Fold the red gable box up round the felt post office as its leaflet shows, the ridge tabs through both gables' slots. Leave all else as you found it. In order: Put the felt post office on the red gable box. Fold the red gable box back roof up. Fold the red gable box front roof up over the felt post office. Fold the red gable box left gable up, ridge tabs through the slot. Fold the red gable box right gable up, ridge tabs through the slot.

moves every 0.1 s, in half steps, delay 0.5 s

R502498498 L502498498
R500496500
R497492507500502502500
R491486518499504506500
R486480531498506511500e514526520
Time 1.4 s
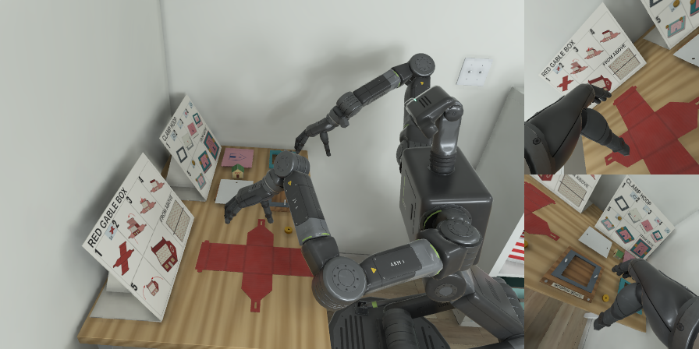C534 R554670553500600500401500513096t515488623i521606624m504606625r487607622l472604602e646598584 L497670453500600500599500488096t515512623i521394624m504394625r487393622l472396602e547654382

R481472547497506513500e518540529
R476468562495508515500e521550534
R473466577493512518500e522558536
R471468588493514518500e521572541 L502498500
R471474598491514518500e517582542
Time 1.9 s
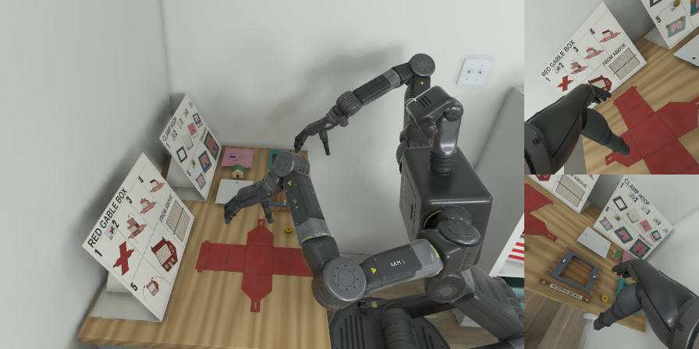C534 R553669554499600500401499514096t515488623i521606624m504606625r487607622l472604602e646598584 L497670453500600500599500488096t515512623i521394624m504394625r487393622l472396602e547654382

R473484606491514516500e509592543
R471496610491514516500e501602543
R469512606490514512500e488608539
R463530597490512510500e470610533
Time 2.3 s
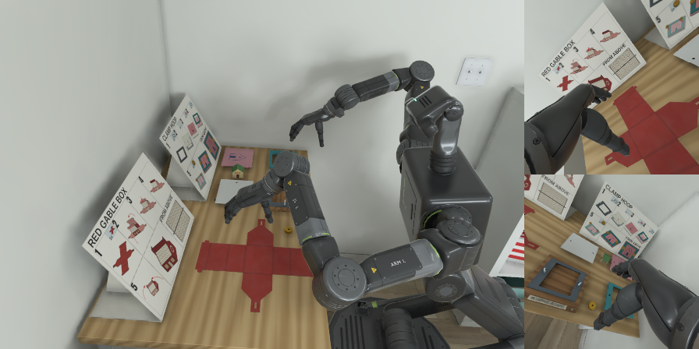C534 R548664566489599497402490520096t515488623i521606624m504606625r487607622l472604602e651607591 L497670453500600500599500488096t515512623i521394624m504394625r487393622l472396602e547654382

R456548586489508506500e457614527
R447560570490504502500e441612520
R437570550491500498500e421608512
R426578527495496495500e411598502
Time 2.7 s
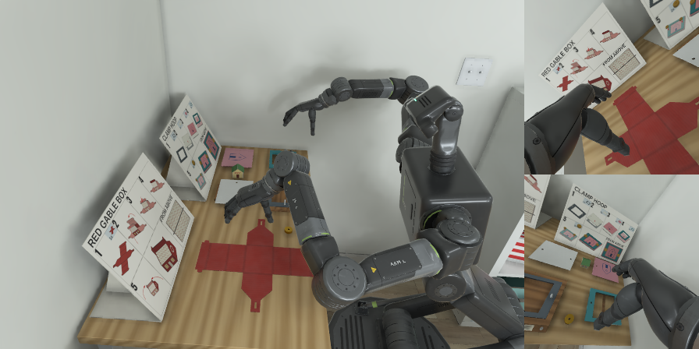C534 R542661586477597492406481530096t515488623i521606624m504606625r487607622l472604602e653625599 L497670453500600500599500488096t515512623i521394624m504394625r487393622l472396602e547654382

R415578503496490493500e398584492
R409574482500486490500e391568484
R405564462502482489500e385554475
R405552446506480489500e385538466
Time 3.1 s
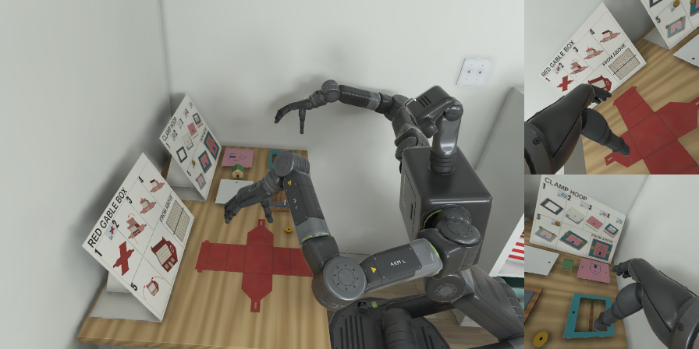C534 R533669603472595485409479536096t515488623i521606624m504606625r487607622l472604602e645647605 L497670454500600500599500488096t515512623i521394624m504394625r487393622l472396602e547654382

R407540433510478488500e383524458
R414526428514478489500e391510455
R419516425516478491500e399500453
R428506427517478492500e408492451
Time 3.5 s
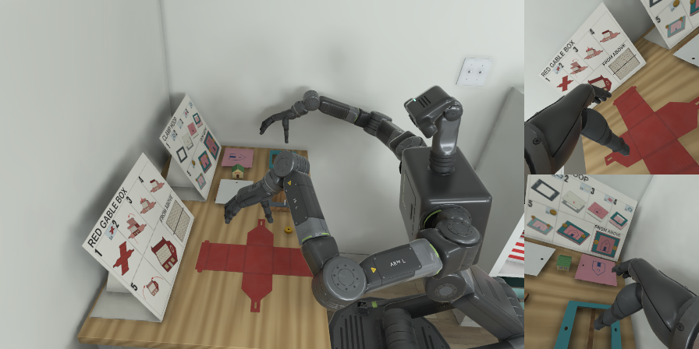C534 R517685606479596480406486532096t515488623i521606624m504606625r487607622l472604602e626664604 L497670453500600500599500488096t515512623i521394624m504394625r487393622l472396602e547654382

R437498431517480492500e421484453
R449492439517482492500
R461490449515486495500
R469488457513488495500
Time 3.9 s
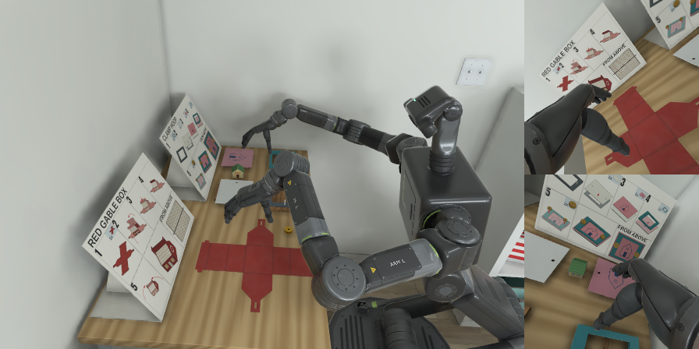C534 R497695593491598484401493515096t515488623i521606624m504606625r487607622l472604602e599669594 L497670453500600500599500488096t515512623i521394624m504394625r487393622l472396602e547654382

R477488468510492498500
R487490478506494499500
R496494491
hold
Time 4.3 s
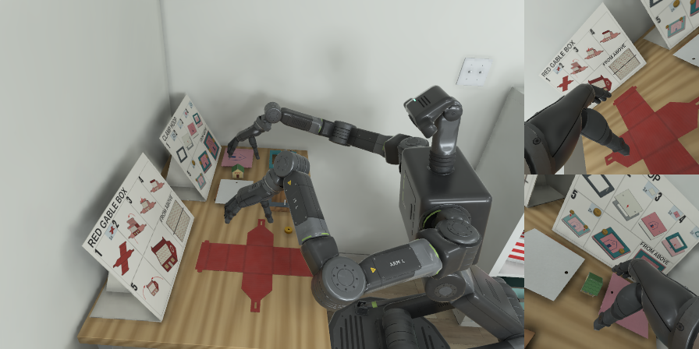C534 R485695581498600494400498501096t515488623i521606624m504606625r487607622l472604602e585666586 L497670453500600500599500488096t515512623i521394624m504394625r487393622l472396602e547654382

hold
hold
hold
hold
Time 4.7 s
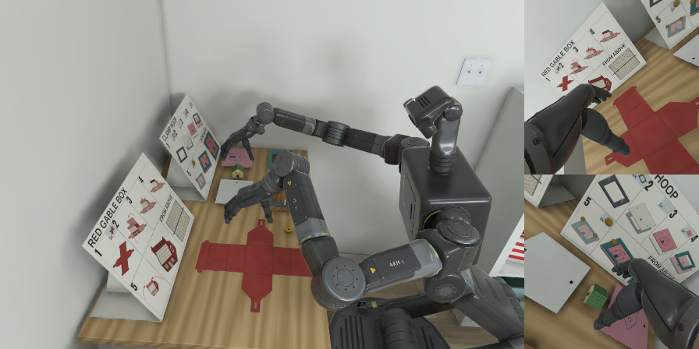C534 R481694575500600499400500496096t515488623i521606624m504606625r487607622l472604602e581665582 L497670453500600500599500488096t515512623i521394624m504394625r487393622l472396602e547654382

R504496497
R505494497
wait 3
R502544498502500500500t500503501i500497501m500497500r500497500l500498501
R502588498t500508501i500492501m500491500r500491500l500494503
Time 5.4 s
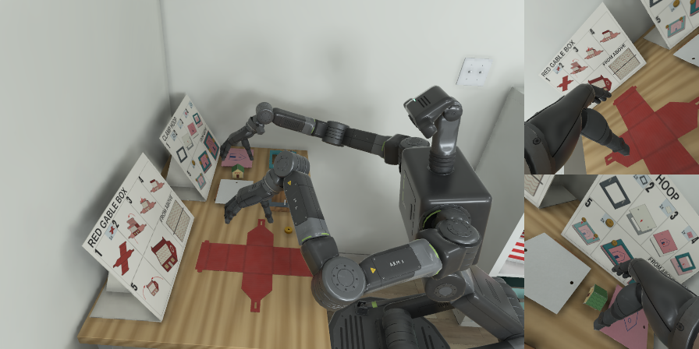C534 R481694575500600499400500495096t515488623i521606624m504606625r487607622l472604602e581664582 L497670453500600500599500488096t515512623i521394624m504394625r487393622l472396602e547654382

R504602499t500512501i500489501m500488500r500488500l500492504e510540500
R502570500t500512500i500488500m500488500r500488500
R502532500500500502500t500511500i500489500m500488500r500488500l501495502
R504510497t500503500i500499500m500499500r500494500l501493503
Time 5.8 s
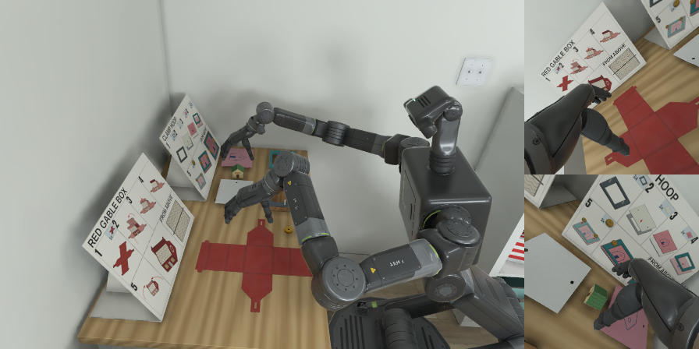C534 R481693575500600500400500496096t515488623i521606624m504606625r487607622l472604602e581664582 L497670453500600500599500488096t515512623i521394624m504394625r487393622l472396602e547654382

Rt500509500i500496500m500497500r500496500l500492503
Rt500506500i500496500m500496500r500497500l500492502
Rt500510500i500490500m500489500r500491500l500489500
Rt500511500i500489500m500488500r500488500l500489500
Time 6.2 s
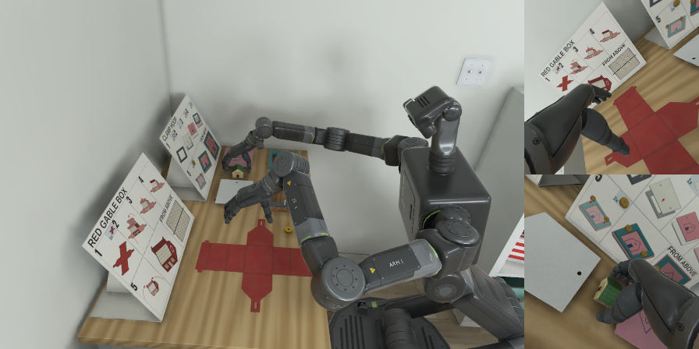C534 R481710575500600500400500495075t515502624i521591626m504592625r488592622l472596606e583671582 L497670453500600500599500488096t515512623i521394624m504394625r487393622l472396602e547654382

Rt500510500i500489500m500488500r500489500l500491500
Rt500502500i500499500m500499500r500496500l500497500
Rt500506499i500497499m500499499r500497500l500497500
Rt501511498i500495499m500498499
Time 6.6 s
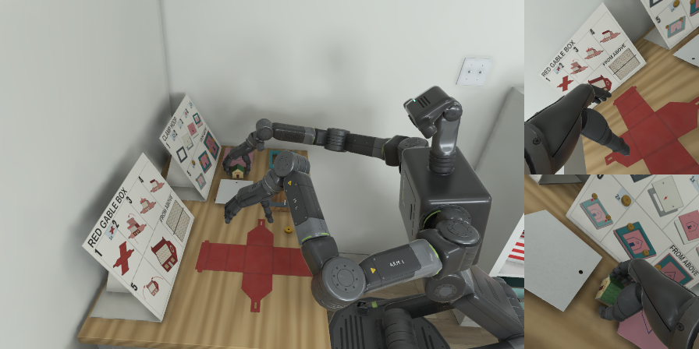C534 R482711575500600500400500495057t515512624i521584626m504584625r488584622l473583610e583672583 L497670453500600500599500488096t515512623i521394624m504394625r487393622l472396602e547654382

Rt501511498i500493499m500496499r500497500l500497500
Rm500495499r500497500
Ri500493499l500498500
hold
Rt500509498r500499500
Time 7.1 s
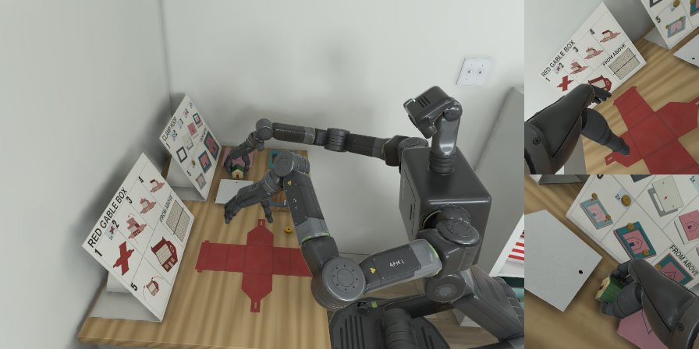C534 R482711575500600500400500495041t515520624i521576625m504577625r488573622l472575609e583672582 L497670453500600500599500488096t515512623i521394624m504394625r487393622l472396602e547654382

hold
hold
R502462498t500508499i500494499m500496500r500499500l500499500 L505504483502504500500t500495501i500505501m500506500r500506500l500504502
R501426496 L509512465504508499500t500489501i500511501m500511500r500511500l500508504
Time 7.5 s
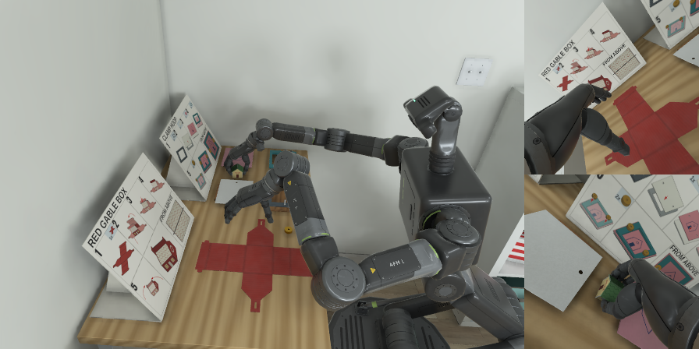C534 R482711575500600500400500495037t516522624i521574625m504575625r488570622l472572609e583672582 L497670453500600500599500488096t515512623i521394624m504394625r487393622l472396602e547654382

R505402483 L511516453506510499500t500489501i500512501m500512500r500512500l500507504
R511412463 L511516453508510500500t500488500i500512500m500512500r500512500l500505502
R516442429t500506499r500499500l500498500 L509516455508510498500t500495500i500502500m500501500r500506500l501506503
R521474402500502500500t500503500i499497500 L510516457506510499500t500484500i500507500m500504500r500505500l501506503
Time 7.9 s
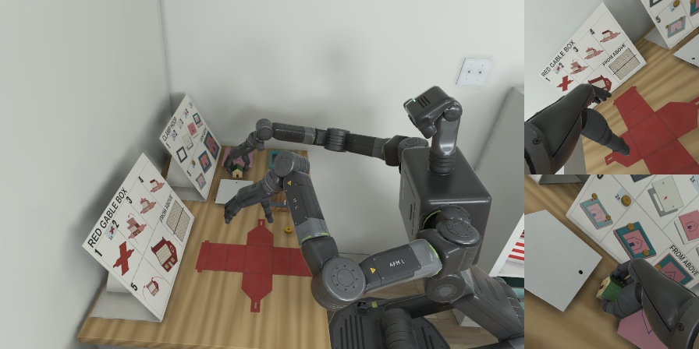C534 R482711575500600500400500495035t515524623i521573625m504574625r488569622l472572610e583672582 L497670453500600500599500487096t515512623i521395624m504394625r488393622l472396602e547654382

R523496383t500502500i500498500m500498500e490506490 L510516457506510499500t500497500i500502500m500504500
R525502381500502500500t500501500i500499500m500499500 L512516457506510499500t500489500i500506500
R524504379500502498500t500501500 L512516457508510498500t500505500i500499500m500502500
R526506378500502498500t501500500 L510516457506510499500i500499500
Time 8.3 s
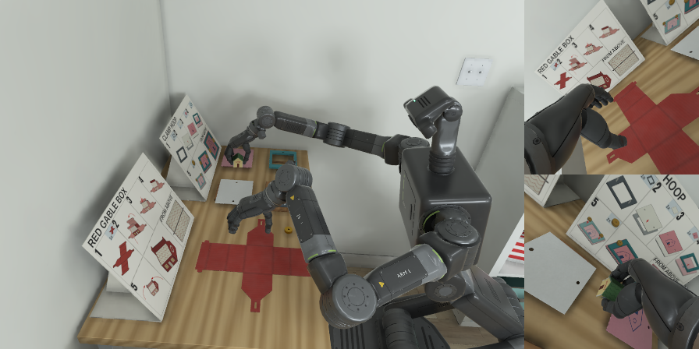C534 R483693569500600501400500496033t515524624i521572625m504573625r488568622l472570610e582666583 L499674444501600505598500480072t515497624i521410626m504409625r488410622l472406607e552659371

R525504381500502500500i499500500 L510516457506510499500
R525504383500502500500 L510516457506510499500
R525504381t499500500e464504454 L512516457508510498500
R527504380500502498500i501500500m500501500 L510516457506512499500
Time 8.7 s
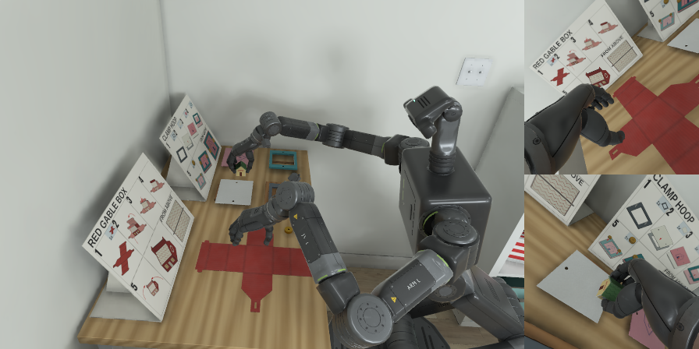C534 R487693549499600501400499497034t515523624i521572625m504572625r488568622l472569610e581667582 L501677437502600508597500474059t515488625i521414626m504412625r488412622l473412609e557661364

R525504381500504500500 L510516457506512501500
R525506385 L510516459506510499500
R525506383m500499500 L510516459506510499500
R525504383498502500500e462500426 L510514459506510499500
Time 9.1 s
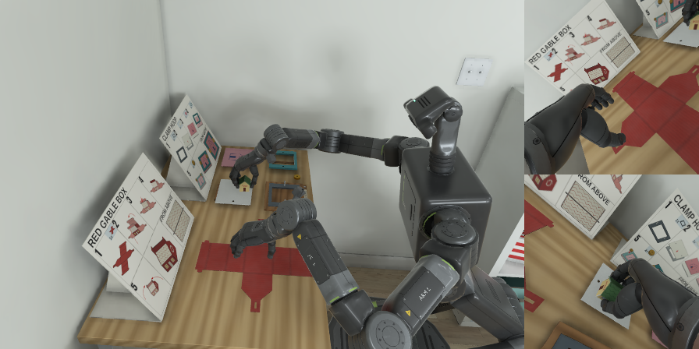C534 R492695523500600501400500499035t516522624i520572625m504572625r488568622l472569610e574669573 L503681428504599513594501467066t515494625i521413626m504413625r488412622l473412609e566664354

R525504383t501500500 L510516459506510499500
R525502383500502500500 L510514461506508499500
R525504385500502500500 L507508476504506499500
R525504383500504500500t500501500 L504502491
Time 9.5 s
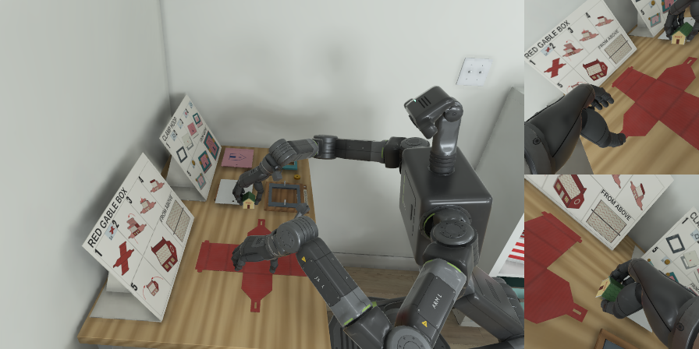C534 R496696502500600501400500501036t515522624i521573625m504573625r488568622l472569610e568670564 L504684421505599516592502461066t515494625i521413626m504413625r488412622l473412609e572665349

R525506385
R525504391e485492405
R518500429 L502498502
R510498469
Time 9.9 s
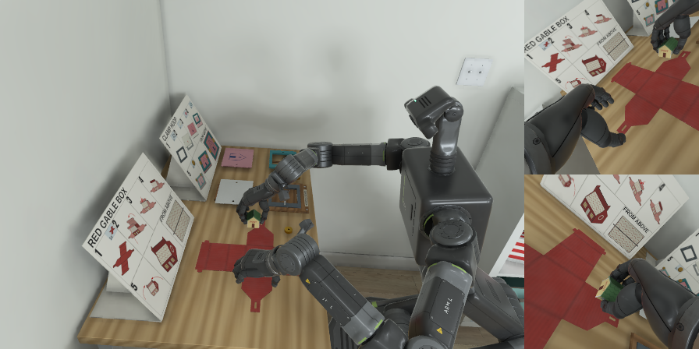C534 R501697476500600501400500502037t516521625i521573625m504573625r488568622l472569610e560671544 L506688413507598520589503455066t515494625i521413626m504413625r488412622l473412609e581665343

Rt499501500
hold
hold
hold
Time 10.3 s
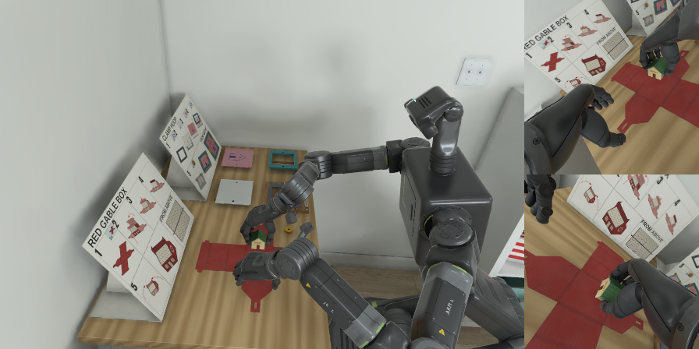C534 R505699456500600501400500503037t516521625i521573625m504573625r488568622l472569610e557670527 L506688412507598520589503454066t515494625i521413626m504413625r488412622l473412609e581665343

hold
R501498504 L504496501
Rt500501500
R501498504500502500500
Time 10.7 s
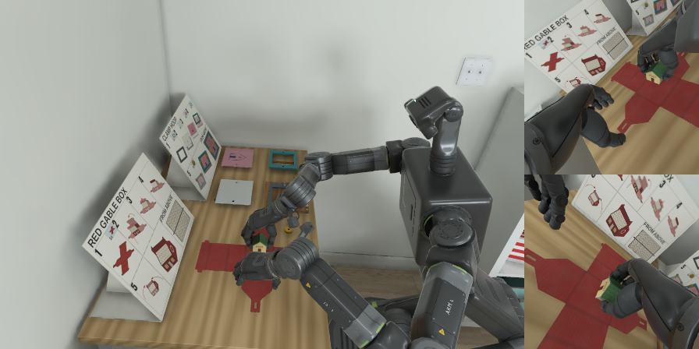C534 R505699455500600501400500503037t515520625i521573625m504573626r488568622l472569610e557670527 L506688413507598520589503455066t515494625i521413626m504413625r488412622l473412609e581665343

L502496502
hold
hold
R502530500
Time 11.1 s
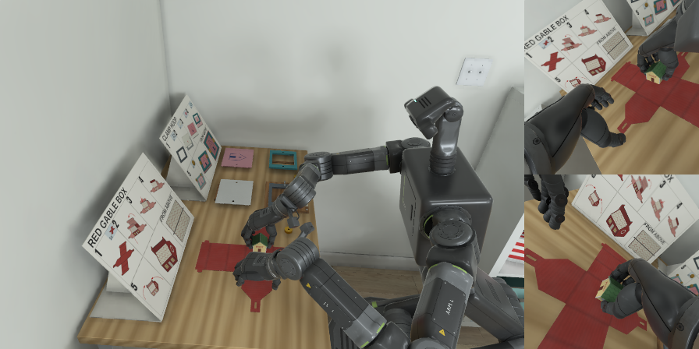C534 R505699456500600501400500503037t515520625i521573625m504573626r488568622l472569610e557670527 L506688412507598520589503455066t515494625i521413626m504413625r488412622l473412609e581665343

R504560497
R504570497
R502548500
R500524502t500501500
Rt500499500i500501500m500501500r500501500l500501500
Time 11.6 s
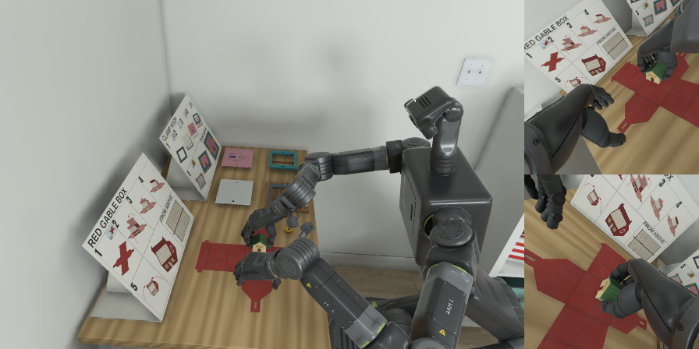C534 R505699456500600501400500504038t515520625i521573625m504573626r488568622l472569610e557671527 L506688412507598520589503455066t515494625i521413626m504413625r488412622l473412609e581665343

Rt500498500i500502500m500502500r500502500l500502500
R502498502t500498500i500503500m500503500r500503500l500503500
Rt500497500i500503500m500503500r500503500l500503500
R502498502t500494500i500505500m500505500r500507500l500507500
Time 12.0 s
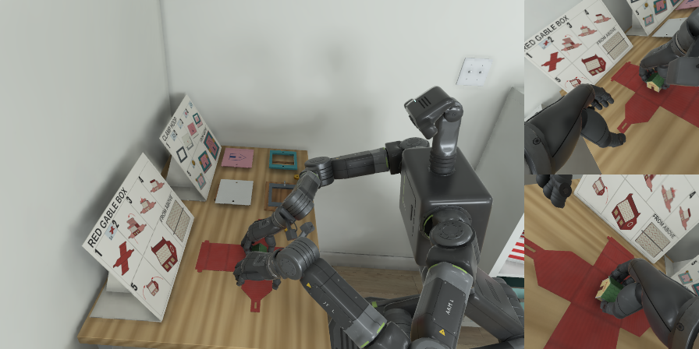C534 R505711455500600501400500504038t515520625i521573625m504573626r488568622l472569610e559677527 L506688412507598520589503455066t515494625i521413626m504413625r488412622l473412609e581665343

Rt500491500i500509500m500509500r500512500l500514500
Ri500507500r500512500
Rr500508500l501508499
hold
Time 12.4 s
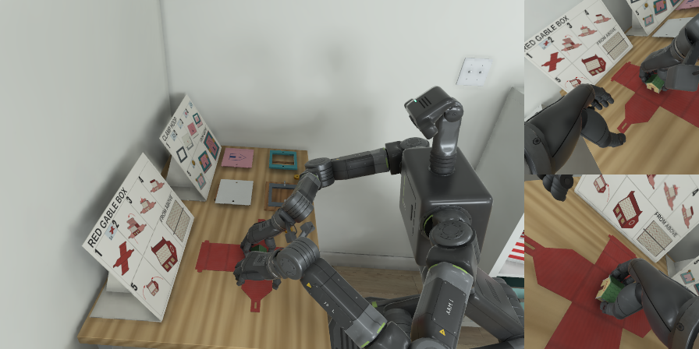C534 R505711455500600501400500504042t515518625i521575625m504575626r488570622l472571610e559677527 L506688412507598520589503455066t515494625i521413626m504413625r488412622l473412609e581665343

hold
hold
Rt500501500
hold
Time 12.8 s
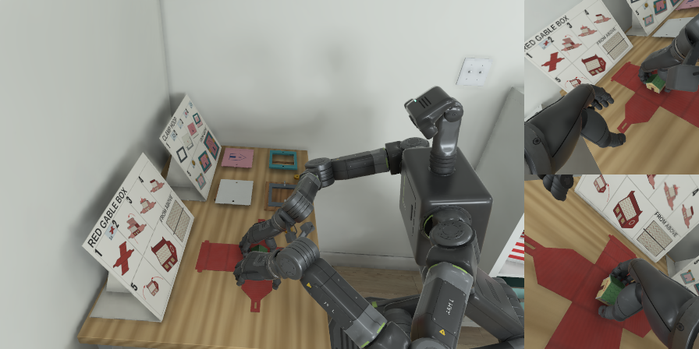C534 R505711455500600501400500504060t514509625i521584625m504584626r488584622l472586609e559677527 L506688412507598520589503455066t515494625i521413626m504413625r488412622l473412609e581665343

hold
R502458502t500497500i500504500m500503500r500504500l500503500e491474498 L500524529t500498500i500501500m500503500r500503500l499500500e491506508
R498420502t500491500i500509500m500509500r500509500l500505499e487450497 L499552555t500496500i500504500m500505500r500505500l499502500
R476410501498496498500t500490500i500509500m500509500r500509500l500505499e483428495 L499572574m500505500r500505500l499502500
R449436502497492496500l500505498e484424493 L497572574t500496500i500504500m500505500r500505500l500500499
R419468502495490495500e487422486 L498568568t500496500i500504500l499498498
R405488503494488493500e492430473 L499560555t500496500i500504500
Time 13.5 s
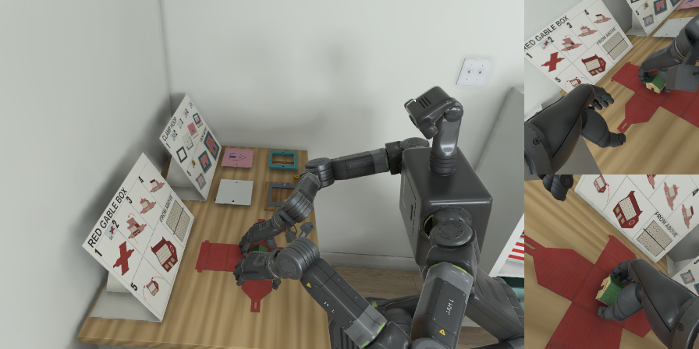C534 R505710455500600501400500504061t515509625i521585625m504585626r488586622l473588609e558676527 L506689414507598520589503455065t515494625i521413626m504413625r488413622l473412610e580665344

R396500503493486493500e497438456 L501544535i500501500m500501500l499493498
R398504502493486495500e501458434 L501530516t500499500i500501500l500499500
R415528503495490497500e507492425 L501518504t500496500i500503500m500502500l500505500
R437556503496494499500 L503518504t500499500i500501500m500501500
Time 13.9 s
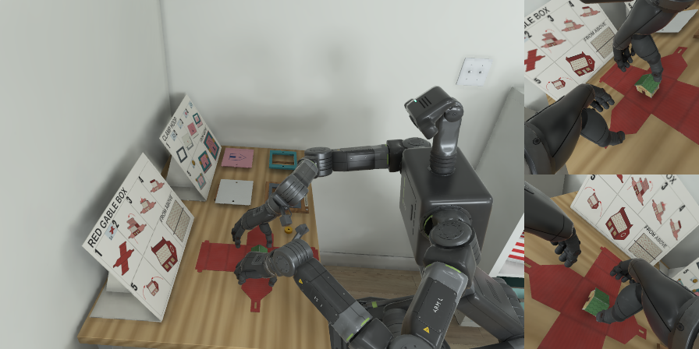C534 R499697455502600500400502501079t514499625i521594625m504594626r488594622l473594608e556665527 L505702426508598520589502454056t515489625i521417626m504419625r488419622l473417611e576670348

R466552503 L502510502
R489526504 Lm500499501
R500504502
Lt499501500m499498501
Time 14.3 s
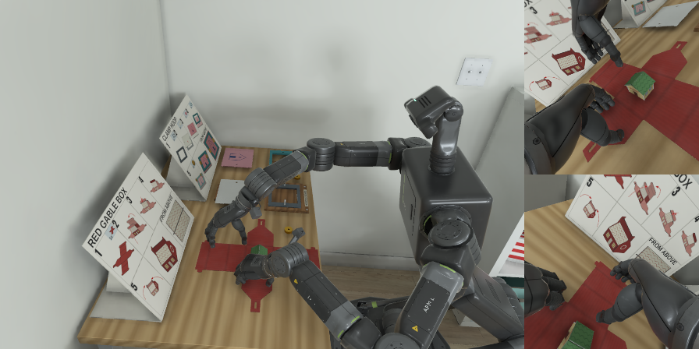C534 R477698455508600496401507491080t514499625i521594625m504594626r488594622l472596607e555653515 L505711432507598520589502455050t515486625i521421626m504421625r488420622l473415610e573675351

hold
L508506500t499502500m499497501
L516506501
L524506499
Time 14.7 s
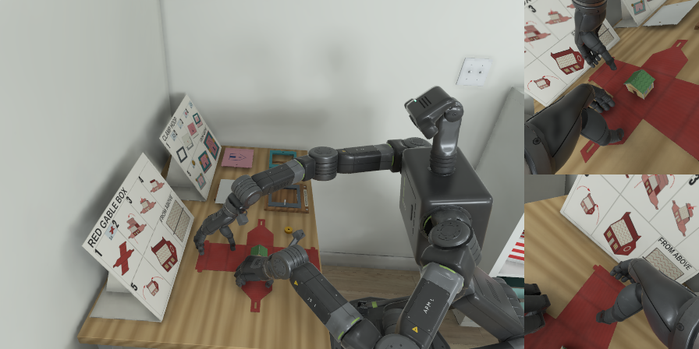C534 R473705455508600495401507490080t514499625i521594625m504594626r488594622l472596607e556656509 L505711432507598520589503455048t515485625i521421626m504422625r488420622l472418609e573675351

L529506500
L531508500
L531508500m501502501
L524508499m501503500
L512508500t500502500m501504500
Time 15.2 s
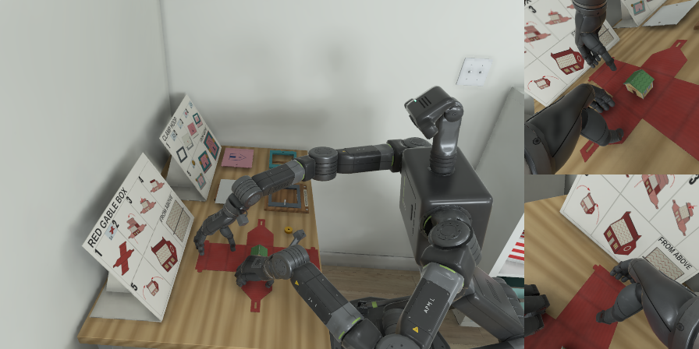C534 R473705455508600495401507490080t514499625i521594625m504594626r488594622l472596607e556656509 L506711432506598520589504455050t515485624i521421626m503419625r488420622l472418609e574675351

hold
R502498502 Lm500505500
hold
Lm500505500
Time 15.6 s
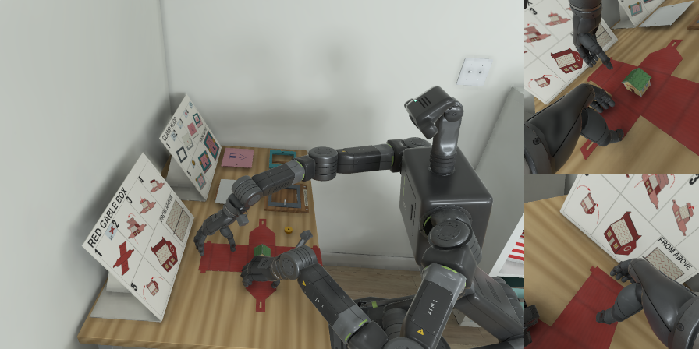C534 R473705455507600495401507490080t514499625i521594625m504594626r488594622l472596607e556656509 L510711432506598520589504455051t515485624i521421626m504417626r488420622l472418609e577675348

hold
R502498502 Lm500505500
R498512500500496500500 L504510499m500505500
R492528500500494500500 L504514499m500505500
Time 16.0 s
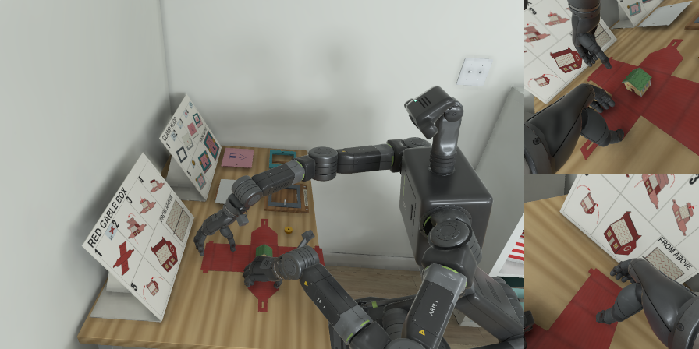C534 R473705455508600495401507490080t514499625i521594625m504594626r488594622l472596607e556656509 L510711432506598520589504455051t515486624i521421626m504419625r488420622l472418609e577675349

R494532499 Lm500505500
R498522498
R506510501
R513502502 Lt499500500
R519500502 Lt499499500
R519500502
R515496501 Lm499505500
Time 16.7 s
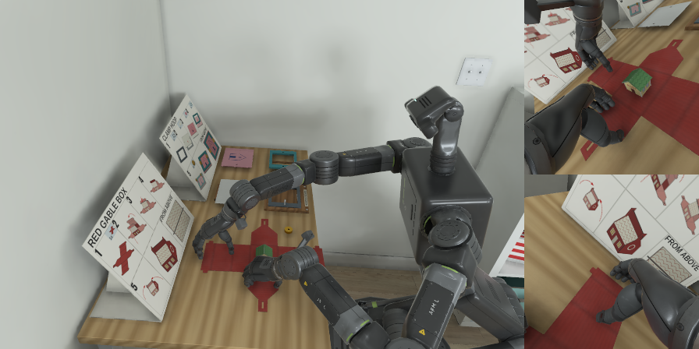C534 R471710455508600495401507488080t514499625i521594625m504594626r488594622l472596607e557659505 L510711432506598520589504454051t515487624i521421626m505420625r488420622l472418609e577675349

R509492502
R506482501m500495500 Lt499498500
R504472501 Lm499504500
R506464501m501493500
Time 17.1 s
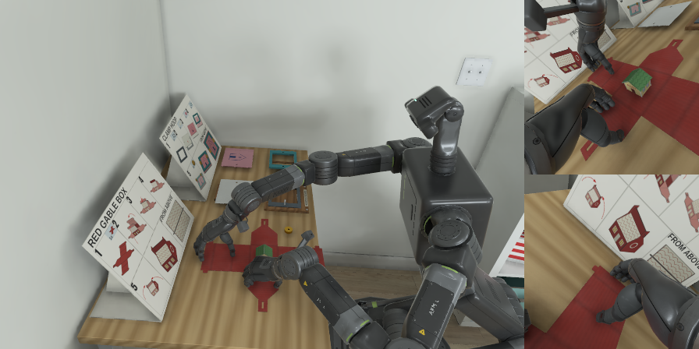C534 R473711455507600495401507488081t514499625i521594625m504595625r488594622l472596607e556660509 L510711432506598520589504454051t515487624i521421626m505421625r488420622l472418609e577675349

R508460500 Lt500497500
R510454500m501492500
R515452501m501492500 L506516499t500496500
R520454500m501491500e498474519
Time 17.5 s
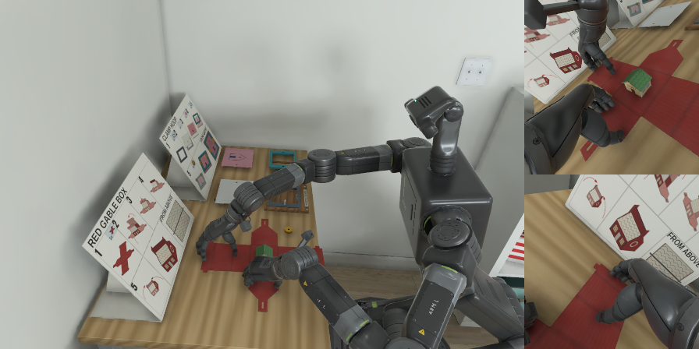C534 R474709455507600495401507488082t514499625i521594625m504598625r488594622l472596607e556659512 L510711432506598520589504454051t515487624i521421626m504421625r488420622l472418609e577675349

R527458501e497474523
R531460500e497470527
R533462499m500493499e499468527 Lt500495500
R523474501e499474516
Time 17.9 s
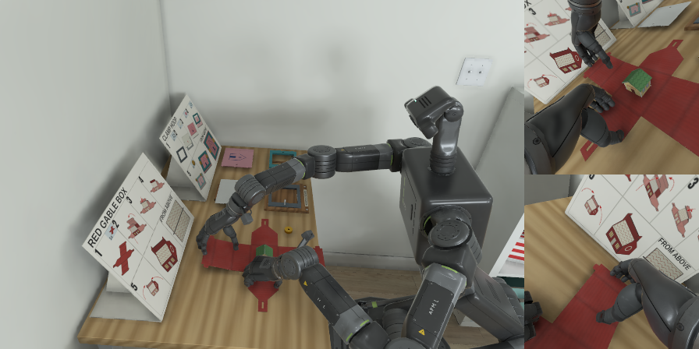C534 R475702455507600495401507488081t514499625i521594625m504597625r488594622l472596607e555655514 L510711432506598520589504454051t515487624i521421626m504421625r488420622l472418609e577675349

R511486502m500503500
Rm500505501 Lt500495500
Rm500505501
hold
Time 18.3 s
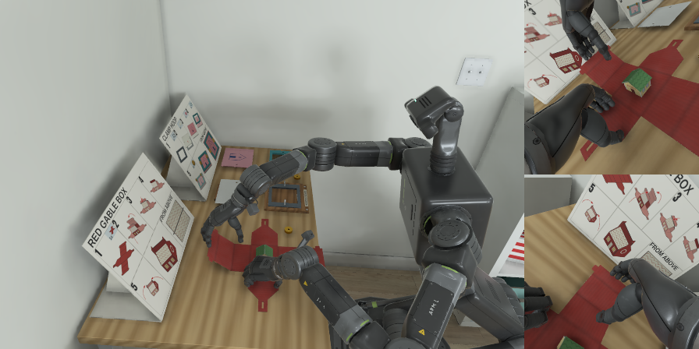C534 R480694455507600495401507488078t514499625i521594625m505591625r488594622l472596607e555649519 L510711432506598520589504454051t515487624i521421626m504421625r488420622l472418609e576675349

R490504502 Lt501494500
R468520502 L506514499500500498500
R449540502
R445556501
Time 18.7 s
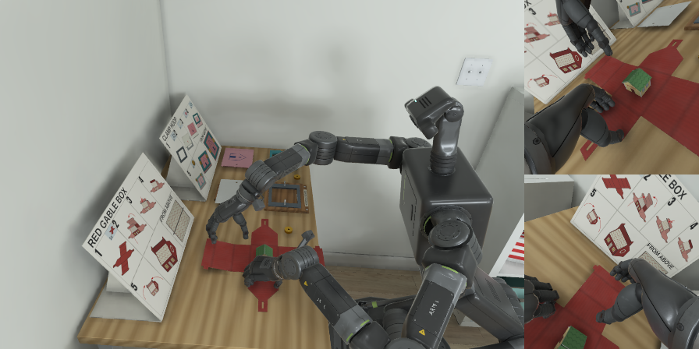C534 R482692455508600495401507488079t514499625i521594625m504592625r488594622l472596607e555648520 L510711432506598520589504454051t515487624i521421626m504421625r488420622l472418609e576675349

R457566501500500502500
R476568503
R494556501
R507534503 Lm500503500
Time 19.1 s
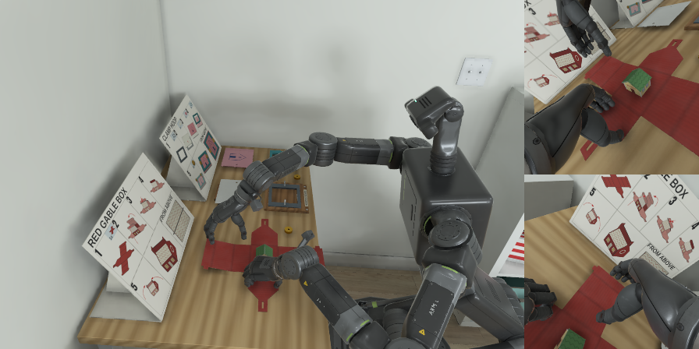C534 R480693455508600495401507488080t514499625i521594625m504594626r488594622l472596607e555649518 L511711432506598520589504454050t515486624i521421626m504421625r488420622l472418609e576675349

R516502501
R525460503
R537430501e492460551
R549416500 Lt500494500
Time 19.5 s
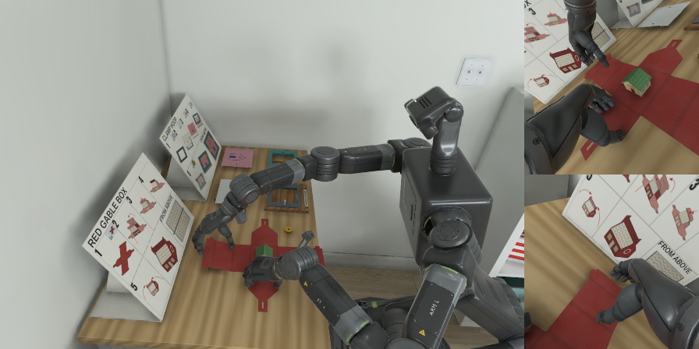C534 R471705455508600496401508488080t514499625i521594625m504594626r488594622l472596607e557655506 L511711432506598520589504454050t515486624i521421626m504421625r488420622l472418609e577675349

R563418499i499498501
R578424500i499497501
R586434499
R588448500e504466550
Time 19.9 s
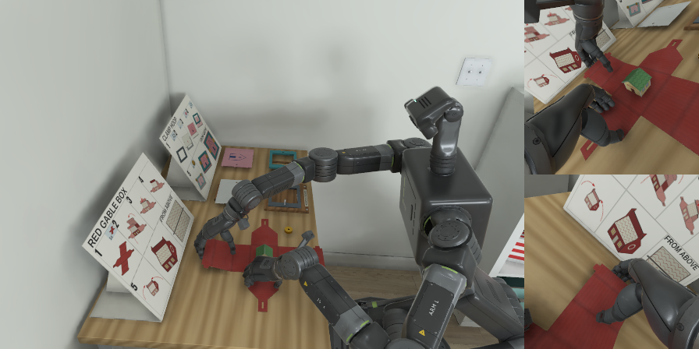C534 R473707455507600496401507488081t514499625i522596625m504594626r488594622l472596607e556657511 L511711432506598520589504454050t515486624i521421626m504421625r488420622l472418609e577675349

R592460500e505470544 Lm500503501
R600472500i500499500e506476542
R610486498e506486538
R612500498e506490531
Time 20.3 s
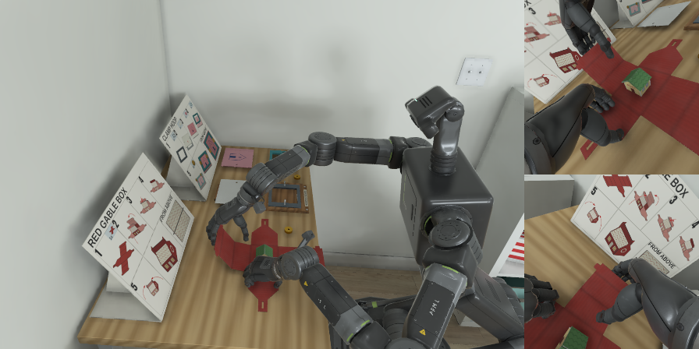C534 R487690455506600496401506488080t514499625i521595626m504594626r488594622l472596607e555646526 L511711432506598520589504454049t515485625i521421626m504421625r488420622l472418609e577675349

R608520498 Lm500502501
R600534498
R577520499i501499500 Lm500501500
R545464499500498500500i501500499 Lt500496500
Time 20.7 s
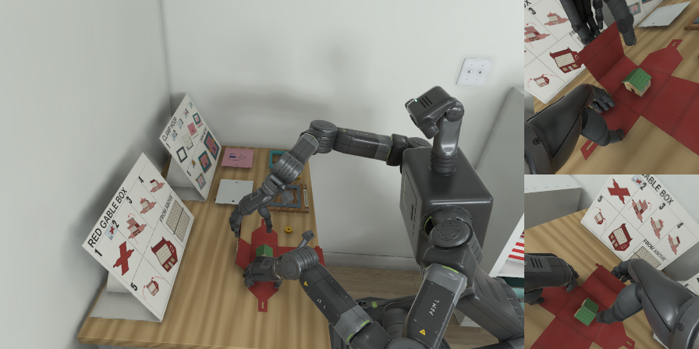C534 R505683454506600495401506488080t514499625i521594626m504594626r488594622l472596607e556641535 L511711432506598520589504454049t515485625i521421626m504421625r488420622l472418609e577675349

R522430500497492505500
R522442498491484514500i500501500 Lt500497499
R530482498488478521500
R534506497485476526500e508512539
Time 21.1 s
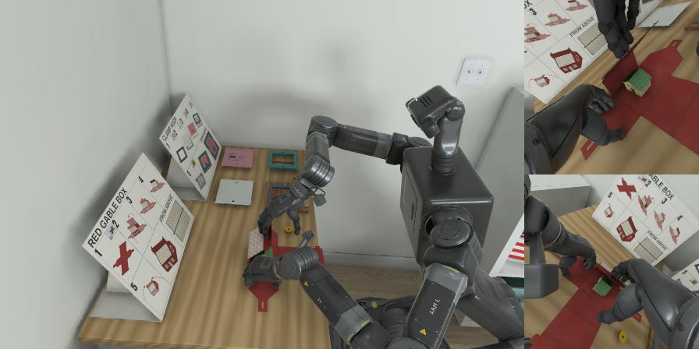C534 R525687454506600495401506488080t514499625i521594626m504594626r488594622l472596607e557643539 L511711432506598520589504454048t515485625i521421626m504421626r488420622l472418609e577675349

R534518497485476528500 Lm499501501
R536522497483474528500 Lt500497500
R536522497483474526500 Lm499500501
R536524499483474526500 L504514499
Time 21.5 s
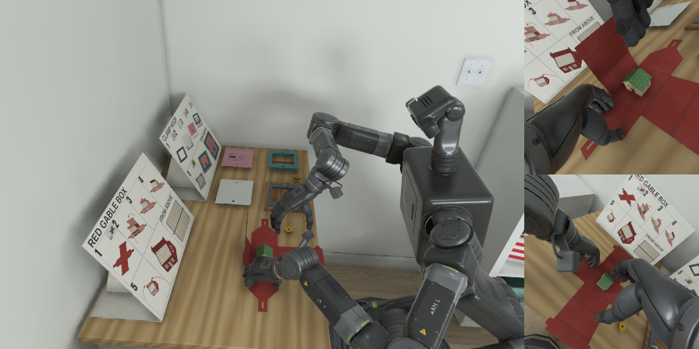C534 R531678453501600492402499481080t514499625i521594625m504594626r488594622l472596607e558639543 L511711432506598520589504454048t515485624i521421626m504421625r488420622l472418609e577675349

R540534498485476526500 Lt500498501
R549552498486478523500 Lm500500501
R556572497489484517500e509576514
R557586499494492509500e506580501 Lm500500501
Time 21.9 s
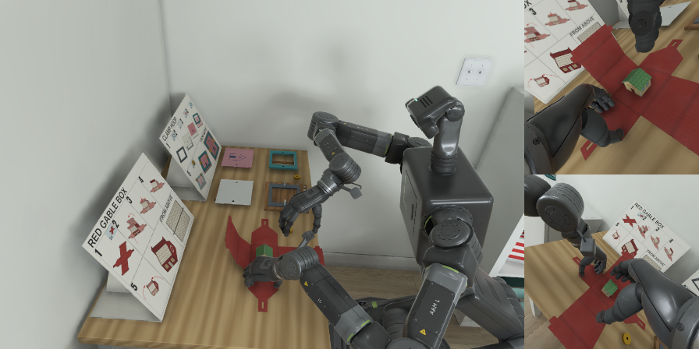C534 R536681452485597481408479466080t514499625i521594625m504594626r488594622l472596607e560645551 L511711432506598520589504454049t515485624i521421626m504421625r488420622l472418609e577675349

R549578498e504568491
R527546501 Lt500499500m500499501
R508514500
Lt499500500
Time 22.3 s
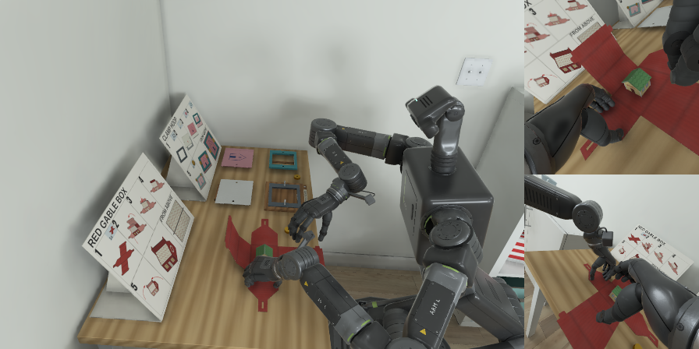C534 R543688451474592469418462456080t514499625i521594625m504594626r488594622l472596607e561654555 L511711432506598520589504454048t515485624i521421626m504421625r488420622l472418609e577675349

hold
hold
hold
R498498502
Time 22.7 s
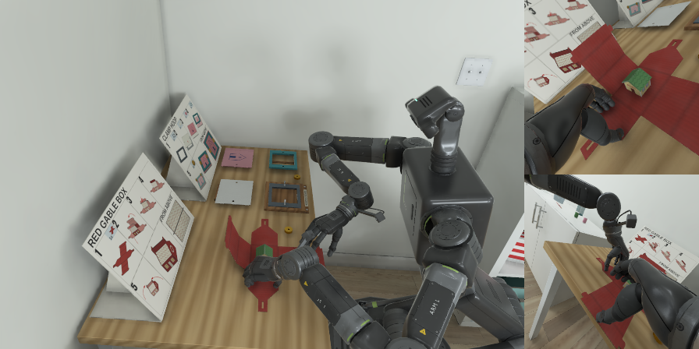C534 R552702451472590466422458454080t514499625i521594625m504594626r488594622l472596607e563666555 L511711432506598520589504454048t515485625i521421626m504421625r488420622l472418609e577675349

R498500502 Lt499501500m499498501
R498500502
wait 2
R496524503
R495550503 Lt499501500m500497501
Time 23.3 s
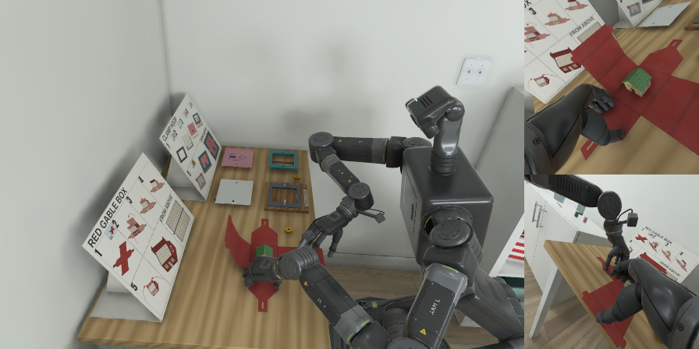C534 R552702451472590466422458454080t514499625i521594625m504594626r488594622l472596607e563666555 L511711432506598520589504454048t515485625i521421626m504421625r488420622l472418609e577675349

R495564503e511542506 L504514499t499502500
R496552501e509532502
R490530500
R482510502 L504512499t499502500
R484488501
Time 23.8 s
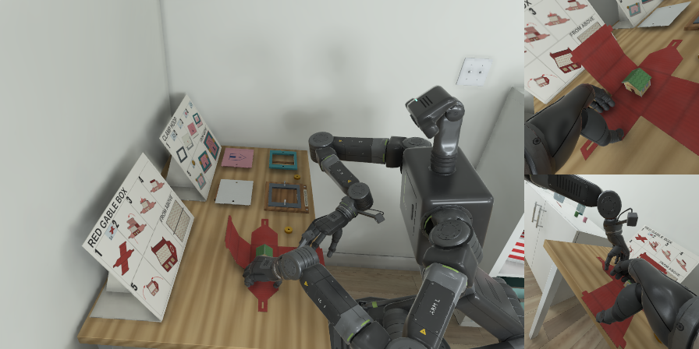C534 R551704451471590466422458454080t514499625i521594625m504594626r488594622l472596607e564670556 L511711432506598520589504454048t515485624i521421626m504421625r488420622l472418609e577675349

R490474502 Lm500497501
R494462501500500500500t500502500 Lt499503500
R492458502t499503500e492464502 Lm500496501
R488456500t499504500e492460502
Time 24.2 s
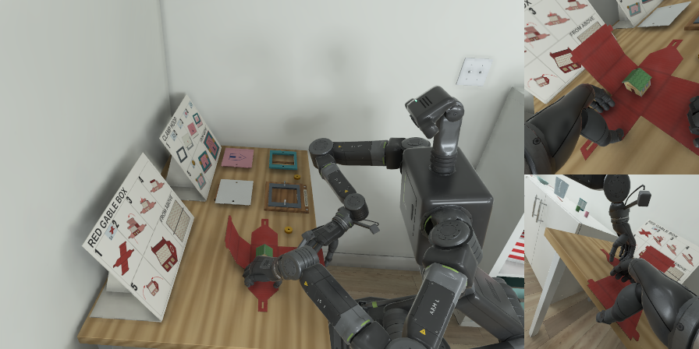C534 R550713451472590466422458454080t514499625i521594625m504594626r488594622l472596607e565674556 L511711432506598520589504454049t515485624i521421626m504421625r488420622l472418609e577675349

R486454501e493460504
R480454502t498504500 Lt499504500
R476456503t498505500
R470456502
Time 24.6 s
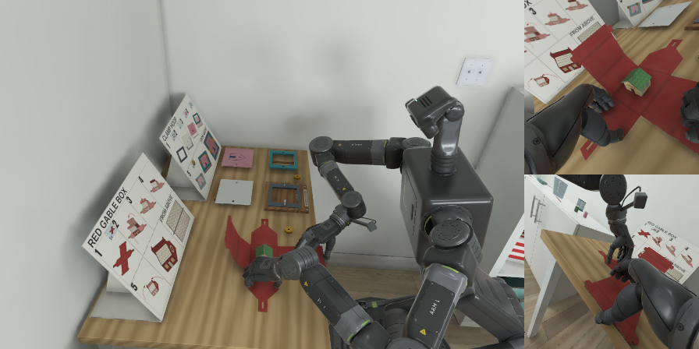C534 R548709451472590466422458454082t516497624i521594625m504594626r488594622l472596607e564670557 L511711432506598520589504454049t515485624i521421626m504421625r488420622l472418609e577675349

R466456503 Lm500496502
R460450502e500456508
R458446503t498501501i500501500m500502500r500502500l500501500e500452502 Lt498505501
R460452504500508500500t498497501i500504500m500504500r500504500l500503499e497458495
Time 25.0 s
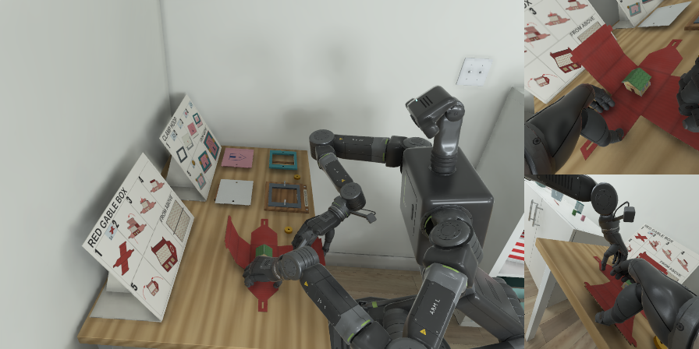C534 R545701451472590466421458454081t516498624i521594625m504594626r488594622l472596607e563664557 L511711432506598520589504454049t515485624i521421626m504421625r488420622l472418609e577675349

R467464507502518500500t499496501
R471472508504524499500t499496500
R465474509504526499500t500495500i500502500m500503500r500503500l500503499
R447470509504528499500t500496499
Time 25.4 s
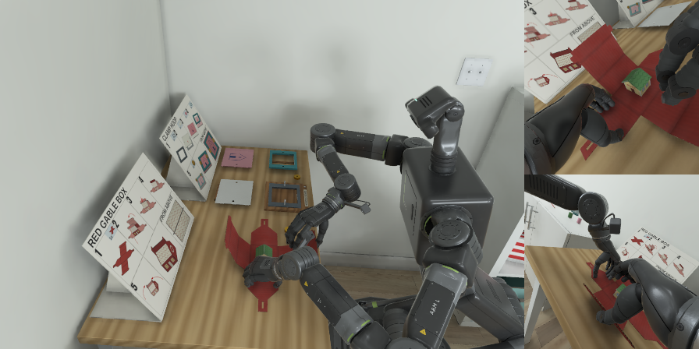C534 R539693451472590466421458454078t515501624i521594625m504594626r488594622l472596607e563657558 L510711432506598520589504454049t515485624i521421626m504421625r488420622l472418609e577675349

R421466512504532499500t501496499i500503500m500504500r500504500l499503498e489470467 Lm499495501
R401468514506534499500t501497499i500503500l500503499e488470462 Lt498506500
R389478516506534499500t501496499i500503500m500504500r500504500l500503499e488480460
R389498516506534499500t500496499i500503500m500503500r500503500l500503499e487496456 Lm500494502
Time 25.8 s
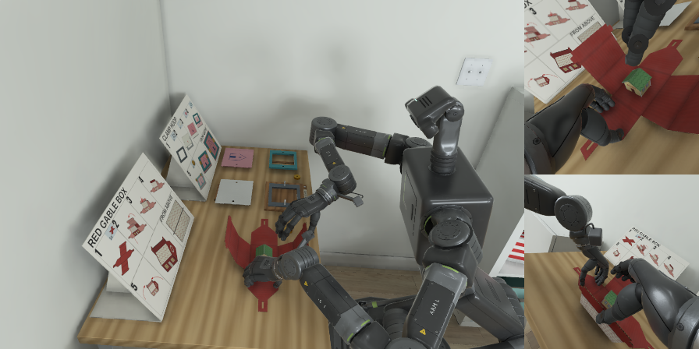C534 R531685452469591471416460463087t514496625i521598625m504598626r488598622l473598606e561649554 L510711432506598520589504455049t515485625i521421626m504421625r488420622l472418609e577675349

R397516517504532499500e486506454
R409534514504528499500t499498499i500503499m500502500r500502500l500501499e489518455
R423542512502520502500e490524461
R451530508502512502500 Lt498506500
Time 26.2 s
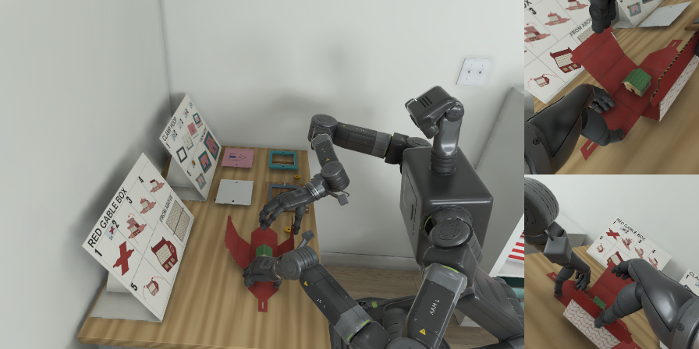C534 R514679455465592481410461481096t515490624i522603625m504602626r487603622l472602604e559645547 L511711432506598520589504454049t515485624i521421626m504421625r488420622l472418609e577675349

R480516504t500501500l500501500
hold
Lm500493501
Rt500501500
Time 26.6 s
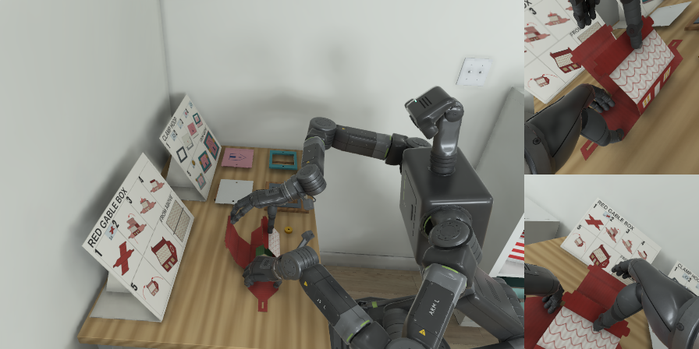C534 R495683458464593491407463498096t515486622i522606624m504605626r487606622l472604602e557647539 L510711432506598520589504454049t515486624i521421626m504421625r488420622l472418609e577675349

Rt500502500
Rt501503501
Rt500501501
hold
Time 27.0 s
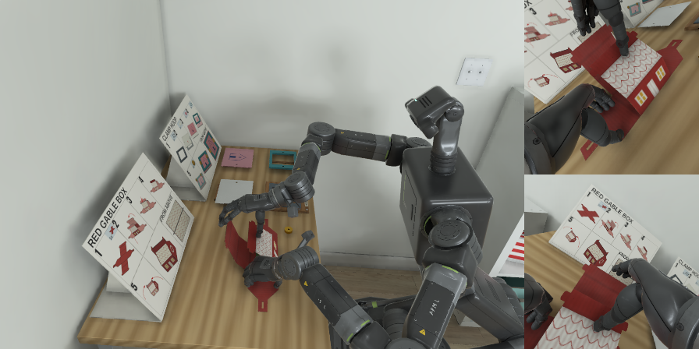C534 R490686459463593493407463501096t515486622i522606624m504606626r487607622l472605602e556648537 L510711432506598520589504454050t515486624i521421626m504421625r488420622l472418609e577675349

hold
Lm499495502
R500498502500500498500
R501500504499496486500
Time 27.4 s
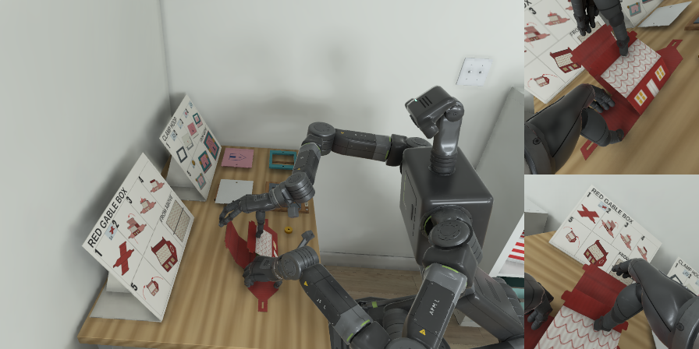C534 R490686459463593493407463501096t515488622i522606624m504606626r487607622l472605602e556648538 L511711432506598520589504454050t515486624i521421626m504420625r488420622l472418609e577675349

R501502504501494473500
R503504505501494465500
R510504500501494467500t500503501i499497501m500497499r500497500l500498501
R520500498501494475500t500507502i499498501m500499500r500496500l500497502 Lt499504501
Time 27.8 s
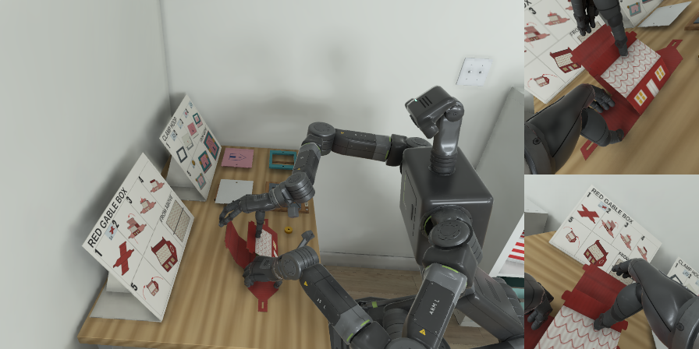C534 R490686459463593493407463501096t515488623i522606624m504606626r487607622l472605602e556648538 L510711432506598520589504454050t515486624i521421626m504420625r488420622l472418609e577675349

R530492496501492484500t500512503i500496501m500499500r500495500l500496502
R534488495500492488500 Lt499504500m500495501
R534488495500492490500t500507501m500499500r500498500
R526492499t500505500i500501499m500499500e501488506
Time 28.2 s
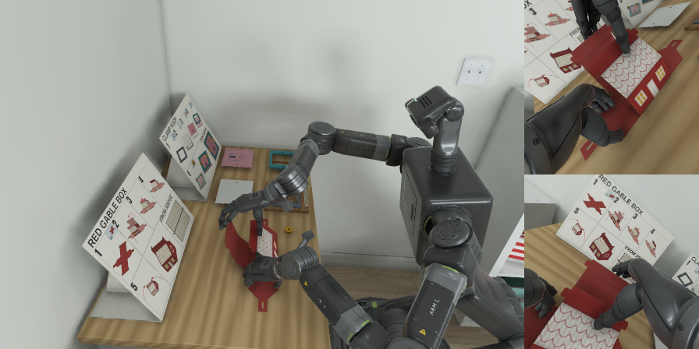C534 R491687459483598493402482497096t515489623i521606624m504605625r487606622l472604603e556647537 L510711432506598520589504454050t515486624i521421626m504420625r488420622l472418609e577675349

R520494500500498500500t500504500m500498500r500499500 Lm500496501
R517496503t500505500i500501499m500498500r500498500l500499501 Lt499504500
R516498501498500502500t500506500i500501500m500497500
R516498501498500502500t500506500i500501500m500497500r500498500
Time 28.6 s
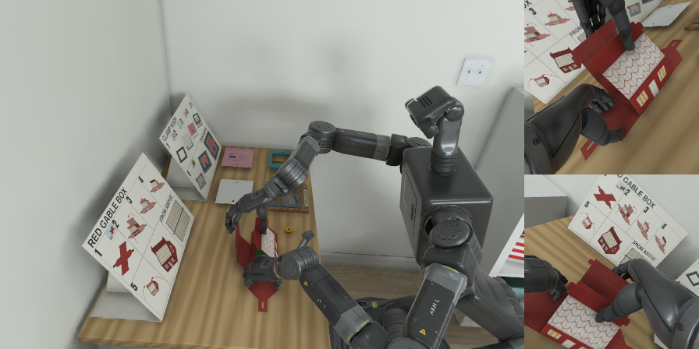C534 R497686458492599492401491493087t515499626i521598626m504604625r487601622l472600605e556646537 L511711432506598520589504454050t515486625i521421626m504420625r488420622l472418609e577675349

R516498501t500507500i500499500m500497500r500498500l500498501
R516498501500498502500t501506499i500497500m500496500r500497500l500498501
R516498501501500504500t501506499i500496500m500496500r500497500l500497501
R516498501t500505499i500496499m500495500r500496500l500497502 Lm499497502
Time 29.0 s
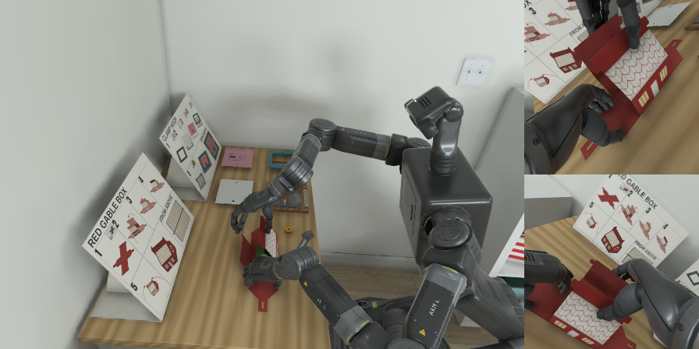C534 R501685458493599492401492491079t515505626i521595627m504602625r488599622l472600605e556644538 L510711432506598520589504454050t515486624i521421626m504420625r488420622l472418609e577675349

R517498503500500502500t500507499i500493499m500493500r500493500l500495502
R517498503498498502500t500507499i500493499m500493500r500492500l501494502
R517498503t500508499i500493499m500493500r500492500l500493502
R516498501500500502500t500508498i500493499m500493499r500492500l500494500 Lt499503500
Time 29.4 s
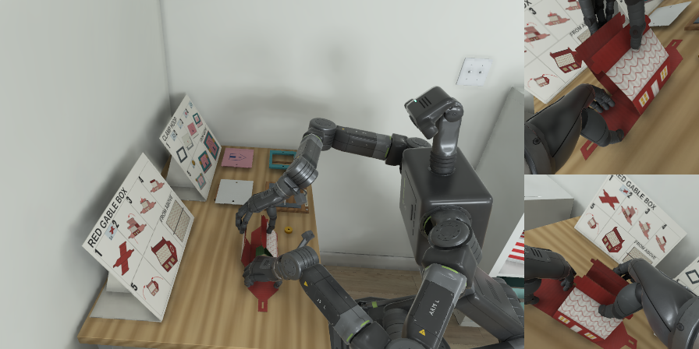C534 R504685458491599492401490491067t515513625i521593627m504598625r488597622l472597606e557645540 L510711432506598520589504454050t515486624i521421626m504420625r488420622l472418609e577675349

R516498501500500502500t500508498i500492499m500492499r500492500l499495499
R516498499t500508498i500492499m500492499r500493500l500495499
R515498501498500502500t500507499i500493499m500493500r500494500l500496499
R511498502i500495499m500495500l500497500 Lt500502501
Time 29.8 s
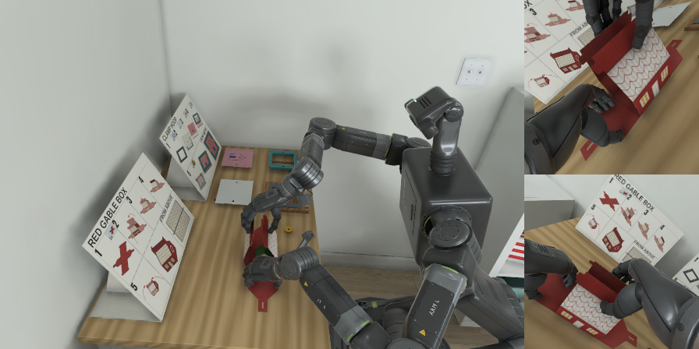C534 R507685458489599492401488490050t516521624i521584626m504589625r488587622l473586610e557645542 L510711432506598520589504454050t515486624i521421626m504421625r488420622l472418609e577675349

R505498503500500502500t500500501i500496500m500496500 Lm500496501
R502498502t500495501i500498500
Rt500493502i500500501 Lm500497501
Rt500493501
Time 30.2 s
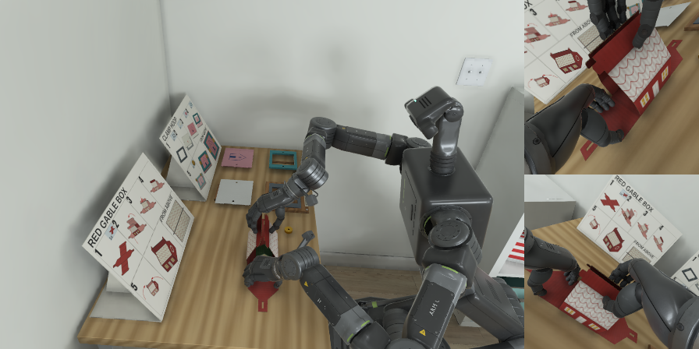C534 R509685458488599492401487490033t516530622i521576625m504580624r488579622l473580609e557645542 L510711432506598521589504454051t515486624i521421626m504421626r488420622l472418609e577675349

Rt500494501i500501501m500500501
Rt500495500i500501500 Lt499503500
hold
Rt500498500i500501500
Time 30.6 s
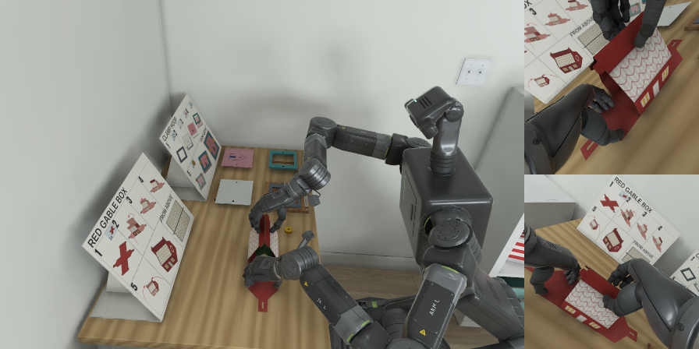C534 R510685458487599492401486490030t516528623i521572625m505575624r488576622l473578609e557645542 L511711432506598520589504454050t515486625i521421626m504420626r488420622l472418609e577675349

Rt500498500
R502498502 Lm499498501
Lt499503499m499498500
hold
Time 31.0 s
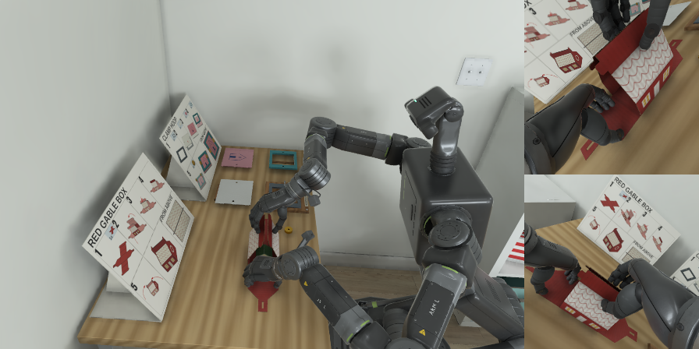C534 R510685458487599492401486490037t515522624i521573625m505575625r488576622l473578609e557645542 L510711432506598520589504454050t515486625i521421626m504420626r488420622l472418609e577675349

L500498502500500500500
Lt500502500
hold
Lt500498501m500499501
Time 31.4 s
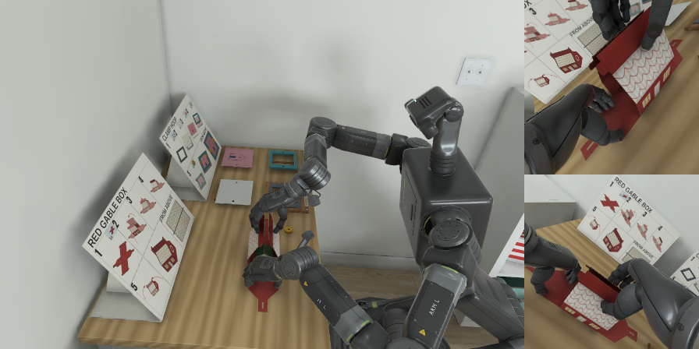C534 R510685458487599492401486490040t515520624i521574625m505575625r488576622l473578609e557645542 L510711432506598520589504454050t515486624i521421626m504420625r488420622l472418609e577675349

hold
Rt500507500i500498500r500496500l500496500 L504502499t500501501i500497500m500496501r500497500l500497500
R498500500t500514498i500495499m500497499 L506508499500500498500t500502500
R496500501t501521496i500491498m500496499r500495500l500495500 L506510499m500495500
R496500501t501518495i500492498m500496499
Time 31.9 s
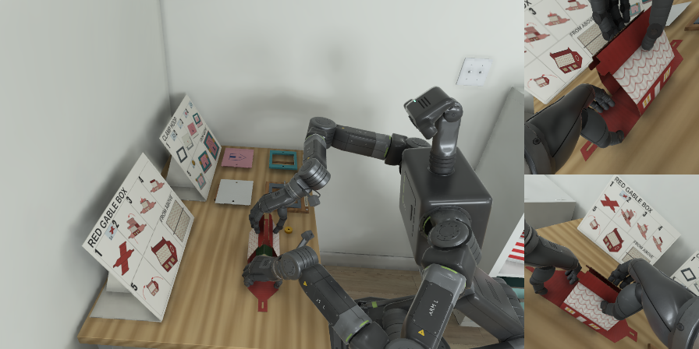C534 R510685458487599492401486490040t515520624i521574625m505575625r488576622l473578609e557644542 L510711432506598520589504454053t515488624i521421626m503420625r488420622l472418609e577675349

Rt501511497m500497499r500497500l500497500 L502500498t500504500m501497500
Rt500504500i500495500m500497500r500497500l500497500 L496476493498498498500t500505500
Rt500502500i500494499r500497500l500497500 L492458481502494500500t500505500
Rt500503500i500493499m500498500r500497500l500497500 L488452470511492504500t500501500m500501500
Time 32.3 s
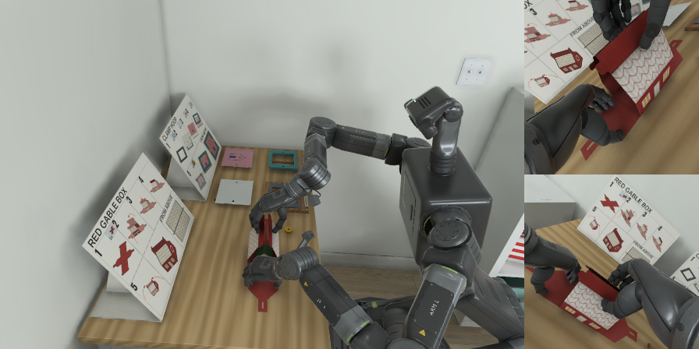C534 R510685458487599492401486490028t515529623i521571625m505573625r488572622l472574609e557645542 L511711432506598521589504454052t515486625i521419626m504418626r488417622l472415609e577675348

R502500502t501507498i500492498m500497499r500497500l500497500 L490466459517492505500t500494500i500505500m499505500r500505500l500505500
Rt501508497m500497499 L490480453520494506500t500488500i500511500m499511500r500511500l500511500
Rt501509497i500493498m500497500r500498500l500498500 L491488455522494508500t500488500i500511500m500512500r500512500l500512500
R502502502i500493498 L489492455522494508500t500495500i500506500m500507500r500505500l500505500
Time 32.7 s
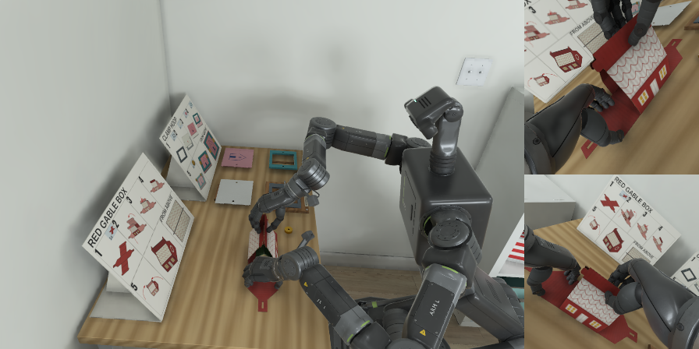C534 R509685458487599492401486490014t516539621i521567625m505569624r488568622l472570609e557645542 L510709430507598520589503455057t515489624i521418626m505415625r488417622l472415609e577674348

Ri499492498 L489492455522494508500t500497500i500503500m500505500r500503500l500503500
R502502502t501507498m500498500r500499500l500499500 L489492455522494508500t500500499i500502500m500501500
R500502502i500492498r500498500l500498500 L491492455524494507500t501493499i500505499m500502499
Rm500498500 L491492455524494507500t500499500i500501500m500501500
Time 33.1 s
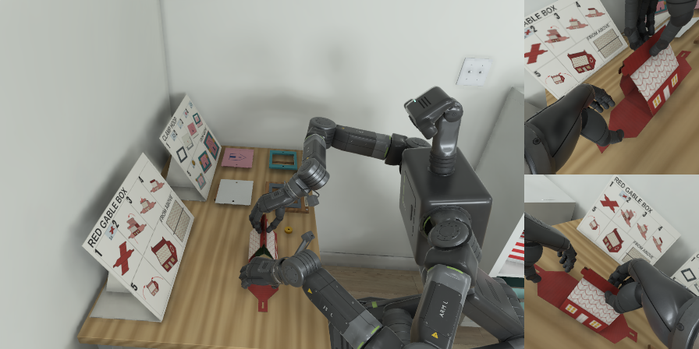C534 R509685457487599492401486490010t516540621i521565624m505566623r488565622l472567609e557645542 L508703424503596529591509460047t515484625i521423626m504420626r488422622l472421609e582671344

Rt501507498r500498500l500498500 L490496453522494506500t500494499i500503499m500502499
R503498504m500498500 L492502451517494505500t499501500i500498500m500501500
R503490504t501507498i499493499 L493506456511496504500
R502474502r500499500l500499500 L497504474
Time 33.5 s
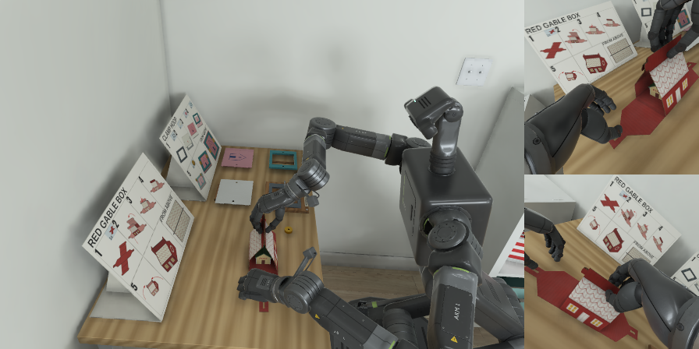C534 R509685457487599492401486490006t516543621i521563624m505564624r488564622l472566609e557645542 L505702415497590543592520465033t515478624i521431626m504429626r488429622l472428609e591668338

R502454502t501507498i499492498m500498499r500498500l500498500
R502436502m500497499r500497500
R502430502t502508497i500492498l501498500
R502440502t502508497
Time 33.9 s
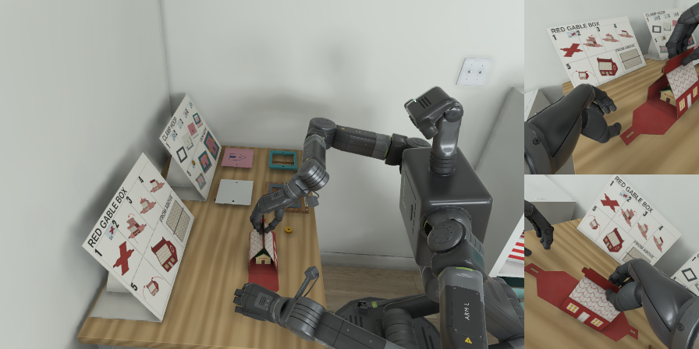C534 R509686458487599492401486490001t516545621i521561624m505562624r488561622l472563609e557645542 L503702405491582556592529473027t515474624i521433625m504431625r488430622l472428609e599664335

R502458500t502509496i500492497r500496499l500498500e503474495
Rm500498500
hold
R502498502
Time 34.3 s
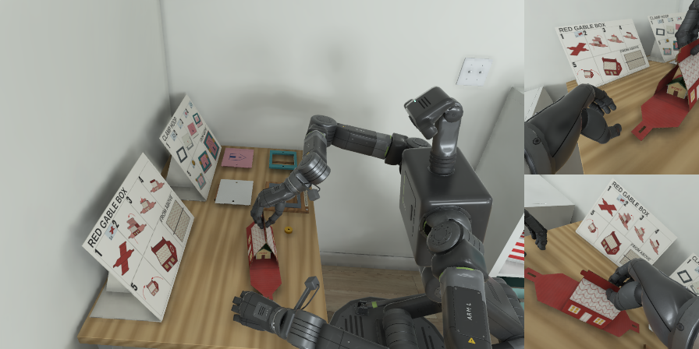C534 R509679458487599492401486490000t515545621i521559624m505560623r488560622l472562609e558642542 L502702403490581557592530474029t515475624i521431625m504431625r488430622l472428609e599664335

Ri499492497
hold
hold
R502498502498500502500 L512502528500492500500
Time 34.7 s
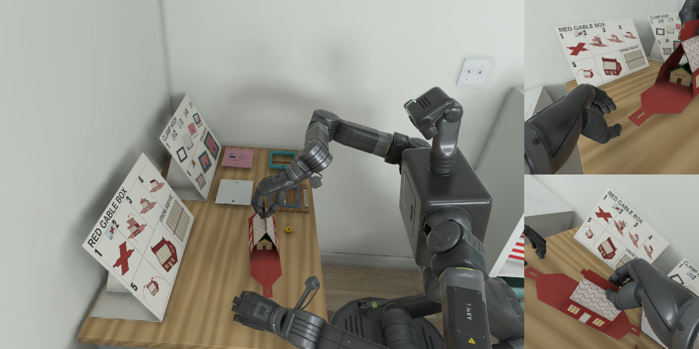C534 R509670458487599492401486490000t515545621i521559624m505559624r487558622l472560609e558637541 L502702403490581557592530474029t515475624i521431625m504431625r488430622l472428609e599664335

R503502504 L519500551500486500500
R503524504496500503500 L515474552502490500500
R503548504496500503500 L505450534504496499500
R502566502 L498454529
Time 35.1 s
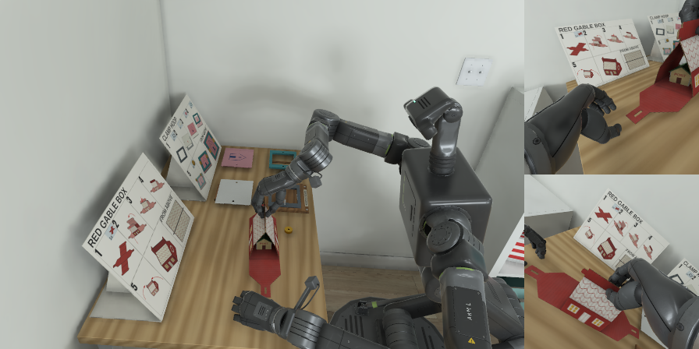C534 R509670458487599492401486490000t515545621i521559624m505559624r487557622l472560609e558637541 L502702403490581557592530474029t515475624i521431625m504431625r488430622l472428609e599664335

R502566502 L497474537504500499500
R502554502t502509497m500498499 L499484547e474514511
R502540502 L501482555502500500500e470514514
R502522502500500502500 L501474563502500500500
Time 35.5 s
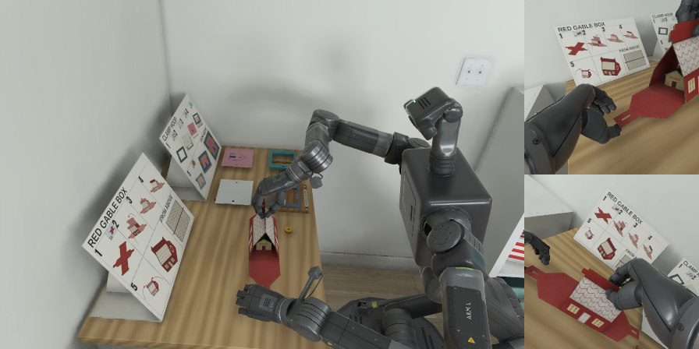C534 R509673458485598490402485491000t515545621i521559624m505559624r487557622l472560609e558640543 L504700410487581557593530480029t515475624i521431625m504431625r488430622l472428609e598664335

R504514501i500491497r500498499l500499500 L500472569504500499500
R502512502t502509496 L498476572
L497484564502500500500
L501492543
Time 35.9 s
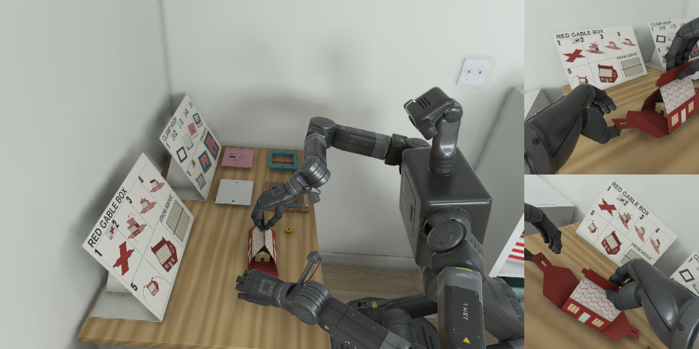C534 R509685458485598490402484491000t515545622i521559624m505559624r487557622l472559609e557646543 L503695418487580559594529480029t514475624i521431625m504431625r488430622l472428609e594666337

hold
hold
hold
hold
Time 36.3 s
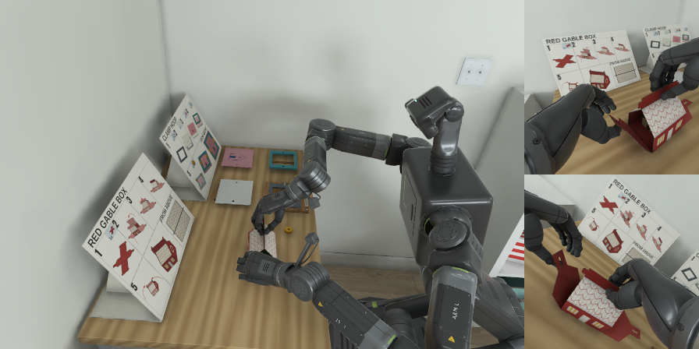C534 R509687458484598490402483491000t515546622i521559624m505559624r487557622l472559609e557647543 L503690429488579560594529481029t514475624i521431625m504431625r488430622l472428609e588670341

hold
L500498508500502500500
R504502501 L499498515
L499498523500502500500
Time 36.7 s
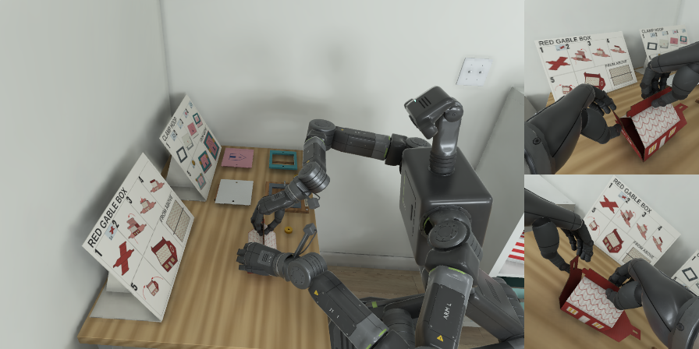C534 R509687458484598490402483491000t516546621i521559624m505559624r487557622l472559609e557647543 L503690434488579560594529481029t514475624i521431625m504431625r488430622l472428609e584672343

L499498527
L502498528
L502500528
hold
L502498510
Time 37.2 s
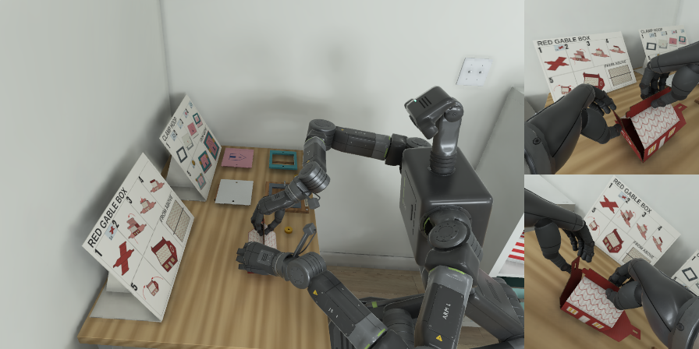C534 R509687458484598490402483491000t516546621i521559624m505559624r487557622l472559609e557647543 L503690436489579561594529480029t514475624i521431625m504431625r488430622l472428609e583673344

Lt503500501
hold
Lt504500501
R502500502t501504499i499495499r500499500 L505494493t503496500i500503500m500504500r500504500l501504500
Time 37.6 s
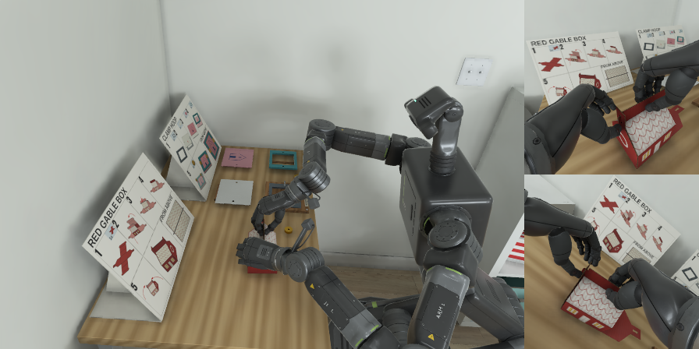C534 R509687458484598490402483491000t515546621i521559624m505559624r487557622l472559609e557647543 L502690440489579561594529480030t513476624i521431625m504431625r488430622l472428609e580675347

R502498502t500501500i500499500m500499500r500499500 L507484474498500500500t503494499i500502500m500501500
R504496501t500499500i500501500m500501500r500501500l500501500 L511470465492498500500t503486497i500506499m500503499l500503500
R504496501t500499500i500502500m500502500r500502500l500502500 L516460470484498499500t502481494i500510497m500504498
R502492502t500498500i500502500m500503500r500503500l500503500 L519456484480496500500t500503501i500500501m500501500
R500486502t500497500i500503500m500503500r500503500l500504500 L521456492478496500500t499504502i500499501
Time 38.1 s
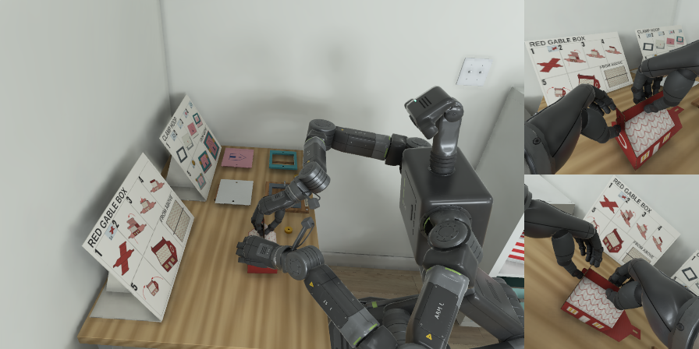C534 R509687458484598490402483491000t515545622i521559624m505559624r487557622l472559609e557647543 L502690440489579561594529480028t513475624i521432625m504432625r488431622l472429609e580675347

R497470515498496498500t500486501i500508500m500509501r500509500l499511500e505482513 L521458492478496500500t499511503i500495501m500499501
R492446538497490496500t500485502m500507501r500509500l500509500 L521456494477498499500i500498500m500500501
R488444572493486497500t500487502i500504501l501507500 L518462509475496497500t500504501
R494470599485484499500t500493501 L510468537471490498500
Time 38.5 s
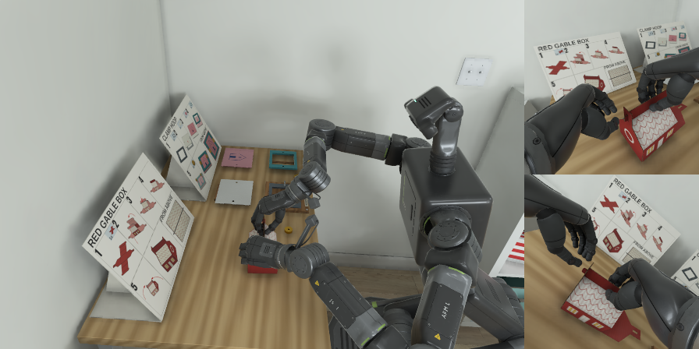C534 R510687458484598490402483491003t515543622i521561625m505561624r487559622l472561609e557647543 L505684434488584553594527479008t516460621i521439624m504435624r488434622l472432609e582670344

R497502617478484502500t500496500e559540631 L503480563469486496500e405486574
R497516623472484504500e576550633 L500484578466482495500e395478595
R491526616470484504500e583554618 L501492584470480492500
R485540609468484502500t500499501 L500500588472476491500
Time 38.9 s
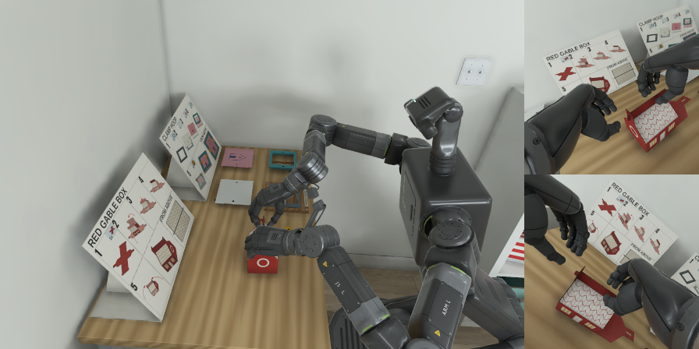C534 R508679464486598488402485486025t515529624i521569625m505569625r487569622l472571609e560643551 L508676432488591540595523477021t515471624i521435625m504434625r488434622l472432609e577666346

R480556604466484503500i500501500 L500518582476476493500
R476560601464484503500 L501532567482482493500
R476570591468488502500 L503544542489488496500t500496500i500504500m500504500r500504500l500504500
R480582571476492503500 L502550518t500494499i500502500m500502500
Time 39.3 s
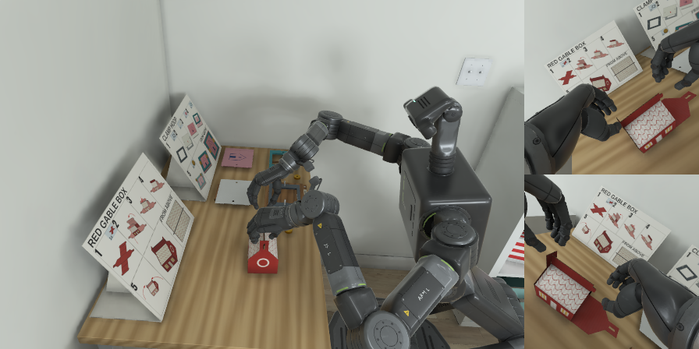C534 R507680483487595473404481479028t515525624i521569626m505569625r487569622l473572609e569649570 L508674443488597521597516483022t515472625i521435625m504434625r488434622l472432609e563664357

R489574545486496503500 L502544502t500498500m500502500r500502500l500502500
R496542521 Lt500497499i500501499m500501499r500501500l500501500
R501508504 L502504498t501491498i500505499m500503499r500501500
Lt500499500i500499500m500501500
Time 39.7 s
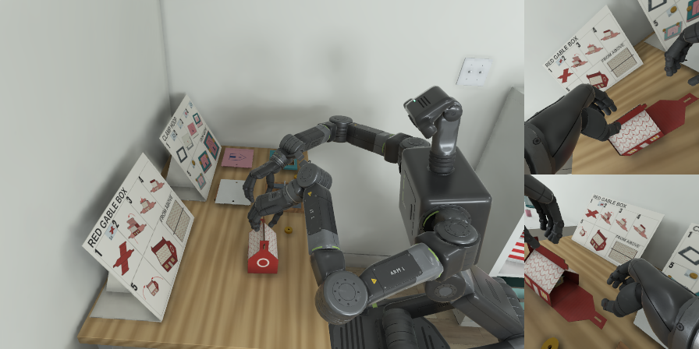C534 R503691502490586450407474474030t515524625i521569626m505569625r487569622l473572609e585661586 L508678457491599506599509495022t515471625i521435625m504435625r488434622l472432609e549661378

R502498498500500500500 Lt500497499i500501500m500501500r500504500l500504500
L502500498t499503501i500499501r500502500l500503500
R502498498 Lt499501501i500503501m500504500r500503500
L502500498l501501500
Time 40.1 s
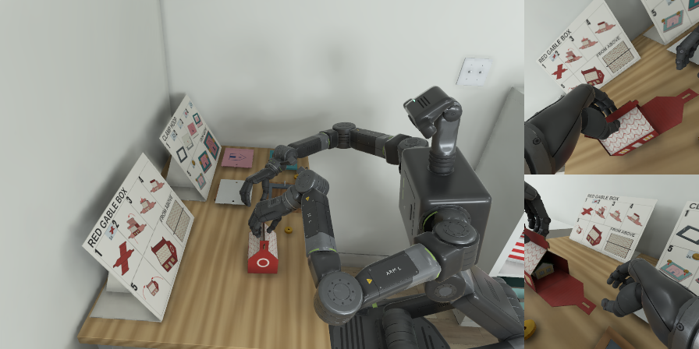C534 R500702510490581443408470474030t515524625i521570626m505569625r487569622l473572609e592670590 L508685459491600504600509496013t515466624i521438625m504438625r488437622l472436609e548665381

L502498500t501495499i500503499m500501500
Lt502486496i500507498m500503499
L502498500t500497500i500505500m500504500r500505500l500505500
Lt499504502i500499501
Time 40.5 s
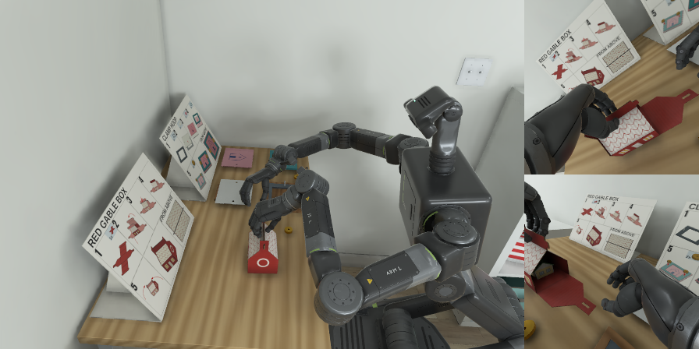C534 R500702511490581443408470474030t515524625i521570626m505569625r487569622l473572609e592670590 L508685458491600504600509496010t515464624i521439625m504439625r488440622l472439609e548665381

L502500500t500501500i500500499m500499500
L502502500t501490496i500504498m500500499
Lt502480492i499511496m500505498r500503500l500503500
L502496498t502481492i499511496r500503499
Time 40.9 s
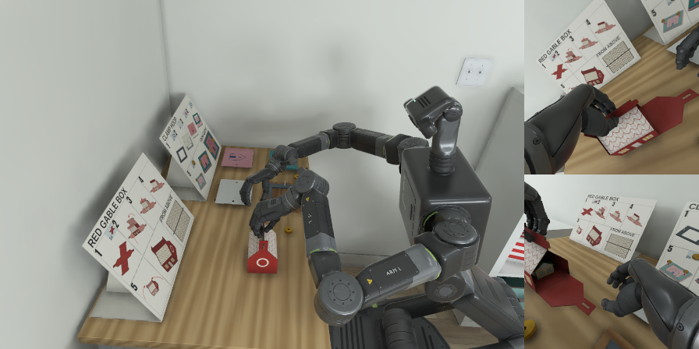C534 R501702510490581443408470474030t515524625i521570626m505569625r487569622l473572609e592670590 L508685459491600504600509496000t516459623i521444625m504443625r488443622l473441609e548665381

L502486498t502483493i499511496r501505498
L502472498
L502454500r500503499e493472506
L502436500t501483493i500512495e492460510
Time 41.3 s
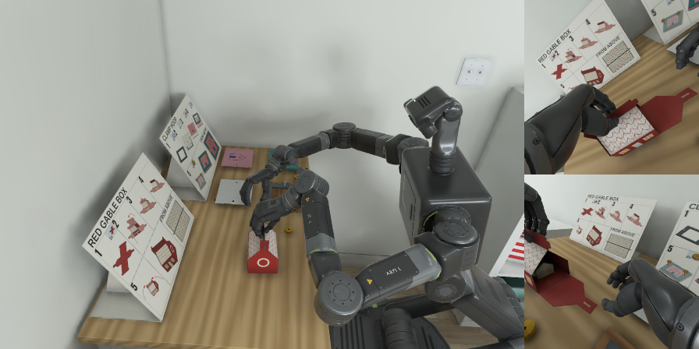C534 R501702510490581443408470474030t515524625i521570626m505569625r487569622l473572609e592670590 L508686459491600504600509496000t516459623i521444625m504444624r488446622l473445609e548665381

L502432500
L502440500
L502460498
L502480498
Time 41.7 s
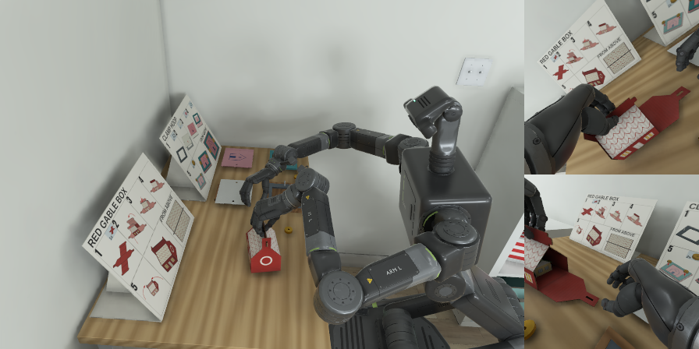C534 R500702510490581443408470474030t515524625i521570626m505569625r487569622l473572609e592670590 L508682458491600504600509496000t516458623i520444625m504446624r488449621l473447609e547663381

hold
hold
hold
hold
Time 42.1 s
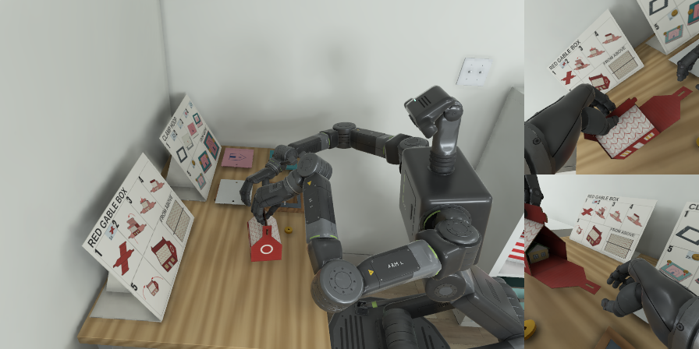C534 R501702510490581443408470474030t515524625i521570626m505569625r487569622l473572609e592670590 L508671459491600504600509496000t516458623i522445625m504446624r487449622l473447609e546656383

hold
R503496495 L502498498
hold
hold
L502498498
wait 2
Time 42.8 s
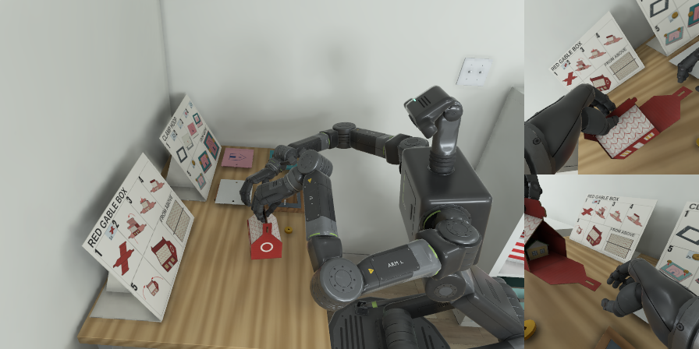C534 R501702510490581443408470474030t515524625i521570626m505569625r487569622l473572609e592670590 L508670458491600504600509496000t516458623i522445625m504446624r487449622l473447609e546656383

R490498469500490500500 L502498498500500502500
R480496443500482500500e451510461 L502502498501500504500
R480478441498482498500e452502463 L502522498503500504500t500483493i498512495
R488460464495490497500e471492479 L502542498503500504500
R499458474491496496500e483492487 L504556499
R505474466491498496500 L504558501
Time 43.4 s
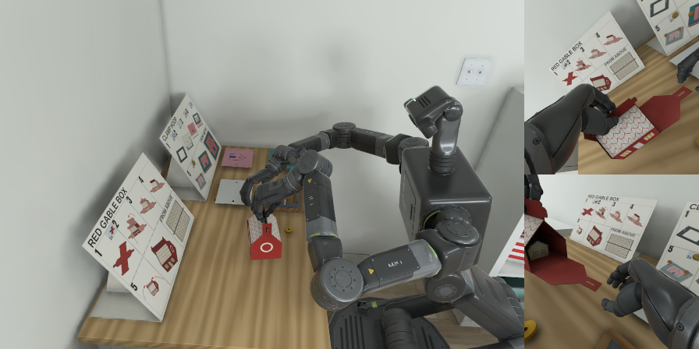C534 R501702510490581443408470474030t515524625i521570626m505569625r487569622l473572609e592670590 L508670458491600504600509496000t516458623i522445625m504446624r487449622l473447609e546656383

R507482454491498496500 L504550499
R507480445493496495500 L502538500
R508474437493496495500 L502522500
R508472431493498495500 L502512500
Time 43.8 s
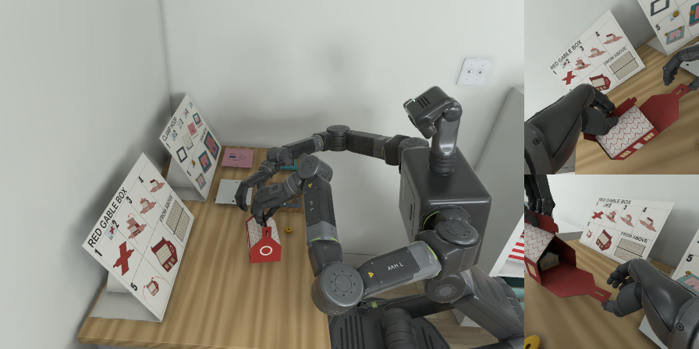C534 R497699501497581441411471465030t515524625i521570626m505569625r487569622l473572609e584670584 L508674458489599505599511496000t515458623i520444625m504446624r487449621l473447609e547659382

R508478431493498495500
R508484437493498495500e472494471
R506492448495498497500e477494476
R506496458e482494481 Lt500484494i500513495m501504498
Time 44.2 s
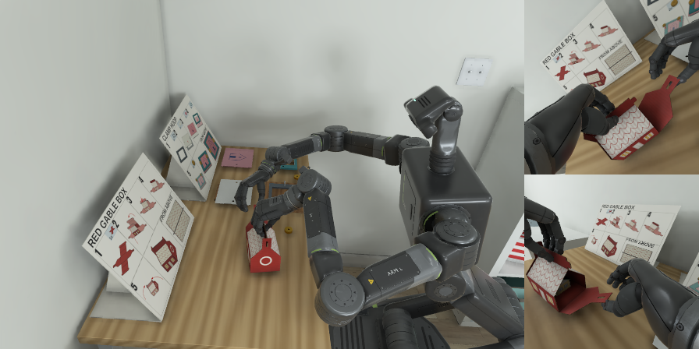C534 R498694491501577436411472465030t515524625i521570626m505569625r487569622l473572609e580669580 L508685458489599506599511496000t515458623i520444625m504446624r487449621l473447609e549665380

R506498468e487496484
R507498472e489498486
R504500479e491498487
R505500483
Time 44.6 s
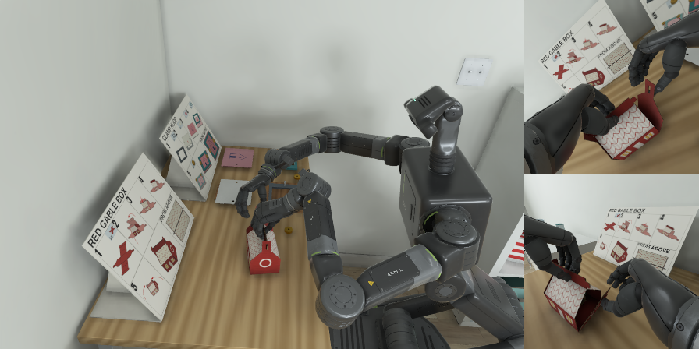C534 R500690480505574433410473465030t515524625i521570626m505569625r487569622l473572609e575668575 L508686458489599506599512496000t515458623i520444625m504446624r487449621l473447609e549666380

hold
hold
R503500495
Rt503501500
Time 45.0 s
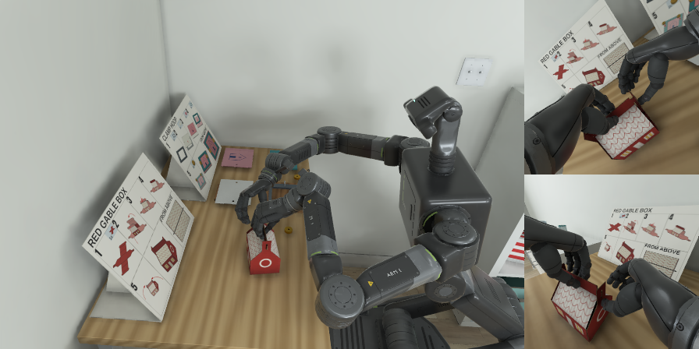C534 R500690473505573432410474465030t515524625i521570626m505569625r487569622l473572609e573667572 L508686458489599506599512496000t515458624i520444625m504446624r487449621l473447609e549666380

hold
R500498512t504496499i500504499m499505500r500505500l500505500 Lt500492497i500507498m500502499r500501500
R498494541500500502500t504489499i500510500m499511501r500511500l500510500 Lt501500500i500501500m500501500r500501500
R496486568505502503500t503483499i500514500m500514500r501512500l500513500 Lt500501500i500499500m500499500r500499500l500499500
R500478580511500502500t499489500m500510500r500510500 Lt500501500i500498500m500498500r500498500l500498500
R508472568516498501500l500505499 L502496502t499502500i500498500m500497500r500497500l500497500
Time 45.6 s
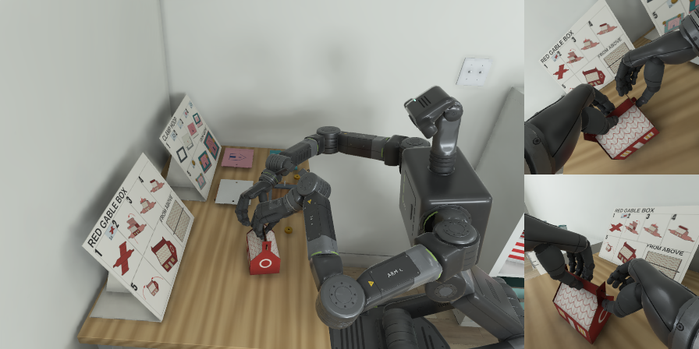C534 R501690471505573432410474465030t513524625i521570626m505569625r487569622l473572609e572666571 L508686458489599506599512496000t515458624i520445625m504446624r487449621l473447609e549666379

R516468550524496499500 L502490500t500502500i500497500m500497500r500497500l500496500
R521464532529496500500t499501500l500501500e505446515 L504464497t500510500i500492500m500492500r500489500l500490500
R524464526529496500500 L505428493500502500500t500515500i500487500m500487500r500485500l500485500
R525466523529494500500 L517412474504508497500t500519500i501483500m500486500r500482500l500485500e504456479
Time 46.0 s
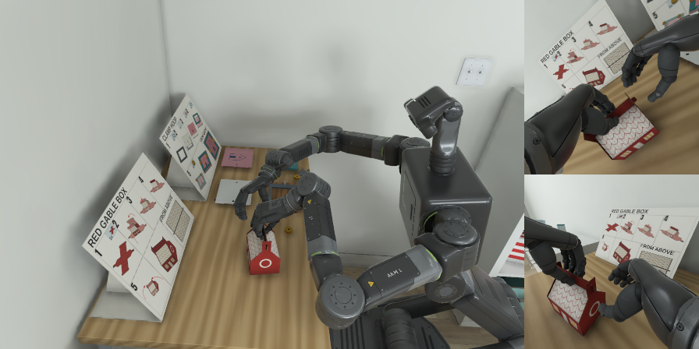C534 R500689480504575434410473464055t517511624i521581626m504581625r488581622l473584610e575667575 L508686458489599506599511496001t515460624i520443625m504445625r487448622l473447609e549666380

R525466523528494498500 L534424446509516494500t500519501i501482500m500485501r500483500l500481500
R523466522530494498500 L551450418513522491500i501489500m500487501r500486500
R524466520531494500500 L558466404514528489500t500507500l500491499
R524466520529494500500 L560474404514528487500
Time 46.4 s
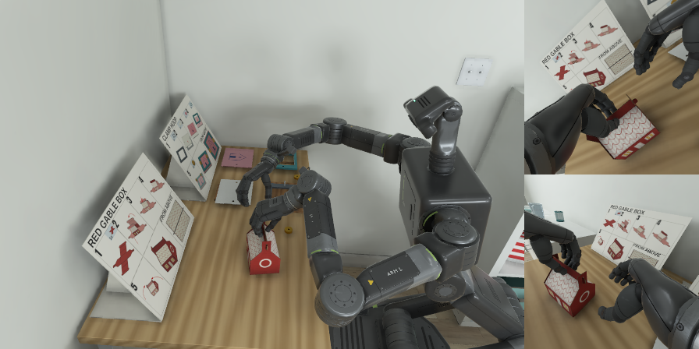C534 R503683490505585448411480458060t515509624i521584625m504584625r487585622l472587609e578657580 L509680458489599506599511496019t515469624i520434625m504436625r487437622l472436609e548663380

R523468522529496500500 L558476404514530487500
R518474519524496499500 L548478425510524490500t500501500l500499500
R512484510 L528486458
L510496490502504498500
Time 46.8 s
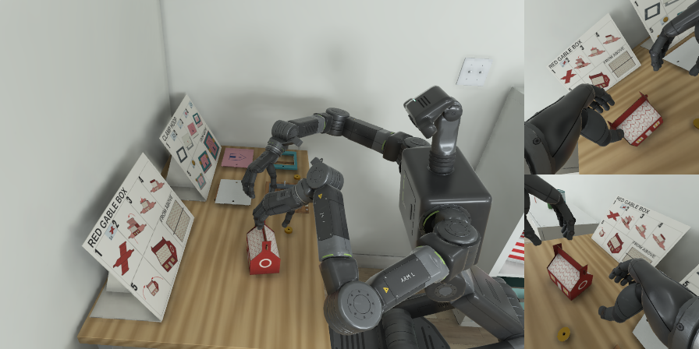C534 R507678495508593464413488452059t515509624i521584625m504584625r487585622l473587609e578651581 L515669447494599512599508486052t515487625i521418626m504420626r487419622l472418610e553659370

hold
hold
hold
hold
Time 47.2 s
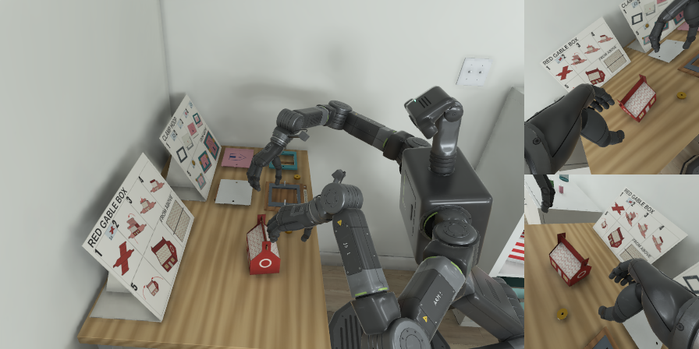C534 R511672499508598481414497448059t515509624i521584625m504584625r487585622l473587609e578643580 L526665431503598521595503469055t515488624i521418626m504418626r487417622l472415609e569660351

hold
hold
hold
hold
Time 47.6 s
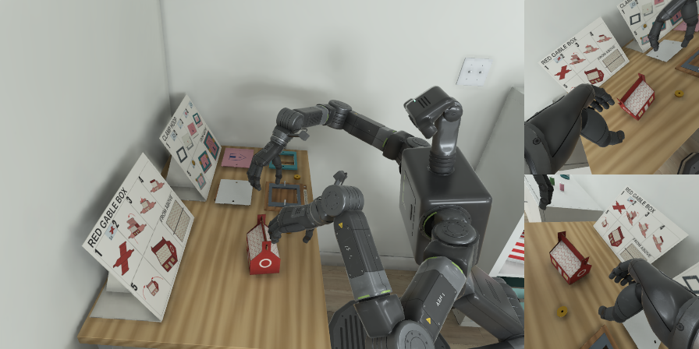C534 R511673500509598481414497448059t515509624i521584625m504584625r487585622l473587609e578643580 L526665431504598521595503468056t515489625i521418626m504418626r487417622l472415609e571660349

hold
hold
hold
hold
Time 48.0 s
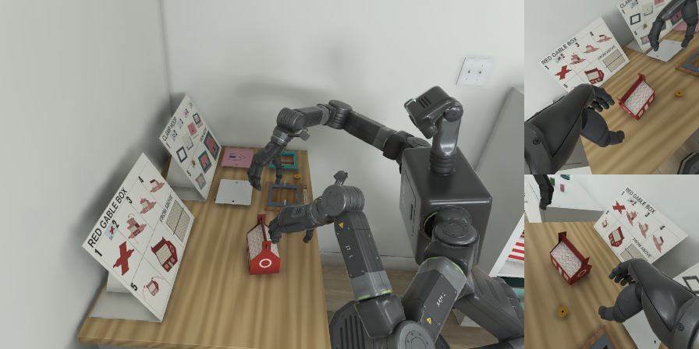C534 R511672500509598481414497448059t515509624i521584625m504584625r487585622l473587609e578643580 L526665431504598521595503468056t515489625i521418626m504418626r487417622l472415609e571660349

hold
hold
hold
hold
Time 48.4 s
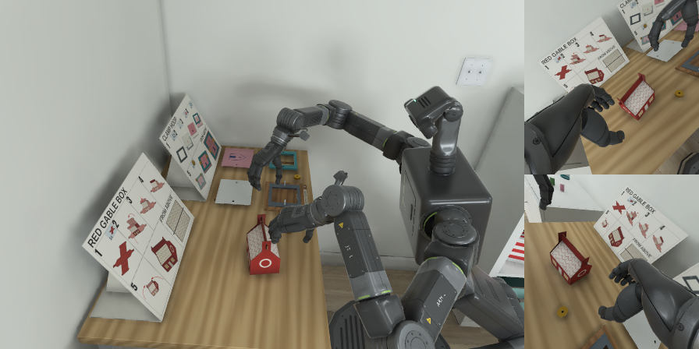C534 R511672500509598481414497448059t515509624i521584625m504584625r487585622l473587609e578643580 L526665431504598521595503468056t515489625i521418626m504418626r487417622l472415609e571660349

done
